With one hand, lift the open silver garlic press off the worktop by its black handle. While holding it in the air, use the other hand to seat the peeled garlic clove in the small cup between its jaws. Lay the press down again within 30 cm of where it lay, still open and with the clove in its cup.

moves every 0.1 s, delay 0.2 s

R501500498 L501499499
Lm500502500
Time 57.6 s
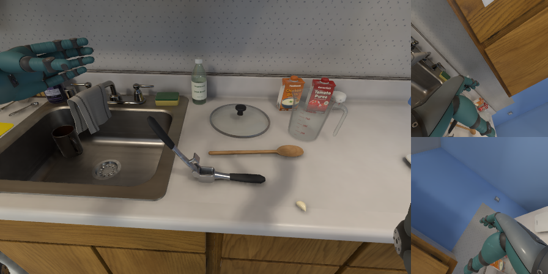C538 R570506333480489597598494519096t515488623i521606624m504606625r487607622l472604602e577575285 L445531342597491521521496402096t515512623i521394624m504394625r487393622l472396602e418592275

Li498500500m500519499r500511501l500502501
L500500498i496500500m500544485r500542494l502524507
Li495500500m502555462r502563467l506554496
R500499499 Lm502541456r503551448l507561468
Li498500500m502517469r502523457l505538455
Ll501511465
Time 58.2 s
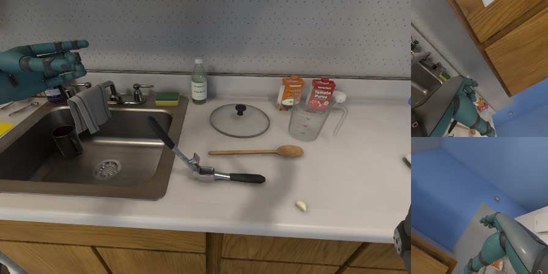C538 R570506333480489597598494519096t515488623i521606624m504606625r487607622l472604602e577575285 L445531342597490521521496402076t515512623i517395624m505448599r488450602l476438605e418592275

Lm500501494l500500486
Lm500500496r500500498l500498495
R501500498m500498500 Lr500500498l500499497
Ri498500500m500481499r500489501l500498501 Lr500500498
Ri496500500m500456485r500458494l502476507 Lr500500498l501500499
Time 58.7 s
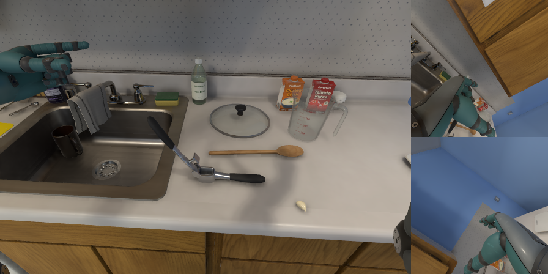C538 R570506334480489597598494519096t515488623i521606624m504606625r487607622l472604602e577575285 L445531342597491521521496402072t515512623i515395624m506456575r490461569l478461561e418592275

Ri495500500m502445462r502437467l506446496 Ll501500499
Rm502459456r503450448l507439468
Ri498500500m502483469r502477457l505462455 Lr500499499
Rl501489465
Rm500499494l500500486 Lr500499499
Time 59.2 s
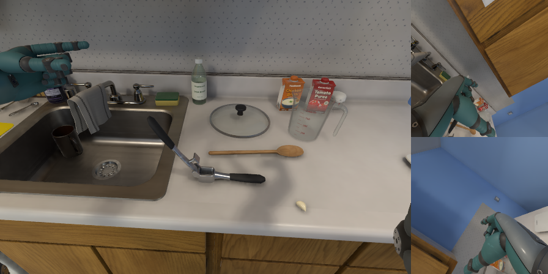C538 R570506333480489597598494519072t515488623i516604624m506545585r490540580l478541586e577575285 L445531342597491521521496402072t515512623i515395624m506456575r490461567l479461560e418592275

Rm500500496r500500498l500502495
Rr500500498l500501497 L506502498501501502500t500494501i500505501
Rr500500498 L513507497503504504500t500489501i500511501
Rr500500498l501500499 L522512497504507507500t500488501i500512501
Rl501500499 L531517497505509510500t500489499i500513495
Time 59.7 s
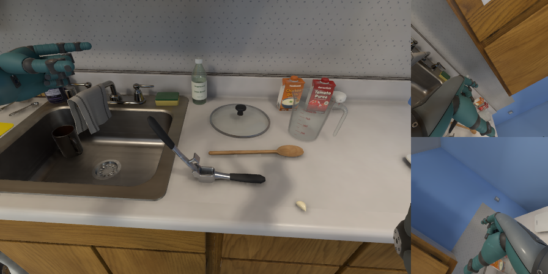C538 R570506333480489597598494519072t515488623i515605624m506544575r490539569l478539561e577575285 L447532342598492520519497402066t515509624i515398625m506456575r490460566l479461560e418592275

L536520496507511512500t500489494i500513487
Rr500501499 L537521495507512513500t500488485i500513483
L537521495507511513500t501490484i501510488
Rr500501499 L537521495507511512500t501491488i501510495
L537521496507511512500t501489495i501508499
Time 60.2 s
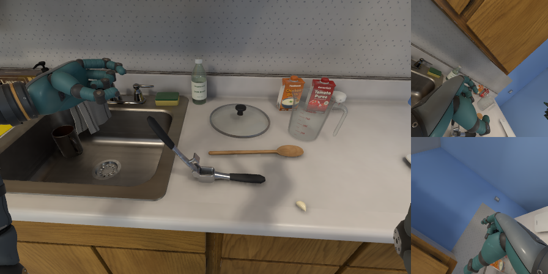C538 R570506334480489597598494519072t515488623i515605624m506544575r490540567l479539560e577575285 L465543340599512500499510401034t516488615i516422610m506456575r490460566l479461560e423595276

L537520496507511513500t499498500i500503499m500500499r500500499
L537520495507511513500t500491497i501509496m500500497r500500497l500500498
L537521495507511512500t500498499i500501500m500501500r500500499l500501500
L538521495507511512500i500500501m500500501r500500501l500500501
L538520495507511513500i500499502l500500501
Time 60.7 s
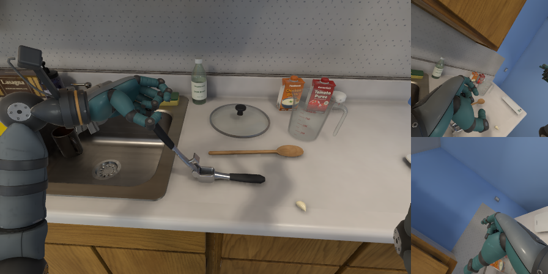C538 R570506333480489597598494519072t515488623i515605624m506544575r490540566l479539560e577575285 L485555338592536483474520405017t516477606i518433606m506456573r490460565l479461559e428595280

L537521495507511513500t501494499i501507498m500500498r500500499l500499499
L537521495507511512500t501499500i500499500m501500500r501500500l501500500
L537521495507511512500m500500501r500500501
L538520494507511512500t500502501i499496501r500500501l500500501
L538520494507511512500
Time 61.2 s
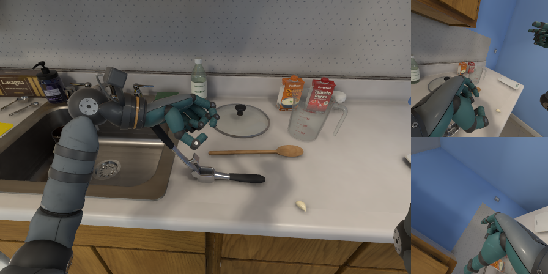C539 R570506333480489597598495519072t515488623i515605624m506544575r490540566l479539560e577575285 L505568335575559470449522417013t517474606i518434607m507457573r491460566l479461559e436593285

L538521494507511512500e518487512
L538521494507511512500e514482513
L537521494507511512500e518480512
L537521495507510512500e526482510
L538521494508510512500
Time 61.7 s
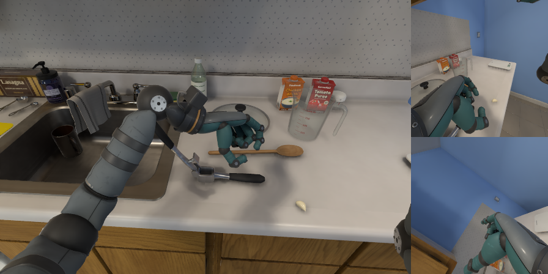C539 R570506333480489597598495519072t515488623i515605624m506544575r490540566l479539560e577575285 L526581333551579465427517433016t517475606i517431607m506456575r490460566l478461560e446586292

L538522493508511512500
L538523493507511512500e537480504
L534526493506509511500e531478503
L526529494506508508500e524483501
L518530495504505505500e517491498
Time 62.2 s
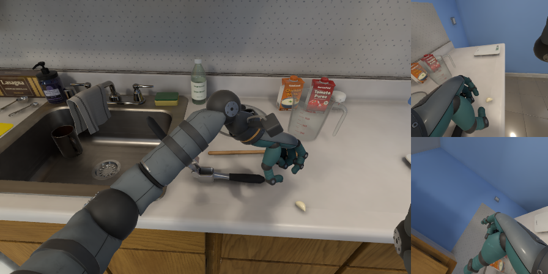C539 R570506333481489598598495519072t515488623i515605624m506544575r490540566l479539560e576575285 L548597330520593469412504454016t517475606i517431607m506456575r490460566l478461560e466574296

L511530495502502503500e511497498
L505527495501501501500e505500499
L501521496e501501500
L499512498
hold
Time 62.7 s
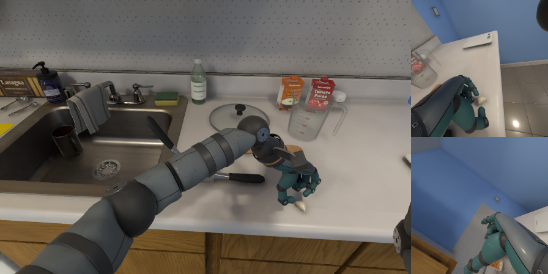C539 R570506333480489597598495519072t515488623i515605624m506544575r490540566l479539560e576575285 L554611328513595471409500459016t517475606i517431607m506456575r490460566l478461560e471572296

hold
hold
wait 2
L497499497
hold
hold
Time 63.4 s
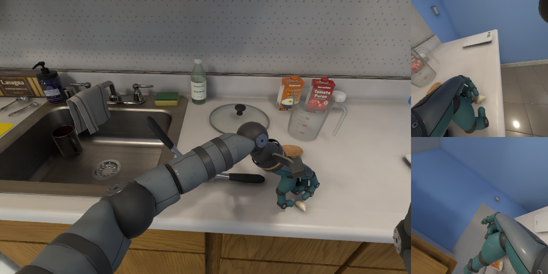C539 R570506333480489597598495519072t515488623i515605624m506544575r490540566l479539560e576575285 L554613328513595472409500459016t517475606i517431607m506456575r490460566l478461560e471572296

hold
L507500500
L514501502e523488496
L511505501e519489497
L503509500501500500500
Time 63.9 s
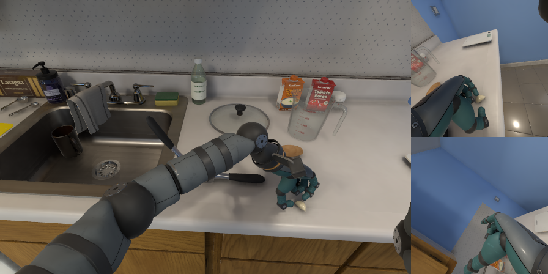C539 R570506333480489597598495519072t515488623i515605624m506544575r490540566l479539560e576575285 L555613328513595471409500459016t517475606i517431607m506456575r490460566l478461560e472572295

L499510499
L498509499
L499508498e504499499
L499507497
hold
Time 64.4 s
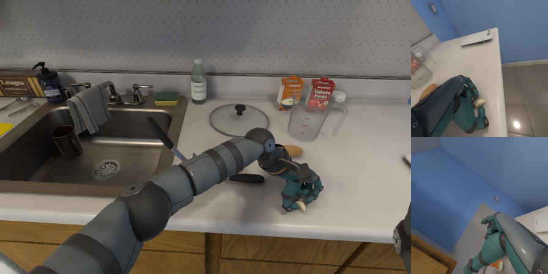C539 R570506333480489597598495519072t515488623i515605624m506544575r490540566l479539560e576575285 L558618329513595472409500459016t517475606i517431607m506456575r490460566l478461560e477571294

hold
hold
L498501498
L498503498
hold
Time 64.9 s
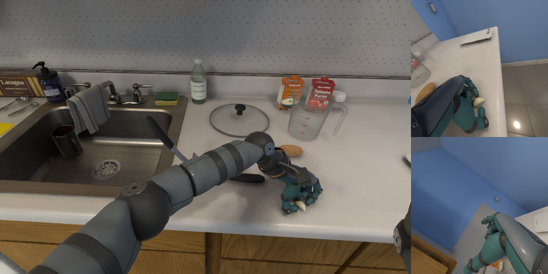C539 R570506333480489597598495519072t515488623i515605624m506544575r490540566l479539560e576575285 L558620329513595472409500459016t517475606i517431607m506456575r490460566l478461560e477570294

hold
L499502498
hold
Lt499500501
hold
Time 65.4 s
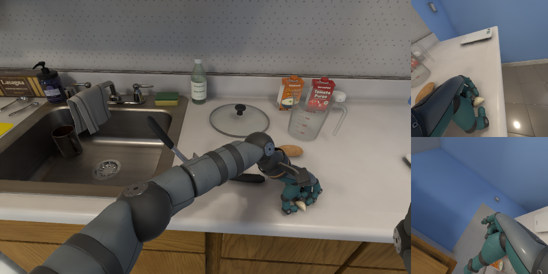C538 R570506333480489597598495519072t515488623i515605624m506544575r490540566l479539560e576575285 L559620330513595472409500459016t518475606i517431607m506456575r490460566l478461560e477570294

L500501499i500499501
L502500500t499498501i500502501e509494498
L501500500t500495500i501505500
hold
Li500505500
Lt500498500i500505500
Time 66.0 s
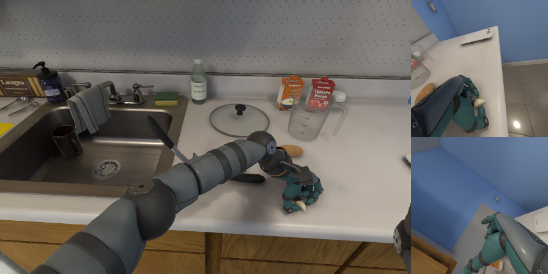C538 R570506334480489597598495519072t515488623i515605624m506544575r490540566l479539560e576575285 L559620330513595472409500459014t517474607i517433608m506457575r490460566l478461560e479569294

Li500505500
Lt500498500i501505500
Lt500497500i501505500
Lt499496500i500503500
Lt500499499i500501499m500500499r500500499l500500499
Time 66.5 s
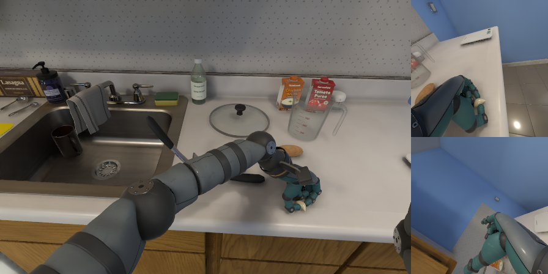C538 R570506333480489597598495519072t515488623i515605624m506544575r490540566l479539560e576575285 L559620330513595472409500459006t518469606i518440608m506457575r490460566l478461560e479569294

Lt500497498i500503497m500500497r500500497l500500497
Ll501500497
Lt500497499i501504499m500500497r500500497
Lm500500497r500500497l501499498
hold
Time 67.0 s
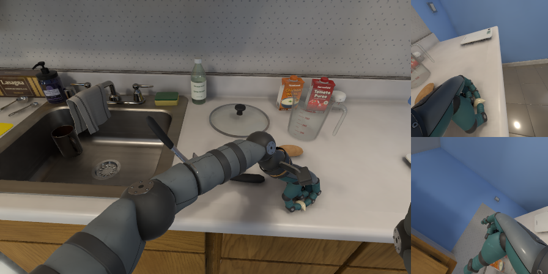C538 R570506333480489597598495519072t515488623i515605624m506544575r490540566l479539560e576575285 L559620330513595472409500459003t518467606i518441607m506456572r490460564l479461557e479569294

Lm500500497r500500497l500500498
Lm500500497r500500497l500500498
R498501499t500503501i500498501 L498498497
R495507500498497498500t500508501i500492501 L498490498m500500497r500499498l500499498
R491514502496493495500t500511501i500488501 L498480498
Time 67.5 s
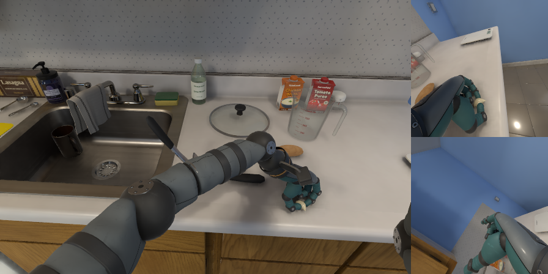C538 R570506333480489597598495519072t515488623i515605624m506544575r490540566l479539560e576575285 L559620330513595472409500459003t518467606i519441608m506456568r490460560l479460554e479569294

R488522503494491493500t500512500i500489500 L495473498501500500500
R485528504493489492500t500512500i500493499 L489472497i500505498m500499499r499499499
R483530505492487491500t500512500i500492499e509522482 L476474496503501499500e468486512
R483531506492487490500t500514500i500488500 L462478495505502499500
R483531506492487491500t500513500i500488500 L453482493505503499500
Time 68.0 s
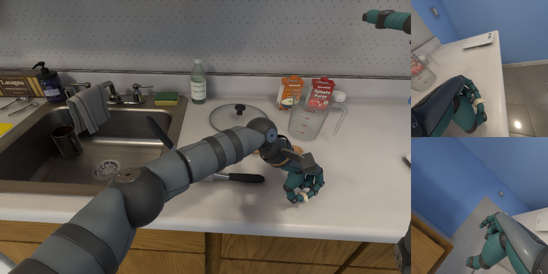C539 R564518336465502594593486535047t515505624i515590625m506544575r490540566l479539560e579585279 L556609330513596473409501459003t518467606i518441608m506456564r490459558l479459553e469562298

R483530506491487491500t500511500i500488500 L449485493506503499500
R484530506491487491500t500502500i500496500m500500499r500500499 L448485493506503499500
R484531506492487491500t501513497i501485497m500500497r500500497l500500498 L448485493506503499500e449493493
R484531506492487491500t500501500i500497500m500499500r500500499l500499500 L448486494506503499500
R484530507492488491500t500505499i500494499l500499500 L447487495506503499500
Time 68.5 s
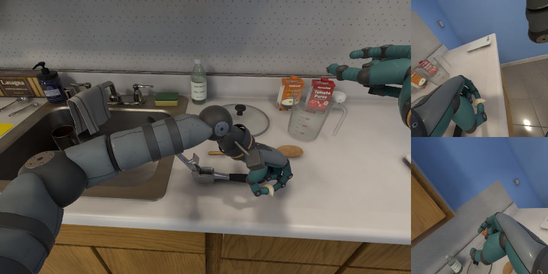C539 R555536339445524580577479560025t515519624i516574625m506544574r490540566l479539559e583593270 L531600327514598484407508464003t518467606i518442608m506455564r490459557l478459552e438559298

R484531507492488491500t501515497i502485497m500500498r500501498l500500499 L447489496506503499500
R483531507492487490500t499498501i499503501m500501501r500500501l500500501e506501491 L447491498506503499500
R483531507492487490500 L447492499506503499500
R484531507492487491500m500500502 L446493499507503499500
R484531507492488491500 L446495500507503499500
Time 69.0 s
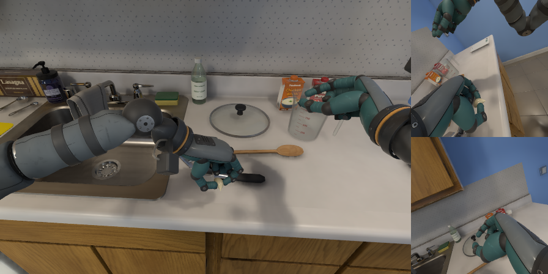C539 R547552342435544562558477578004t516532622i517560623m506543572r490541564l478539558e585595266 L505593326516599495406514469003t518467606i518442608m506455564r490458557l478459552e418558289

R483531507491488491500 L446497501506503499500e472499471
R483530507492487491500 L447498502506503499500
R483530507492487491500 L447499504507503499500
R483531507492488491500t501500500 L447500504507503499500
R483532507492488491500 L448500503507503499500
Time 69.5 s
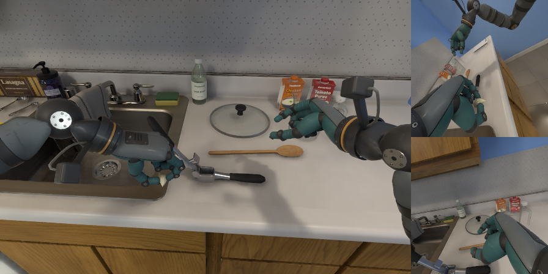C538 R537571346432564537534483593020t514522625i515572626m506543574r490540566l478539560e586594266 L476591326518598507405520476003t518467606i518442608m506455564r490459557l478459552e400559272

R483534507492488491500 L452500503506503500500
R482536506493489492500 L458500503505502500500
R484535505495492494500 L469500502504501500500
R487532503496494496500 L481500501503501500500
R489530501498497498500 L492500499
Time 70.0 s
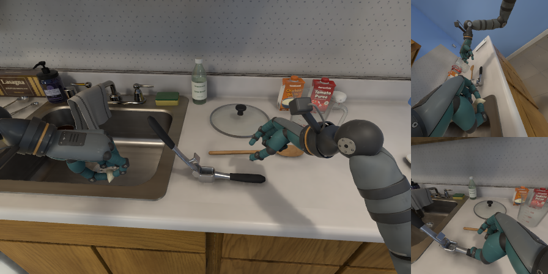C538 R528590349439578510509494599020t515522625i515572626m506543574r490540566l478539560e582593271 L449591329521596518404524483003t518467606i518442608m506455564r490458557l478459552e393559258

R489529500499499499500
R492523500500499499500 L501499499
R495516499
R498508499
hold
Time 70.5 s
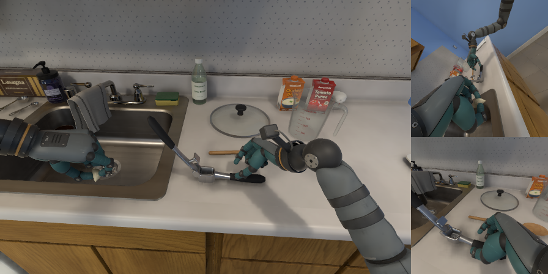C538 R521607350442581503502498600020t515522625i515572626m506543574r490540566l478539560e577598270 L443591330521596521404524485003t518467606i518442608m506455564r490458557l478459552e392559257

hold
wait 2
R501499498 L502500499
R502499498 L503500499
R502499498
hold
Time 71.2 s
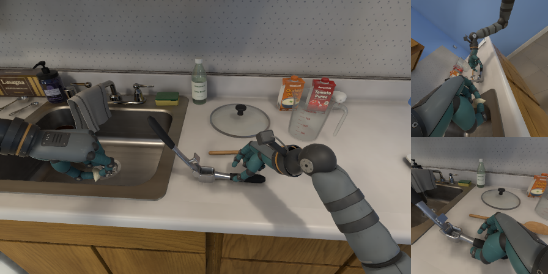C538 R520609350442581503502497600020t515522625i515572626m506543574r490540566l478539560e577599270 L443591330521596521404524485003t518467606i518442608m506455564r490458557l478459552e392559257

hold
R501507501500501500500
R501513503
R501514502
R501511500
R501509499
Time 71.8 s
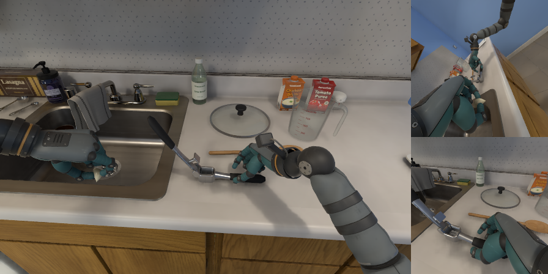C538 R520612351442581504503498600020t515522625i515572626m506543574r490540566l478539560e577599269 L444591330521596521404524485003t518467606i518442608m506455564r490458557l478459552e392559257

R501508499 L502499498
R501505499
Rt499500500
hold
Rt498503500i500496500 Lt500499499i501505497r500499500
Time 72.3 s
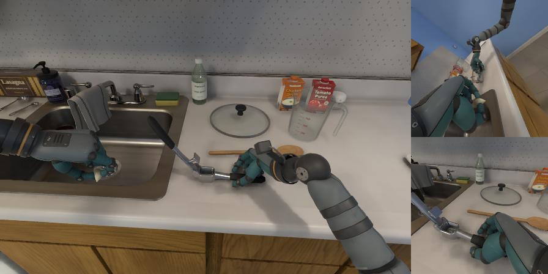C538 R521616352442581504503497600020t517522625i515572626m506543574r490540566l478539560e576601268 L444591330521596521404524485003t518467606i518442608m506455564r490459557l478459552e392559257

Rt498505500i500494500
R500503498i500494500
Rt498506500i500494500
Rt498506500i500494500
Rt497506500i500493500
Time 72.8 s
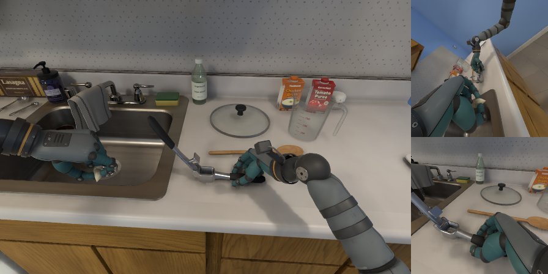C538 R521616352442581503503498600015t517525625i515566626m506543574r490540566l478539560e576601269 L444591330521596521404524485003t518467606i518442608m506455564r490458558l478459552e392559257

Rt497507499
Rt498507498i501493498l500501499
Rt499514496i503486495m500500497r500500498l501501498
Rt500521493i504480492r500500497l501500497
Rt499522493i503480492m500500497r500500497l501500497
Rt499522493i503480492m500500497r500500497
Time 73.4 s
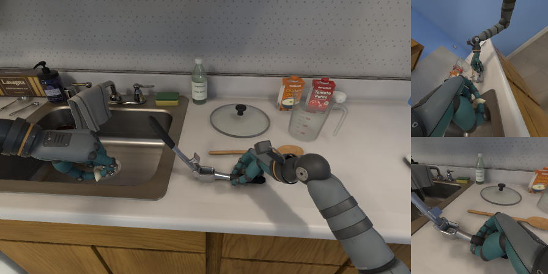C538 R521616352442581504503497600009t518528625i516561626m506544573r490540565l479539559e576601268 L444591330521596521404524485003t518467606i518442608m506455564r490458558l478459552e392559257

Rm500500497r500500497l501500498
Rt499522493m500500497r500500497l500500498
Rm500500497r500500497l500500498
R500501499
R500493499500500502500m500500497r500501497l500501498
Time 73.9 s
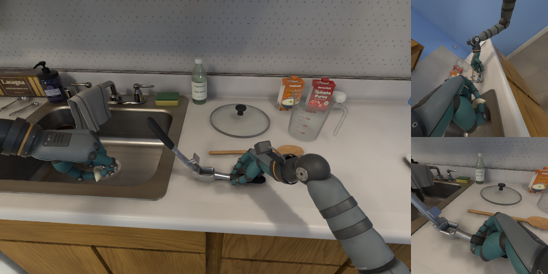C538 R521616352442581504503498600009t518528625i518561626m506544569r490540561l479539555e576601268 L444591330521596521404524485003t518467606i518442608m506455564r490458558l478459552e392559257

R501484499500500503500
R501476498501496504500t500522493m500500497l500501498
R500473497501492504500t501520494i501482493m500501498r500501499
R499478497501487503500t502518494i501483494l500501499
R497485497500484502500t502520493i501482493m500501499r499501499l500501499 L502499500
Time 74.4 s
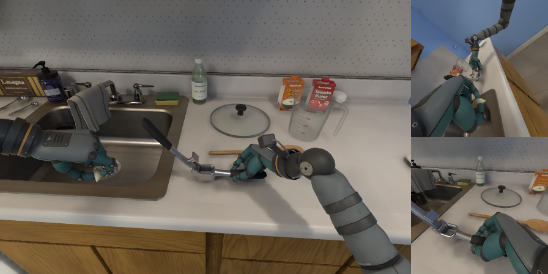C539 R520610351439579502500498600009t517528625i518561626m506544564r490541557l479540552e577599269 L444591330521596521404524485003t518467606i518442608m506455564r490458558l478459552e392559257

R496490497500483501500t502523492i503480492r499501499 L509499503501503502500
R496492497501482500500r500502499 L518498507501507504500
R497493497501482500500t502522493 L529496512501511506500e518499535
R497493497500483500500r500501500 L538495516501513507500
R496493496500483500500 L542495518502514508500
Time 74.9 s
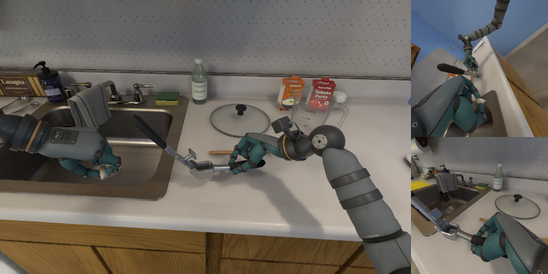C538 R518602350440578482468497595009t517529625i515561626m506545563r490543556l478542551e575591278 L449591332519596520402521492003t518467606i518442608m506455564r490458558l478459552e396559265

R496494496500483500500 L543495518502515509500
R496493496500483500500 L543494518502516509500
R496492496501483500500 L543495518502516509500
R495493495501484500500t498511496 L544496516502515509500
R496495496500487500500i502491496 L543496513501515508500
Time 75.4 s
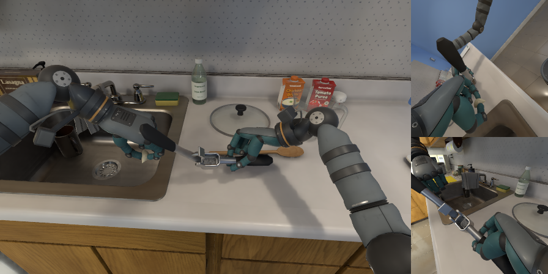C539 R516599347450579464439497579000t519540622i517550622m506545562r490543556l478542551e568582285 L471588343509598518402505521003t518467606i518442608m506455564r490458558l478459552e418556288

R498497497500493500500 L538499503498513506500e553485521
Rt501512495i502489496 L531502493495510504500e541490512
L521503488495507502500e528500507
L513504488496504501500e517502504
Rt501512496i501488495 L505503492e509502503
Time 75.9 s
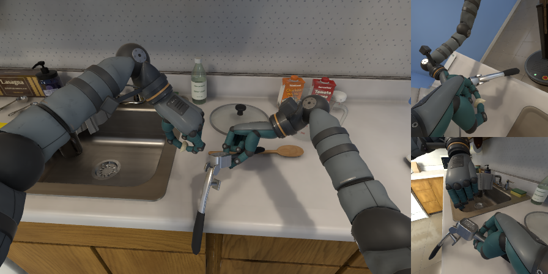C539 R514598346456579457427497568000t516540622i518550623m506545563r490543556l478542551e564578288 L491588346501599512410495544003t518467606i518442608m506455564r490458558l478459552e440551298

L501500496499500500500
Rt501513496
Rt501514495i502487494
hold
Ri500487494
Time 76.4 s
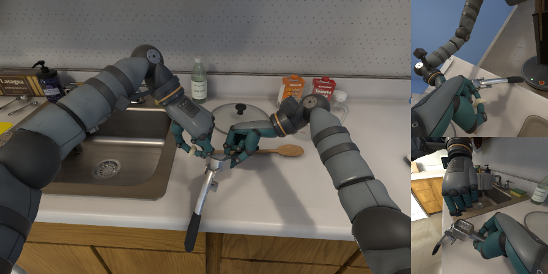C539 R514597346456579457427497569000t516540623i518550623m506545563r490543556l478542551e565577288 L493588344501600509411496546003t518467606i518442608m506455564r490458558l478459552e442551298

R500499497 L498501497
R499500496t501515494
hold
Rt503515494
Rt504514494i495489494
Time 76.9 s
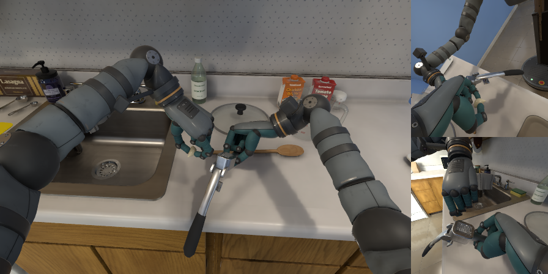C539 R514597346456579457427497569000t516540622i524547623m506545563r490543556l478542551e565577288 L493589344501600509411496546003t518467606i518442608m506455564r490458558l478459552e441551298

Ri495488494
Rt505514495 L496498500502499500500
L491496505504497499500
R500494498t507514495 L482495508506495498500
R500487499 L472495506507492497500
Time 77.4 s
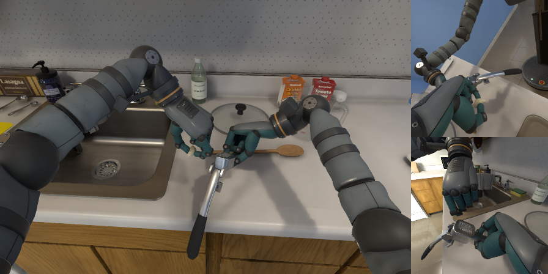C539 R514598346456579457427497569000t515540622i521549623m506545563r490543556l478542551e565578288 L492588345501599511411495545003t518467606i518442608m506455564r490458558l478459552e439551298

R501480499t507515494 L464498498505488495500
R501474499 L459501487501486492500
R503471501500502500500t508515494 L457503480499485491500e449511471
R506472503500505500500 L458504479498484491500
R510479505500509500500 L459505478498484491500
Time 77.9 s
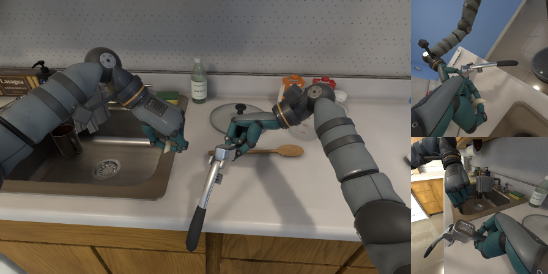C539 R515588347456579457428497569000t515540622i520549623m506545563r490543556l478542551e565572290 L474587344507598519403502526003t518467606i518442608m506455564r490458558l478459552e415555286

R513487507500512500500 L459505478498485491500
R514492507500513500500t508515494 L460504479498486492500
R513496507500514500500 L463504481498486493500
R513498508500514500500 L469503484499488494500
R512499508500514500500i500485493 L478502488499492495500
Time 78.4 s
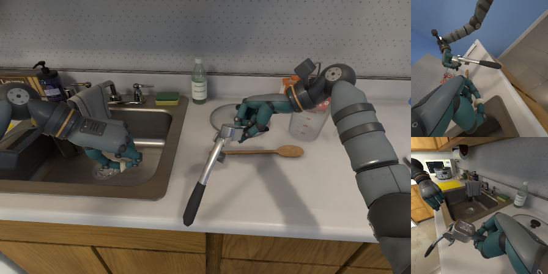C539 R520580352449579467443497582000t515540622i520549624m506545563r490543556l478542551e570571289 L452590333517596520402518496003t518467606i518442608m506455564r490458558l478459552e395559263

R512500507500514501500t509515494 L488501493499496497500
R513499507500514501500i501486493
R513499508500514500500t509516494i502487495
R512499508500514500500e508501496 L501500499500500501500
R511499507500514500500i502487494
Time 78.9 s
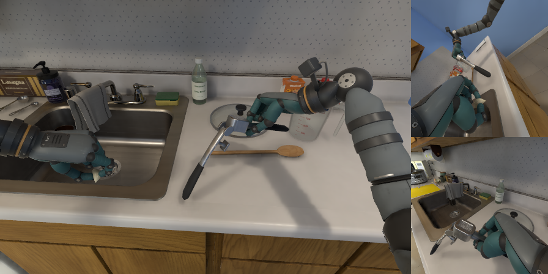C539 R526580357442579480464497593000t516540623i517549624m506545563r490543556l478542551e575574286 L443591329522595521404525485003t518467606i518442608m506455564r490458558l478459552e392559256

R512499507500514500500i503485493 L501499498
R512499507500513500500
R512499507500513500500
R511498507500514500500
R511499507500514500500t506517493
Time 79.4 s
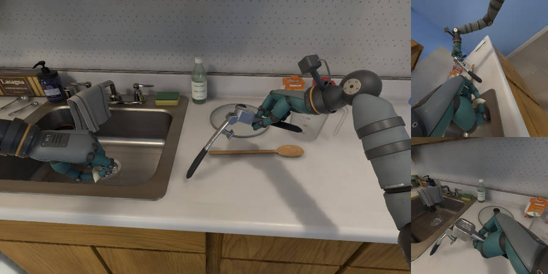C539 R532580363439579496490497599000t517539623i517550624m506545563r490543556l478542551e579576284 L443591329521596521404524485003t518467606i518442608m506455564r490458558l478459552e392559256

R512500508501514501500
R512502508501514500500
R510505506500512500500
R507510504500509500500
R505514502500506500500
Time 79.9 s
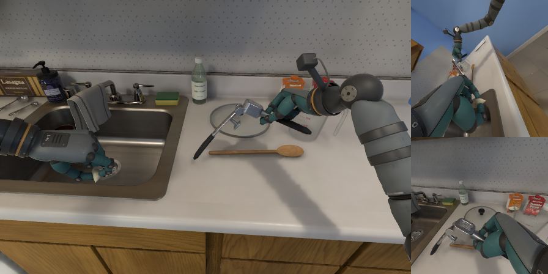C539 R538580369440579513517497598000t517539623i517550624m506545563r490543556l478542551e580577282 L443591329521596521404524485003t518467606i518442608m506455564r490458558l478459552e392559256

R502513500
R501509498t505517494
hold
hold
hold
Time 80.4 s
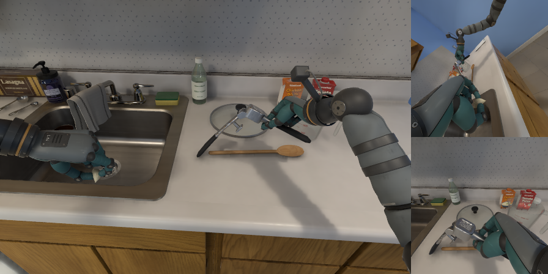C539 R540587371442579518526497596000t517540623i517550624m506545563r490543556l478542551e581581280 L443591329521596521404524485003t518467606i518442608m506455564r490458558l478459552e392559256

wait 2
R501499499 L501499499
R501499500i503484493 L502499499
hold
Rt505516494
L501499499
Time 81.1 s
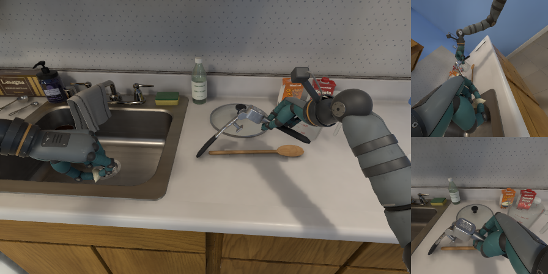C539 R540587371442579518526497596000t517540623i517550624m506545563r490543556l478542551e580581281 L443591329521596521404524485003t518467606i518442608m506455564r490458558l478459552e392559256

hold
R500499497501500500500 Lt500498498i501504498
R500498494503499499500
R500497491506498499500t504516493
R499497489507498499500
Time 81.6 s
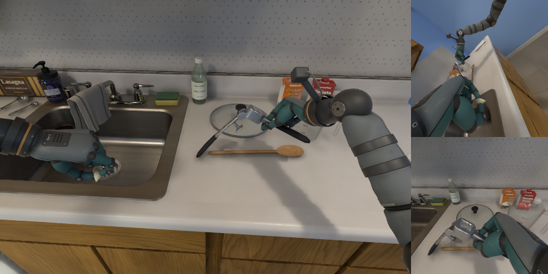C539 R540587371442579519526496596000t517540623i517550624m506545563r490543556l478542551e581581280 L444591329521596521404524485003t518467606i518442608m506455564r490458558l478459552e392559257

R499498487508497499500t504516494i503483492
R498498486508496499500
R498499485509496498500
R498499483510495498500
R498500482510494498500
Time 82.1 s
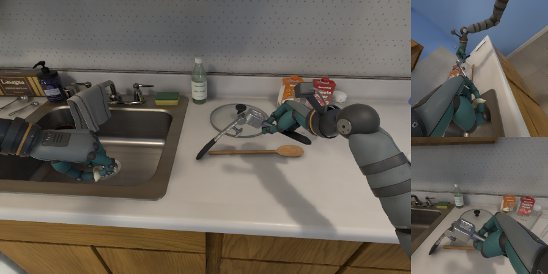C539 R539586366443577526521483596000t516539623i518550624m506545563r490543556l478542551e585586274 L444591329521596521404524485003t518467606i519442608m506455564r490458558l478459552e392559257

R498502481510494498500
R499504481509493498500
R499505481507492498500
R499507481506491497500
R500509481505491497500e513498483
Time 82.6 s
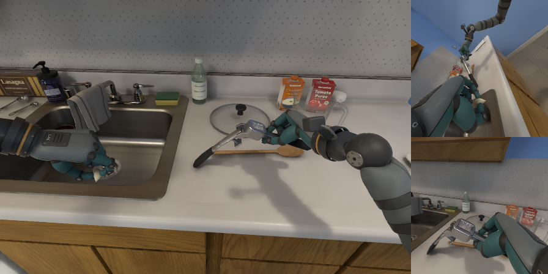C538 R538587357442574535510464593000t516540623i518550624m506545563r490543556l478542551e591592264 L444591330521596521404524485003t518467606i519442608m506455564r490458558l478459552e392559257

R501510481504490496500
R501512482502490495500
R502513484499490494500
R502514485498489493500
R502515487497490492500
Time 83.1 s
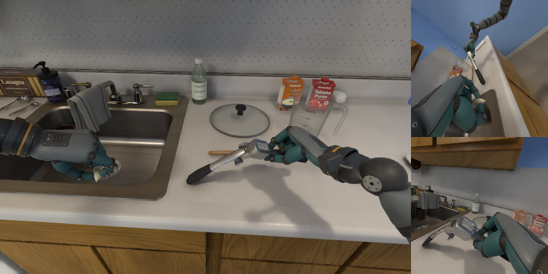C538 R537592347442575531491456589000t516539623i518550624m506545563r490543556l478542551e597591255 L443591330521596521404524485003t518467606i519442608m506455564r490458558l478459552e392559257

R503516489495491491500
R503515491494491490500
R503516492494492490500
R502512494495494492500
R502505497
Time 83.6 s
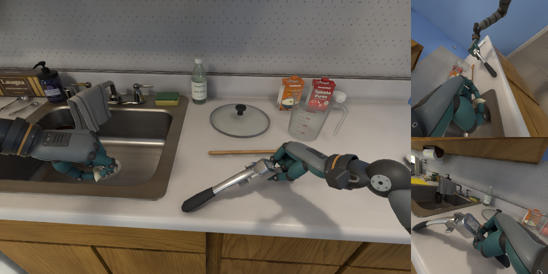C538 R539602340452587513466467588000t517540623i518549624m506545563r490543556l478542551e600587255 L444591330521596521404524485003t518467606i519442608m506455564r490458558l478459552e392559257

hold
R501499499500500500500
hold
R500499499
hold
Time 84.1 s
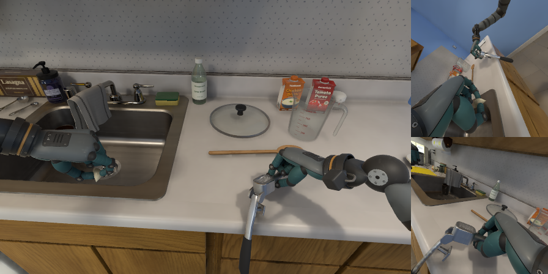C538 R540605339456589509461472588000t516540623i518549624m506545563r490543556l478542551e600587256 L444591330521596521404524485003t518467606i519442608m506455564r490458558l478459552e392559257

hold
R499499499
hold
hold
hold
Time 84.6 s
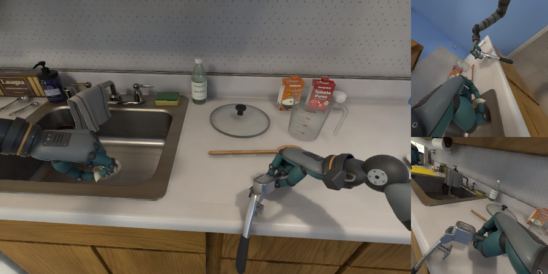C538 R540605339456589509461472588000t516540623i518549624m506545563r490543556l478542551e600587256 L443591330521596521404524485003t518467606i519442608m506455564r490458558l478459552e392559257

R499499500499505499500t505517494
R498499502497510499500
R497499502496512498500
R497499503496512498500t505517493i502483492
R497498503497512498500
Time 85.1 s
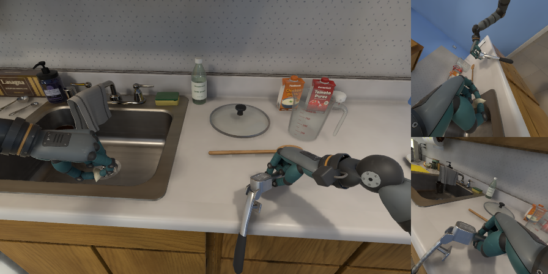C538 R539605340458590510469475592000t516540624i518549624m506545563r490543556l478542551e599587257 L443591330521596521404524485003t518467606i519442608m506455564r490458558l478459552e392559257

R497499503497513498500
R497499503496513498500
R497499504496512498500
R497500505496512498500
R496501506496512498500
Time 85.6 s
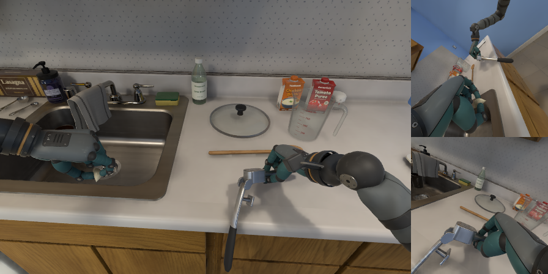C538 R537605343466593513493484598000t516540623i517549624m506545563r490543556l478542551e595588262 L444591330521596521404524485003t518467606i519442608m506455564r490458558l478459552e392559257

R496503507496512497500
R496504509496512496500
R495505510495512496500
R495507510495511497500
R495508511496510496500
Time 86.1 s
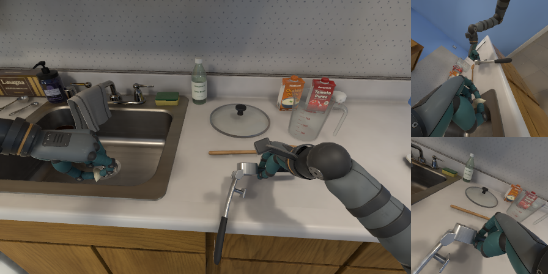C538 R535607347473596512513491599000t516540623i517549624m506545563r490543556l478542551e589589269 L444591330521596521404524485003t518467606i519442608m506455564r490458558l478459552e392559257

R495508511496509496500
R496508509497507496500
R498508506498504497500
R499505502
hold
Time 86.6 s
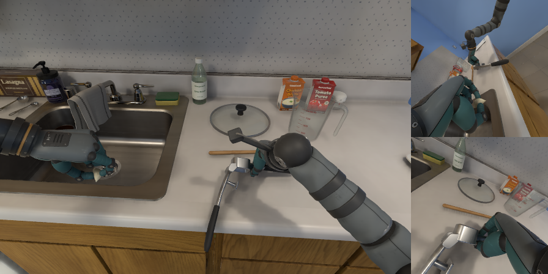C539 R532612353482598509529497596000t516540623i517549624m506545563r490543556l478542551e578589277 L444591330521596521404524485003t518467606i519442608m506455564r490458558l478459552e392559257

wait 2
R501499499
hold
R502499499
hold
R502499499
hold
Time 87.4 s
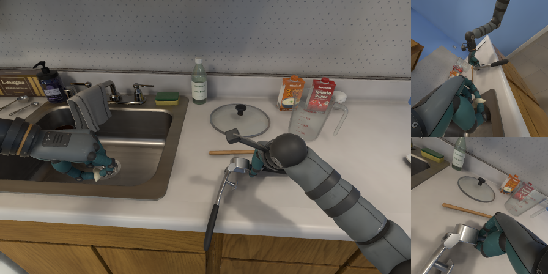C539 R532613353482598508529497596000t516540623i517549624m506545563r490543556l478542551e577589278 L444591330521596521404524485003t518467606i519442608m506455564r490458558l478459552e392559257

hold
R501501502
R502504506t504516494
R502505506
R501505504t503512496i502487494
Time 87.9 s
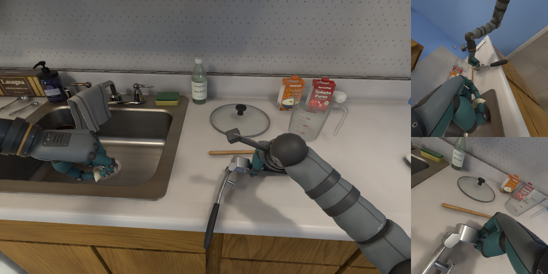C538 R532614354482598508529497596000t516540623i517549624m506545563r490543556l478542551e577589278 L444591330521596521404524485003t518467606i519442608m506455564r490458558l478459552e392559257

R500503502t501504499i500496499
Rt501500500i500501500
Rt500499500i500501500
R501499498500500500500t500498499i500502499
Rt501498500i500502500
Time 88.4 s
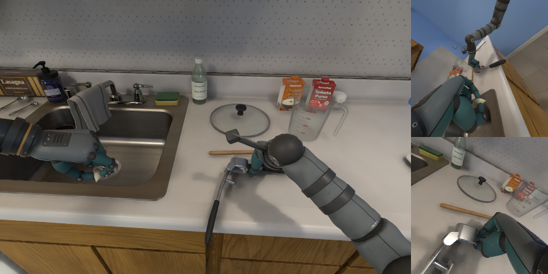C539 R532616357482598508529497596000t515538624i517551625m506545563r490543556l478542551e576589278 L444591330521596521404524485003t518467606i519442608m506455564r490458558l478459552e392559257

Rt501495500i499508500m500500502r500499501l500499501
Rt500490500i498514500r500500503
Rt500489500i498514500m500499507r500498506l501498505
Rt500491500m500497506r500499503l501499504
Rt500496501m500499507r500497504
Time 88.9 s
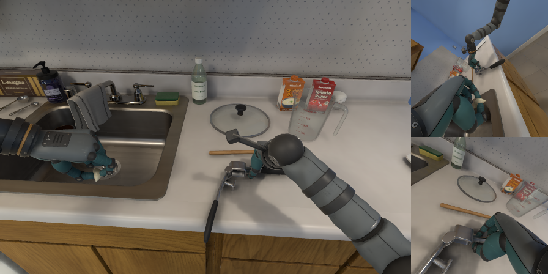C538 R532616356482598508529497596011t515528624i515565625m506545566r490542559l478540553e576589279 L444591330521596521404524485003t518467606i519442608m506455564r490458558l478459552e392559257

Rt500495501i500505501m500500505r500498504l501499503
R501500499t499497500
Rl500499502
Rr500501501l500500502
Rm500500501r500501501
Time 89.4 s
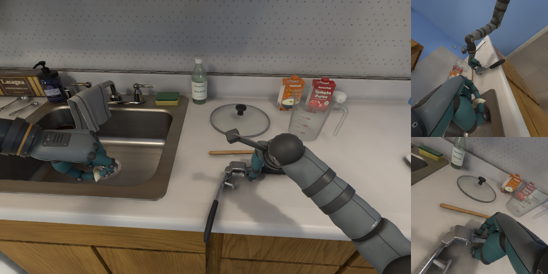C538 R533616357482598508529497596021t515522624i515573626m506543574r490539565l479539558e576589279 L444591330521596521404524485003t518467606i519442608m506455564r490458558l478459552e392559257

R501498498t500498501i500501500
R501491498t500497501
R501481499t500499500
R500474498500499500500
R498472495501496499500
R494478490502491497500
R491485486502486495500
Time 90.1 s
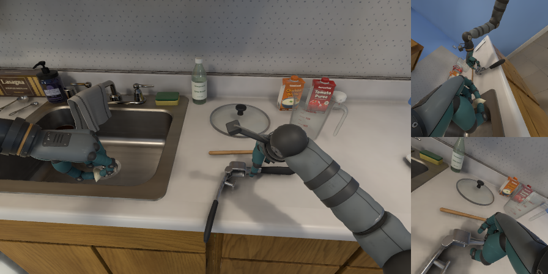C539 R532609356483598508529497596023t515520624i515574626m506543574r490540566l479539559e576586280 L444591330521596521404524485003t518467606i519442608m506455564r490458558l478459552e392559257

R489492484502483494500
R489496484503483494500e508496497
R489498483503483494500
R489498483503483495500
R488498483502483495500
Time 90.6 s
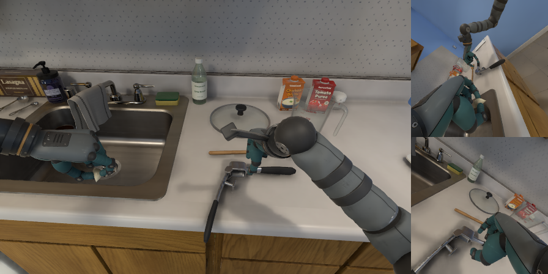C538 R527601350490599509503491600023t515520624i515574626m506543574r490540566l479539559e579583280 L444591330521596521404524485003t518467606i519442608m506455564r490458558l478459552e392559257

R489498484503483494500
R489498484503483494500
R489499483502483495500
R489498483503483495500
R489498483503483494500
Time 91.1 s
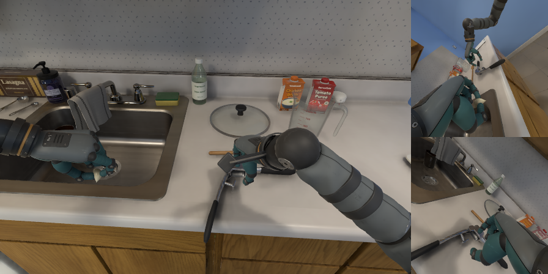C538 R521600341497599513469487594023t515520624i515574626m506543574r490540566l479539559e582583278 L444591330521596521404524485003t518467606i519442608m506455564r490458558l478459552e392559257

R489498483503483494500
R489498483503483495500
R489498483502483495500
R489498483502483494500
R489498483503483494500
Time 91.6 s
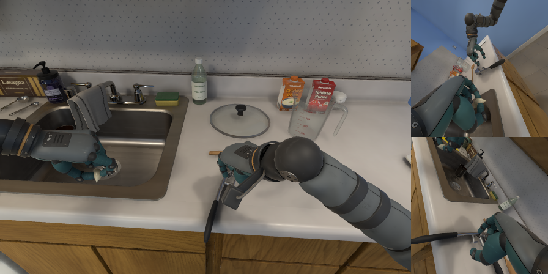C538 R515600332503598519439487578023t515520624i515574626m506543574r490540566l479539559e584582278 L444591330521596521404524485003t518467606i519442608m506455564r490458558l478459552e392559257

R489499483503483495500
R489499483503483495500
R489498483503483494500
R489499483503484494500
R489501482502484495500
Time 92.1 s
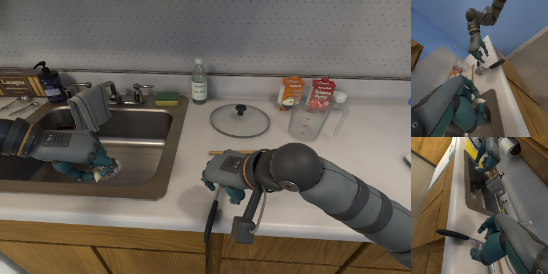C538 R508599324507596526416492553023t515520624i515574626m506543574r490540566l479539559e583580279 L444591330521596521404524485003t518467606i519442608m506455564r490458558l478459552e392559257

R491506482502485495500
R492512482502487496500
R495516486501492497500
R499514491500497499500
R501508495
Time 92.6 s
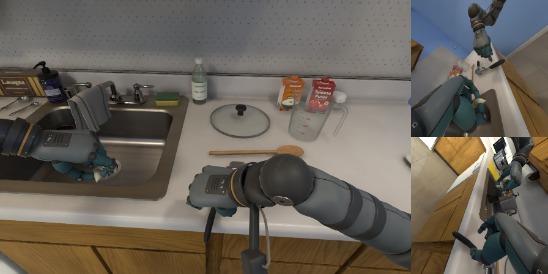C538 R503601315508594533404499526023t515520624i515574626m506543574r490540566l479539559e582580280 L444591330521596521404524485003t518467606i519442608m506455564r490458558l478459552e392559257

hold
R501500499
hold
R501501499t500501500i500499499
R500508498500499500500
R500514498501498500500i500499500
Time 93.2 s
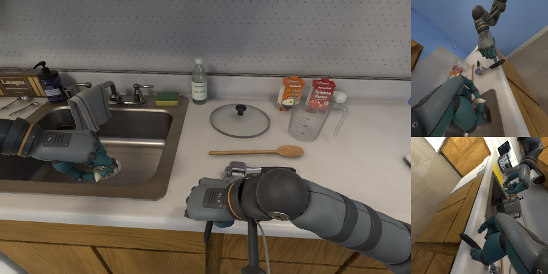C538 R502606313508594533403500524023t515520624i515573626m506543574r490540566l479539559e582582279 L444591330521596521404524485003t518467606i519442608m506455564r490458558l478459552e392559257

R500515498
R500513498
R500512498
R501510499
R501506499
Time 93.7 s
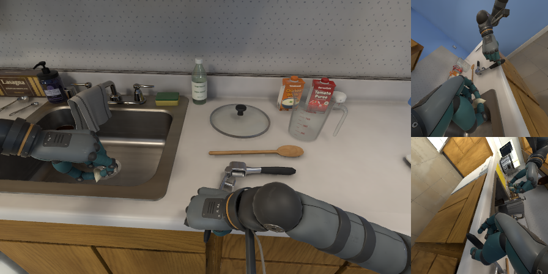C538 R501612312508594534402500522022t515521624i515573626m506543574r490540566l479539559e583586277 L444591330521596521404524485003t518467606i519442608m506455564r490458558l478459552e392559257

hold
hold
Rt500502500i500496500
Rt500504500i500494500
Rt500504500i500494500
Rt500504500i500494500
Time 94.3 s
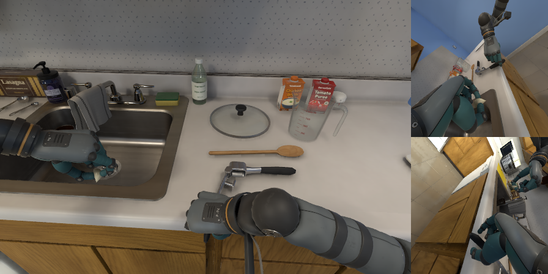C538 R501615312508594534402500522020t515522624i515571626m506543574r490540566l479539559e583587276 L444591330521596521404524485003t518467606i519442608m506455564r490458558l478459552e392559257

Rt500504500i500494500
Rt500504500i500494500
Rt500504500i501494500
Rt500504500i501494500
Rt500504500i501493500
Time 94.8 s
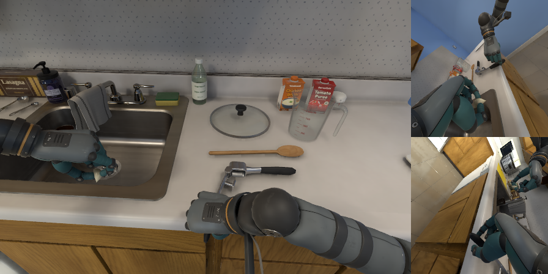C538 R501615312508594534402500522010t515527624i515562626m506543574r490540566l479539559e583587276 L444591330521596521404524485003t518467606i519442608m506455564r490458558l478459552e392559257

Rt500504500i501493500
Rt500502500i500498499
Rt500505498i501492497m500500499
Rt501512496i502487494m500500497r500500497l500501498
Rt502518494i503485493l501500497
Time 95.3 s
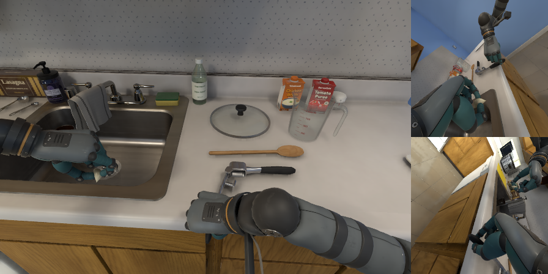C538 R501615312507594534402500522004t515531625i516556627m506543574r490540566l479539559e583587276 L444591330521596521404524485003t518467606i519442608m506455564r490458558l478459552e392559257

Rm500500497r500500497l501500497
Rt501519495i502484494m500500497r500500497l501501498
Rm500500497r500500497l501500498
Rt501517495m500500497r500500497l500500498
Rt502516495i503482493m500500497r500500497l500500498
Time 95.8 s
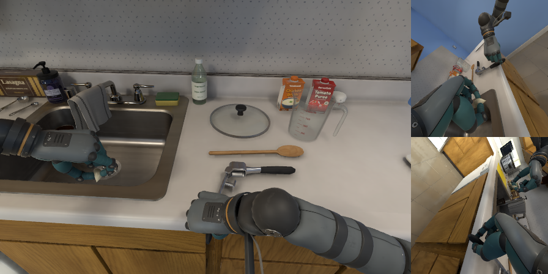C538 R502615312508594534402500522002t516532624i517555626m506543570r490540562l479539556e583587275 L444591330521596521404524485003t518467606i519442608m506455564r490458558l478459552e392559257

R501499499
R501494499m500500497r500501498l500501498
R501488499501500499500
R501483500501499498500
R500481499501499498500m500501498r499501499l500501499
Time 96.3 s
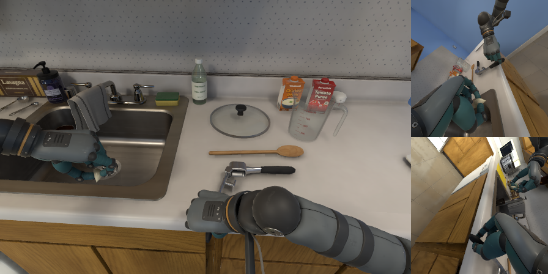C538 R502613312508594534402500522002t515532624i516555626m507544565r490541558l479540553e583587276 L444591330521596521404524485003t518467606i519442608m506455564r490458558l478459552e392559257

R500479499502499498500
R501477499502499498500
R501475499502499498500m500501499r500501499l500501499
R501475499502499497500
R501474500502498497500
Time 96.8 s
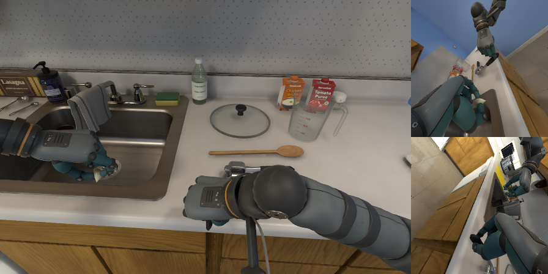C538 R502602313511592537402503520002t515532624i516555626m507545563r490542557l478541551e581581281 L444591330521596521404524485003t518467606i519442608m506455564r490458558l478459552e392559257

R500473501503497497500
R500473502503497497500
R501474504503497497500
R501475506503497498500
R500476508503497498500
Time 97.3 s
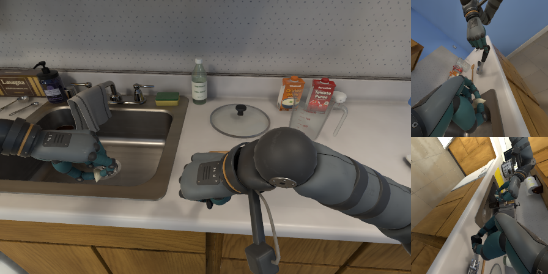C538 R502587314514590542402508516003t515532624i516555626m507545563r490542556l478542551e578571286 L444591330521596521404524485003t518467606i519442608m506455564r490458558l478459552e392559257

R500478511503497498500
R500480514503497498500
R501482517503497498500
R501484520503497498500
R502486523503497498500
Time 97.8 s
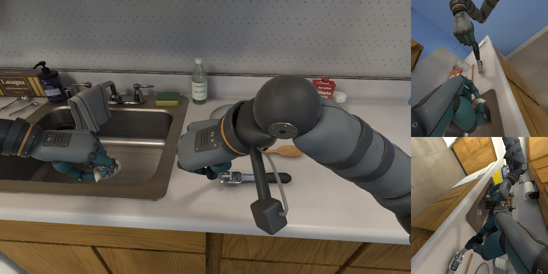C538 R501574322515587548401511510003t515532624i516555626m507545563r490542556l478542551e574562290 L444591330521596521404524485003t518467606i519442608m506455564r490458558l478459552e392559257

R502488525503497499500
R502491525503498499500
R502493524503498499500
R502494524500498500500
R502496523497499500500
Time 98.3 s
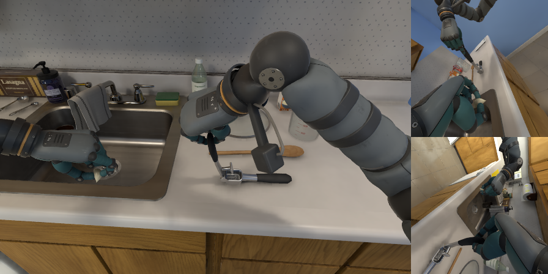C539 R501569335515584552401514506003t515532624i516555626m507545563r490542556l478542551e570558291 L444591330521596521404524485003t518467606i519442608m506455564r490458558l478459552e392559257

R502497521494500500500
R502497519491500500500
R502498517491500500500
R501499513493500501500
R501499505
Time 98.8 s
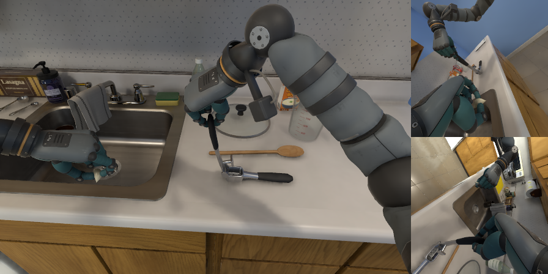C539 R502568348514590540401514502003t515532624i516555626m507545563r490542556l478542551e561552294 L444591329521596521404524485003t518467606i519442608m506455564r490458558l478459552e393559257

hold
R502499498
hold
hold
hold
hold
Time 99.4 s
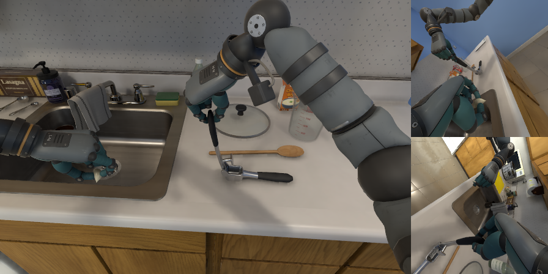C539 R502568350513592538401514502003t515532624i516555626m507545563r490542556l478542551e559551294 L444591329521596521404524485003t518467606i519442608m506455564r490458558l478459552e392559257

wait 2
R499500498500500498500
R496501499500500497500
R492501501501500496500
R490501502502500494500
R489502503502500494500
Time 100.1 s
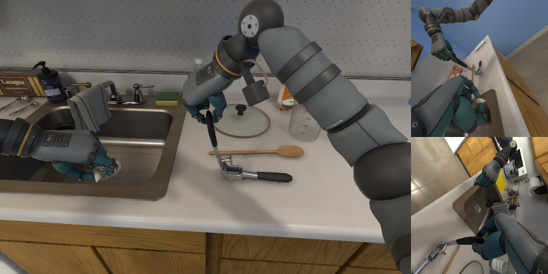C539 R500568351517591538402518502003t516532624i516555626m507545563r490542556l478542551e556550295 L444591329521596521404524485003t518467606i519442608m506455564r490458558l478459552e392559257

R488503505501500493500
R488504505501500493500
R488505504502500493500e478488498
R489505502502500493500e479488497
R491505500502500493500e480492497
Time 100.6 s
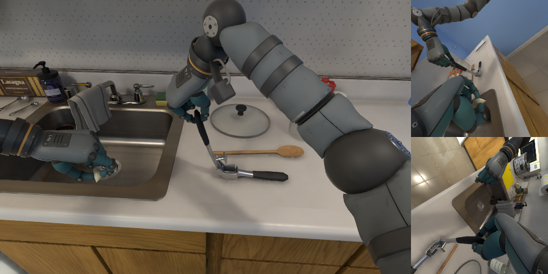C539 R493570354529587540405531503003t516532624i516555626m507545563r490542556l478542551e545544294 L444591329521596521404524485003t518467606i519442608m506455564r490458558l478459552e393559257

R492505499502500494500e481494498
R493504499501500494500e481494496
R495504498501500495500e484495496
R497503498501500496500e487497496
R499501498e491499497
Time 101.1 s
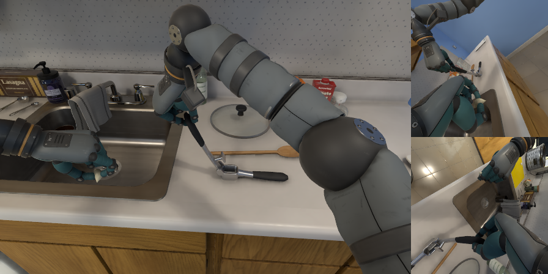C538 R489573355539582541409541504003t516532624i516555626m507545563r490542556l478542551e537541293 L444592330521596521404524485003t518467606i519442608m506455564r490458558l478459552e393559257

hold
hold
R499502498500500498500
R496504498500500496500
R494505498500500495500
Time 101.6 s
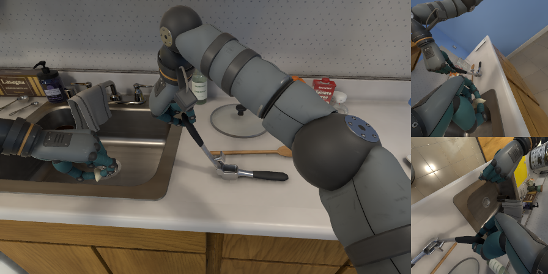C539 R488573355541581542410543504003t515532624i516555626m507545563r490542556l478542551e535540292 L444591330521596521404524485003t518467606i519442608m506455564r490458558l478459552e393559257

R496504498500500496500t501513496i502487495r500501500
R499502498500500498500t501504499i501496499r500501500
Rt500499500i500501500r500499500
R502500497t500499500i500501500r500499500
Rt500498500i500502500
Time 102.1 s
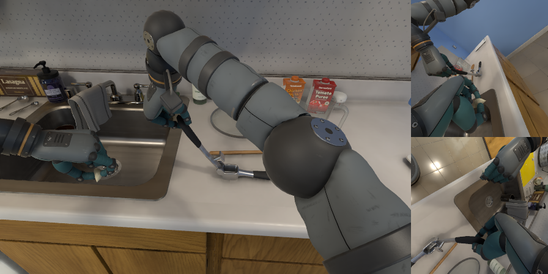C539 R485574355546578541413549504004t515531625i516556626m507545563r490543556l478542551e526539290 L444591330521596521404524485003t518467606i519442608m506455564r490458558l478459552e393559257

Rt500498500i500502500
Rt500495500i499507499m500500502r500500501l500499501
Rt500491500i499513499m500501504r500498503
Rt500487499i499516499m500499505r500499506l501498505
Rt500492500m500498507l501499503
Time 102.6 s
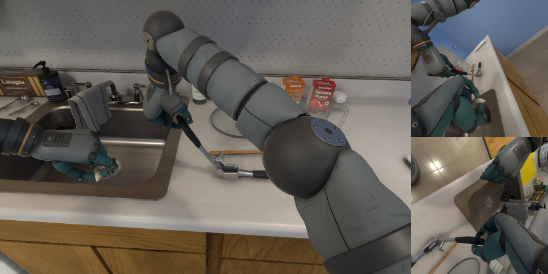C539 R485575355546578542413549504014t515525625i516563626m507546565r490541557l478541551e526539290 L444591329521596521404524485003t518467606i519442608m506455564r490458558l478459552e393559257

Rt500497500m500498506r500500503l501499506
Rt500501500m500499505r500500502l500499504
R502499496t500502500m500500503r500500502l500499504e499496498
R501496488500502502500r500500502e510494503
R502492480499505504500r500500502e522493504
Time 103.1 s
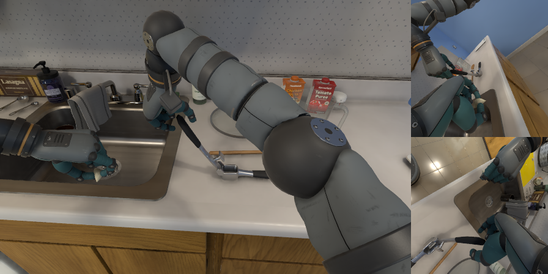C539 R485575355546578542413549504025t515519624i515575625m507543573r490541563l478539558e526538290 L444591329521596521404524485003t518467606i519442608m506455564r490458558l478459552e393559257

R505491475498508506500r500500502e527492504
R509492475497511508500e530490502
R515497480497513510500
R519501487496514511500
R522504493496515512500
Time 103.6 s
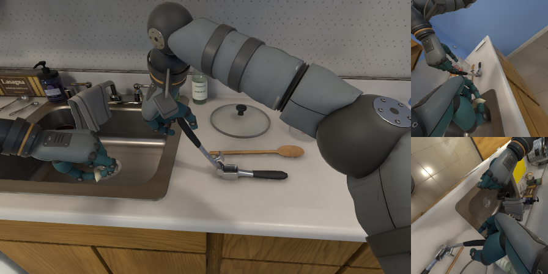C538 R487571344543584533410540515025t515519624i515575625m507544574r490540566l479539559e540534292 L444591329521596521404524485003t518467606i519442608m506455564r490458558l478459552e393559257

R523505495496515512500t500503500i500498500
R524505496496515512500
R524505496496514511500t501508499i501493499m500500499r500500498l500500499
R524505496497514511500t500501500i500499500m500500501r500499500l501500500
R523506496497515511500t500505499i500495499m499500500r500500499l500500499e529508493
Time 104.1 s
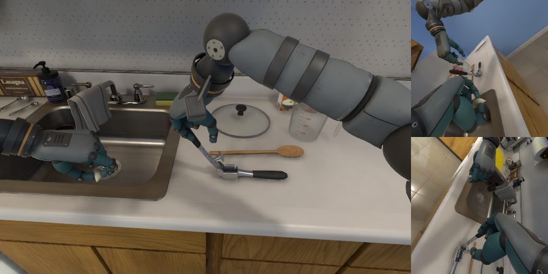C539 R498574341530594516410522539021t515522624i515573625m507544574r490540566l479539559e559538292 L444591330521596521404524485003t518467606i519442608m506455564r490458558l478459552e393559257

R523506498496515511500t499497501i499502501m500500501r500500501l500500501
R522506499496514512500
R522507499497514512500
R522507500497514511500t500499500
R521507501496515511500
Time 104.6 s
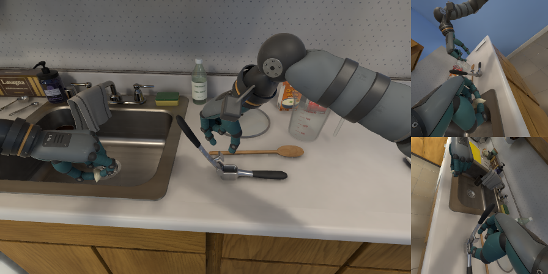C539 R510578340511599503421507561020t515522625i515572626m507543574r490540566l478539560e576543288 L444591330521596521404524485003t518467606i519442608m506455564r490458558l478459552e392559257

R521507502496515511500
R521507503497514511500 Lt501498500
R520508504497514511500
R519509504497514511500
R519509505497515511500
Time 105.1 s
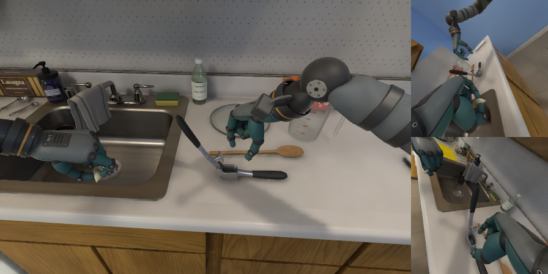C538 R521582342487599496444496582020t515522625i515572626m507543574r490540566l478539560e590551280 L444591330521596521404524485004t519467607i519442608m506455564r490458558l478459552e392559257

R519509506497515512500
R519509506497514512500
R519509507496514511500e509505491
R518510507496515511500 Le501499503
R517511507497515511500
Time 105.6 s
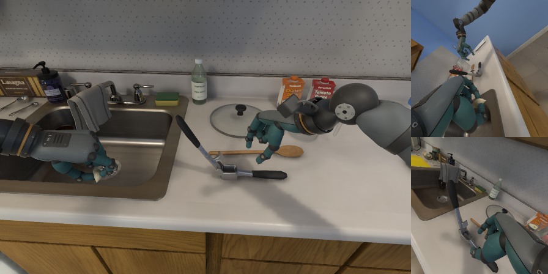C538 R529587346467594496467492594020t515522625i515572626m507543574r490540566l478539560e596556275 L443591330521596521404524485004t519468607i519442608m506455564r490458558l478459552e392559257

R516515506497514511500
R514520506497514511500
R511525507497514511500
R504530505498510508500 Lt499497498
R498531503499506504500
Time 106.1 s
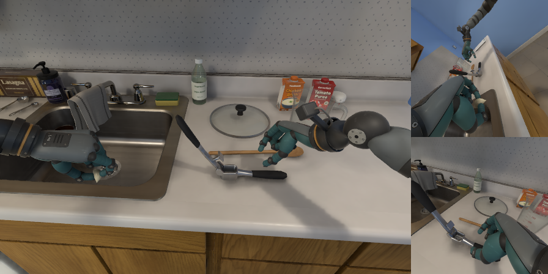C538 R536595351447585502496496600021t515522625i515572626m507543574r490540566l478539560e601560269 L443591330521596521404524485004t519468607i519442608m506455564r490458558l478459552e392559257

R494526501500503502500
R494518500
R496509499
hold
R501500498
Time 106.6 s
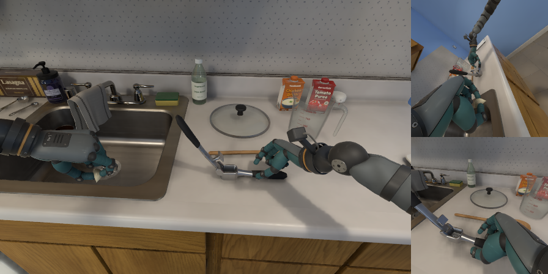C538 R535609352442581505504497600021t515522625i515572626m507543574r490540566l478539560e600567269 L444591330521596521404524485004t518467607i519442608m506455564r490458558l478459552e392559257

hold
R501501499
R503506502500499500500
R504511505500497500500
R504513505500497500500
R503511502
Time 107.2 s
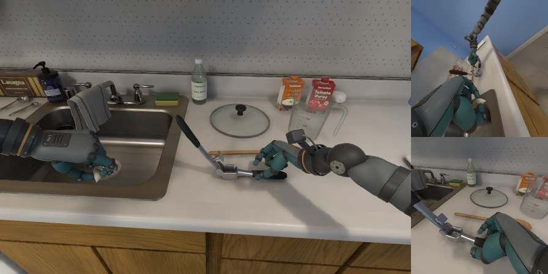C538 R536611353442581504503497600021t515522625i515572626m507543574r490540566l478539560e599568270 L444591330521596521404524485004t518467607i519442608m506455564r490458558l478459552e392559257

R502510499500499500500
R501509499
hold
R499504498
hold
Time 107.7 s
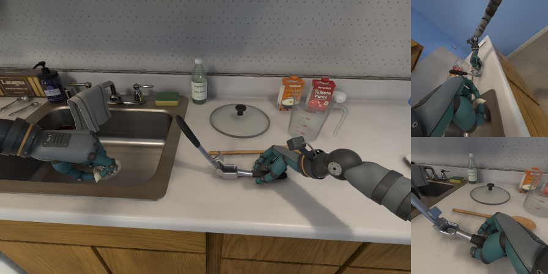C538 R536616355442581502500497600021t516522625i515572626m507543574r490540566l478539560e597571271 L444591330521596521404524485004t518467607i519442608m506455564r490458558l478459552e392559257

Rt498503500i500496500
Rt498505500i500494500
Rt498505500i500494500
Rt498506500i500494500
Rt498506500i501494500
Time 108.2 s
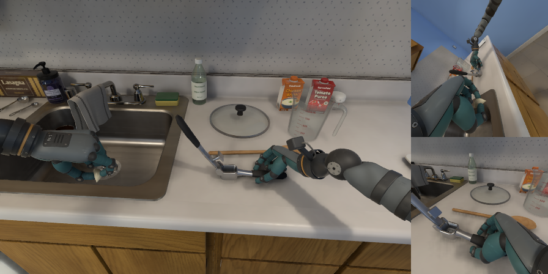C538 R536616355442581502500498600017t517524625i515568626m507543574r490540566l478539560e597571271 L443591330521596521404524485004t518467607i519442608m506455564r490458558l478459552e392559257

Rt498506500i501493500
Rt497507499
Rt498507498i501494498
Rt498514495i502487495m500500497r500500498l501500498
Rt499521493i503480492r500500497
Rt499522493m500500497l501500497
Rm500500497r500500497l501500497
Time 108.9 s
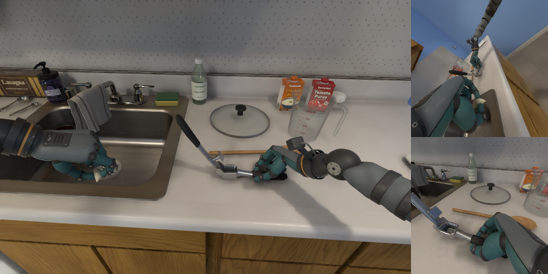C538 R536616355442581502500498600010t518528625i516561625m507544573r490540565l479539559e597571271 L444591330521596521404524485004t518467607i519442608m506455564r490458558l478459552e392559257

Rm500500497r500500497
Rm500500497r500500497l500500498
Rm500500497r500500497l500500498
R501502498 Lt501497498
R501497498500500501500m500500497r500501497l500501498
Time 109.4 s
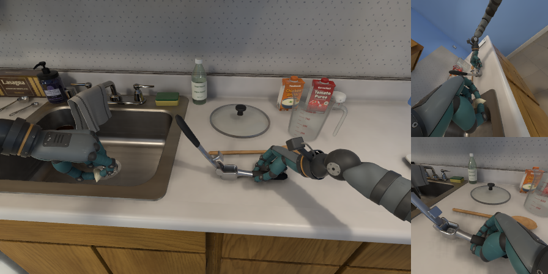C538 R536616355442581502500497600009t518528624i515561625m507544569r490540561l479539555e597571271 L444591330521596521404524485004t518467607i519442608m506455564r490458558l478459552e392559257

R501491499500500502500
R501486499501500503500t500518494i503484494m500500497l500501498
R501483498501500504500t500512497i502489497r499501499
R501484498500500504500t500514496i502487496m500501498r499501499l500501499
R500488498500500503500t500516495i502485495
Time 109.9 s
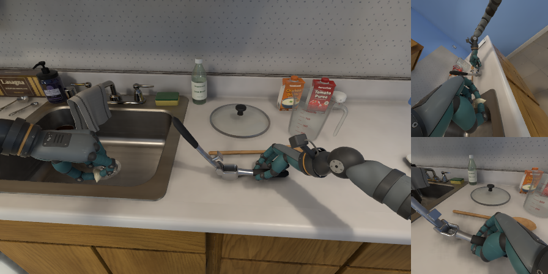C539 R536613354439579502500497600009t517528624i515561625m507544564r491541557l479540552e598570269 L444591330521596521404524485003t519467607i519442608m506455564r490458558l478459552e392558257

R500493499t501518495i503483494r500501499l500501499
Rt501520494i503481493r500502499
R501499499500500501500t501521493i503480492
hold
hold
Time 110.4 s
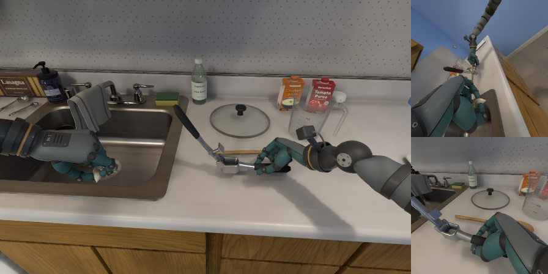C539 R536609354437578502500497600009t517529624i515561625m507545563r490542556l478541551e599569269 L443591330521596521404524485003t519467607i519442608m506455564r490458558l478459552e392558257

hold
hold
R499499499
hold
hold
R500499498
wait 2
R498496498501494500500
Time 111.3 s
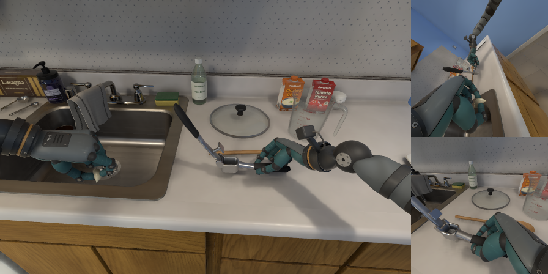C539 R536609354437577502500498600009t517529624i515561625m507545563r490543556l478542551e599569269 L444591330521596521404524485003t519467607i519442608m506455564r490458558l478459552e392559257

R495493498501488499500
R492491497501485498500
R492490497502485498500
R493491497502485499500
R493491497501485499500 Lt499497498i500503499
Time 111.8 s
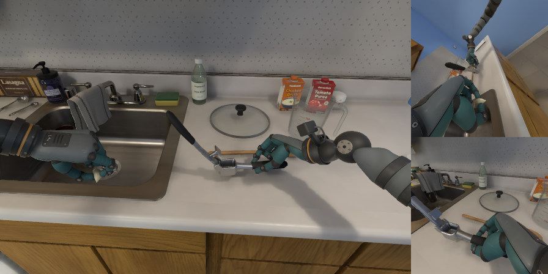C539 R534606354439579492482496598009t517529624i515561625m507545563r490543556l478542551e596570272 L443591330521596521404524485003t519467607i519442608m506455564r490458558l478459552e392559257

R493491497501485498500
R492491497502485498500 L502499499
R492491497502485499500 L508499502501502501500
R493491497501485499500t502521493i503481493 L517498506502505502500
R493492497501485498500 L528497511503508504500
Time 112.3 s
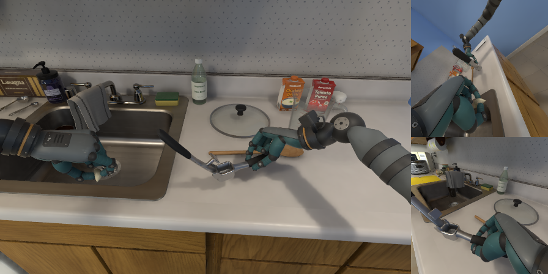C539 R530602352447582478455494589009t517529624i515561625m507545563r490543556l478542551e590569278 L444591330521596521404524486003t518467606i518441608m506455564r490458558l478459552e392559257

R493492497501485498500 L537497515504510506500
R494492497501486498500 L542496517504512507500
R494492497501488499500 L545495518504513507500
R497495497500493500500 L546495519505513507500e537494541
R500498497500498500500 L546495518505513507500e541492538
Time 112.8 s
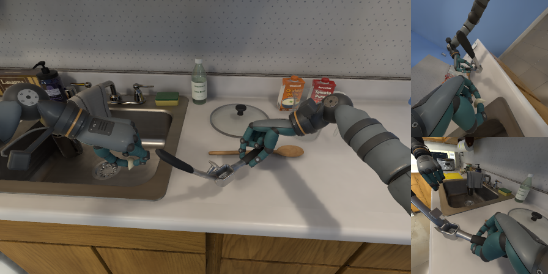C539 R526598351458584466432495573009t518529624i515561625m507545563r490543556l478542551e579566286 L462590338515596523401515505003t518467606i518441608m506455564r490458558l478459552e401560272

L546495518505513507500e545492534
R501499497 L546496518505513507500e550490531
L545497516504513507500e555489528
Re495499503 L543497512503513506500e557488522
L537501502500511505500
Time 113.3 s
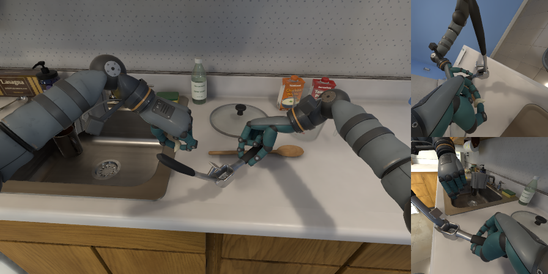C539 R525597351459584465429495570009t518529624i515561625m507545563r490543556l478542551e577565287 L487588350509596528405500531003t518467606i518441608m506455564r490458558l478459552e423555292

L529503493497508503500
L519504488495505502500
L510504488496503501500
L504503492498501500500
hold
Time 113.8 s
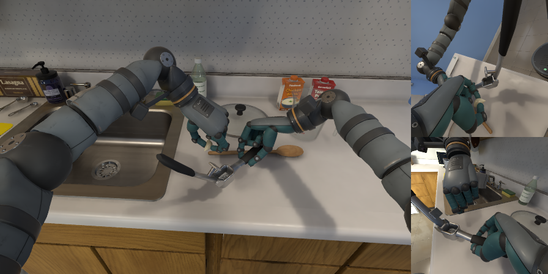C539 R525597350459584465429495570009t518529624i515561625m507545563r490543556l478542551e576565287 L503589349506597522411495546003t518467606i518441608m506455564r490458558l478459552e445552299

hold
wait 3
R499499497 L497499497
hold
R499499497 Li501505498
hold
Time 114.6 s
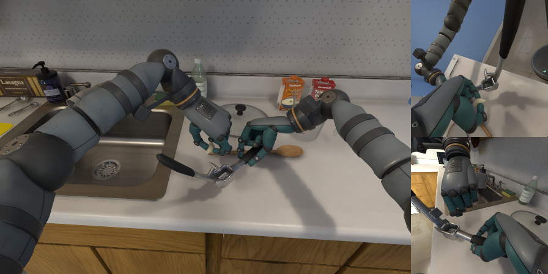C539 R525597350459584465429495570009t518529624i515561625m507545563r490543556l478542551e577565287 L503589348506598521412496546003t518467606i518441608m506455564r490458558l478459552e445552299

hold
L504502492496502500500
L510503485493505501500
L515504480490506502500
L516505478489507502500
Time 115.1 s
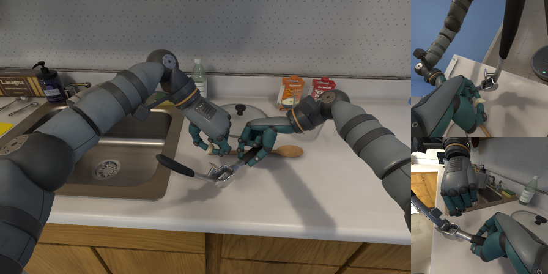C539 R525597350459584465429495570009t518529624i515561625m507545563r490543556l478542551e577565287 L504590347506598518412497548003t518467606i518442608m506455564r490458558l478459552e446553299

L512507480491506501500
L506509485494503501500
L501510490
L498509493499501500500
L497505496
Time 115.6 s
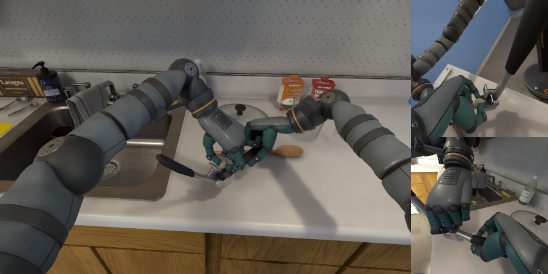C539 R525597350459584465429495570009t518529624i515561625m507545563r490543556l478542551e576565287 L511593338505600501418503556003t518467606i518442608m506455564r490458558l478459552e455554300

Lt500499499i501503498
Lt500499500i500501500
Lt500501500i500499500
Lt500502500
Lt500502500i500498500
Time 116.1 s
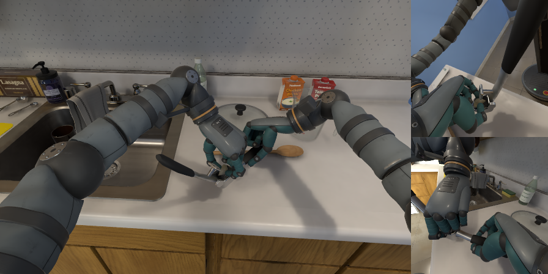C539 R525597350459584465429495570009t518529624i515561625m507545563r490543556l478542551e577565287 L511596336505600500418504557003t518467606i519441609m506455564r490458558l478459552e454556300

Lt500503500i500498500
Lt500503500i499497500
Lt500501500i499497499m500501504r500502503l500502502
Lm500500506r500503504l501502503
Lm500500506r500501506l501502503
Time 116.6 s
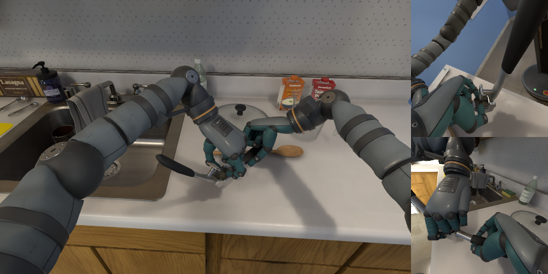C539 R525597350459584465429495570009t518529624i515561625m507545563r490543556l478542551e577565287 L511596336505600500418504557009t518471606i518438609m506455564r490458558l478459552e454556300

Lt499501500i500498500m500500506r500500505l501501503
Lm500501504
Lm500500502r500500502l500500502
Lm500500501
Lr500500501l500500501
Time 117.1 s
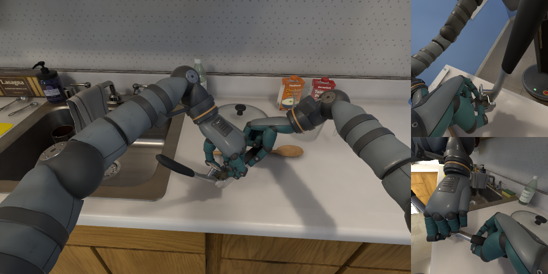C539 R525597350459584465429495570009t518529624i515561625m507545563r490543556l478542551e577565287 L511596336505600500418504557011t517471606i518434608m506457573r490460565l479462557e454556300

Lm500500501l500500501
hold
L499499498l500499501
L498492502501499500500
L497485508502499499500
L490485515507496498500
L482488520512493497500
L473490520514491496500e467497499
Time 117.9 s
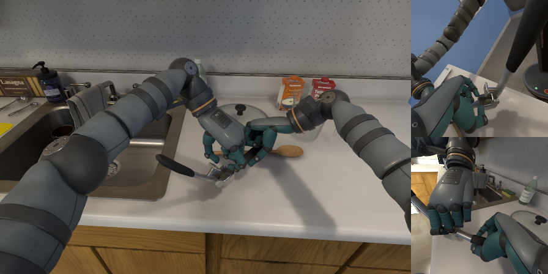C539 R525597350459584465429495570009t518529624i515561625m507545563r490543556l478542551e577565287 L510592340506600503417503556011t517472606i518434608m506456574r490460566l478461559e456554300

Re496496503 L468492516513489495500t500503500i500498500e457500496
L460494504508488495500t500507501i499493499e449506490
L453496491503487495500e444508483
L450499483499487494500t499504500
L450499479497488494500
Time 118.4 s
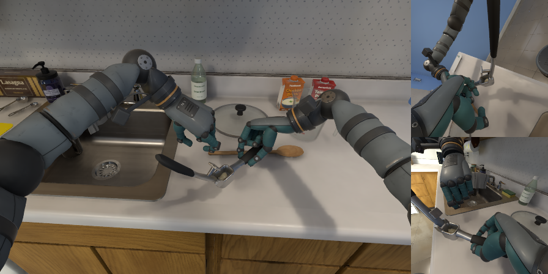C539 R525597350459584465429495570009t518529624i515561625m507545563r490543556l478542551e577564287 L493588348510596525408500538018t517476607i517430608m506456574r490460566l478461559e435553297

L450498479497488494500
L451499480496488495500
L451499480496488495500
R501500498500501500500 L451499480496488494500
R504502499499507501500 L451499480496488494500e473497463
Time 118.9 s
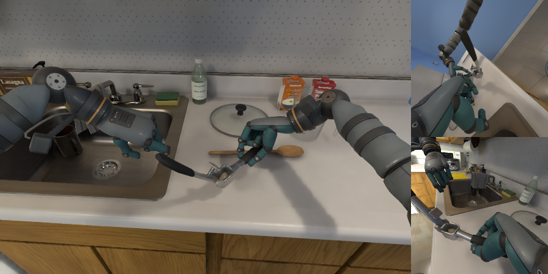C539 R525597350459584465429495570009t518529624i515561625m507545563r490543556l478542551e577564287 L466587338515596523402511515022t516479607i517427607m506456574r490460566l478461559e407558280

R508504499498514502500 L453499480497488495500
R511505499498517503500 L457498481497489496500
R511506500498518503500 L462498483497491496500
R510506501498518503500 L471499488498493497500
R510507500499518503500 L481500492498495498500
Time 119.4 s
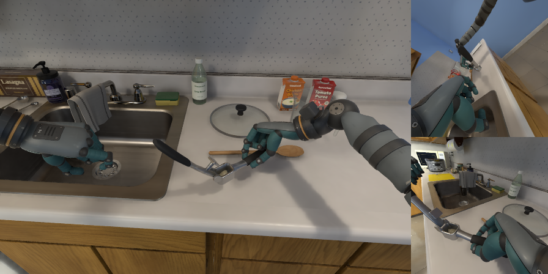C539 R528599351451583473445495583009t518529624i515561625m507545563r490543556l478542551e585566283 L440586327520596522403522492022t516479607i517427607m506456574r490460566l478461559e392557258

R511507500499519503500 L492500496
R511506500498519504500
R510506500498518504500
R509508500498517503500
R508512500499516502500
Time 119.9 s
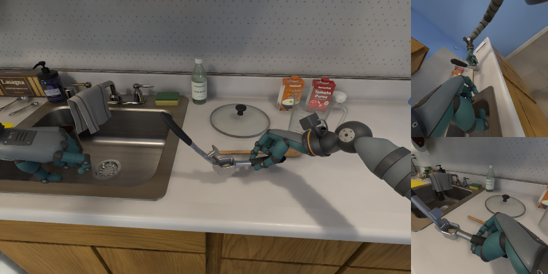C538 R533603353440579490478496597009t518529624i515561625m507545563r490543556l478542551e595569274 L433586325521595521404525485022t516479607i517427607m506456574r490460566l478461559e390556251

R507517500499513502500e504500495
R504520499499508501500
R501518499
R499515498500500498500
R500510499500500496500
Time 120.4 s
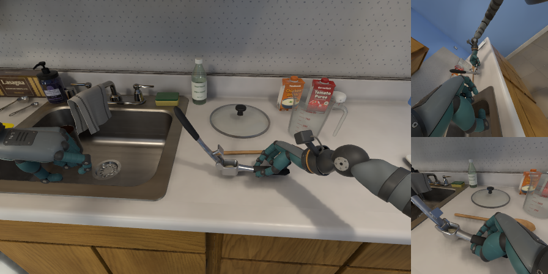C538 R536612354437578502501498600009t518529624i515561625m507545563r490543556l478542551e599569270 L433586325521596521404524485022t516479607i517427607m506456574r490460566l478461559e390556251

R500504499
hold
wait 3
R501500499 L502499499
hold
hold
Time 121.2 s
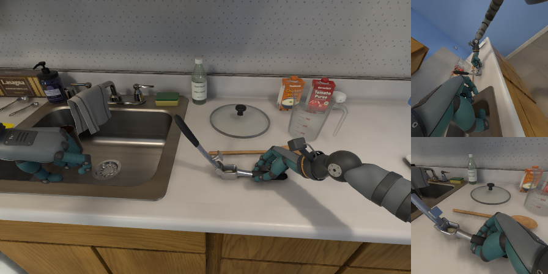C538 R536616354440580502501498600009t518529624i515561625m507545563r490543556l478542551e598570270 L433587325521596521404524485022t516479607i517427607m506456574r490460566l478461559e390556251

hold
Rt501510498i502490497
Rt500501500i500499500
R501498499t500499500i500501500
Rt500499500i500502500
R500498499t500499500i500502500
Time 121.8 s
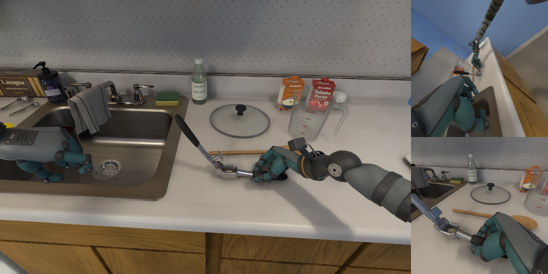C538 R536616355440580502501498600012t518527625i515563626m507545563r490543556l478542551e598570270 L433586325521596521404524485022t516479607i517427607m506456574r490460566l478461559e390556251

R500498498t500498500i500502500
R500498498t499492499i500509499m500499504r500498504l500499503
R501497498t499499500i500502500m500499505
R502490498t498495500i500506500m499500506r500499503
R503483498t498492500i500509500m499500506r500499505l501499505
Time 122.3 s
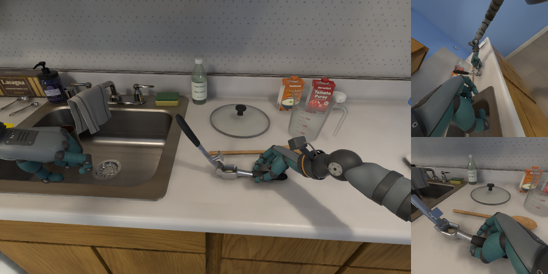C538 R536615355440580502501498600020t517522624i515570625m507544566r490542559l478541553e598570270 L433586325521596521404524485022t516479607i517427607m506456574r490460566l478461559e390556251

R503477496500500499500t499493500m500500505r500499505l500500503
R503474492500500498500t499496500m500499504r500499505l500500503
R502472485500500497500r500500502l500500502
R501471477500500496500m500500502r500500502
R501471469500499494500
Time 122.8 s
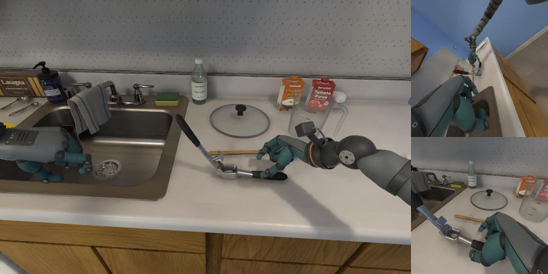C538 R537603351442582503501497600030t515515625i515579625m506543573r490540565l478540558e601565268 L433586325521596521404524485022t516479607i517427607m506456574r490460566l478461559e390556251

R501473463499499493500l501500501e512483484
R500475463499500493500e511483484
R500479467499500494500l500499501
R500485476499499495500l500499501
R500490485499499497500
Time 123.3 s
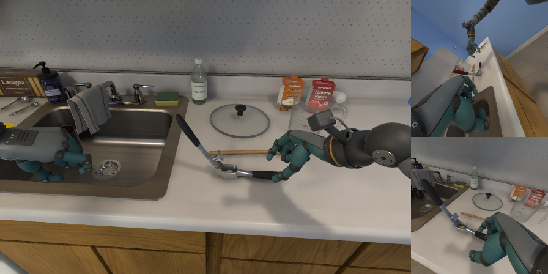C538 R538589334453588503501497600031t515515625i515579625m506544574r490540566l479540559e608556259 L433586325521596521404524485022t516479607i517427607m506456574r490460566l478461559e390556252

R500495492
hold
R500500499500500500500
hold
hold
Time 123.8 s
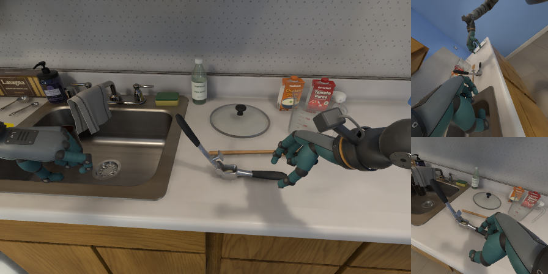C538 R538586330455589502500498600031t515515625i515579625m506544574r490540566l479539560e608555257 L433586325521596521404524485022t516479607i517427607m506456574r490460566l478461559e390557252

hold
hold
hold
hold
hold
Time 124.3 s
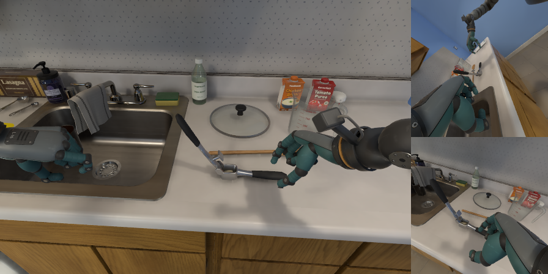C538 R538586330455589502500498600031t515515625i515579625m506544574r490540566l479539560e608555257 L433586325521596521404524485022t516479607i517427607m506456574r490460566l478461559e390556252

done
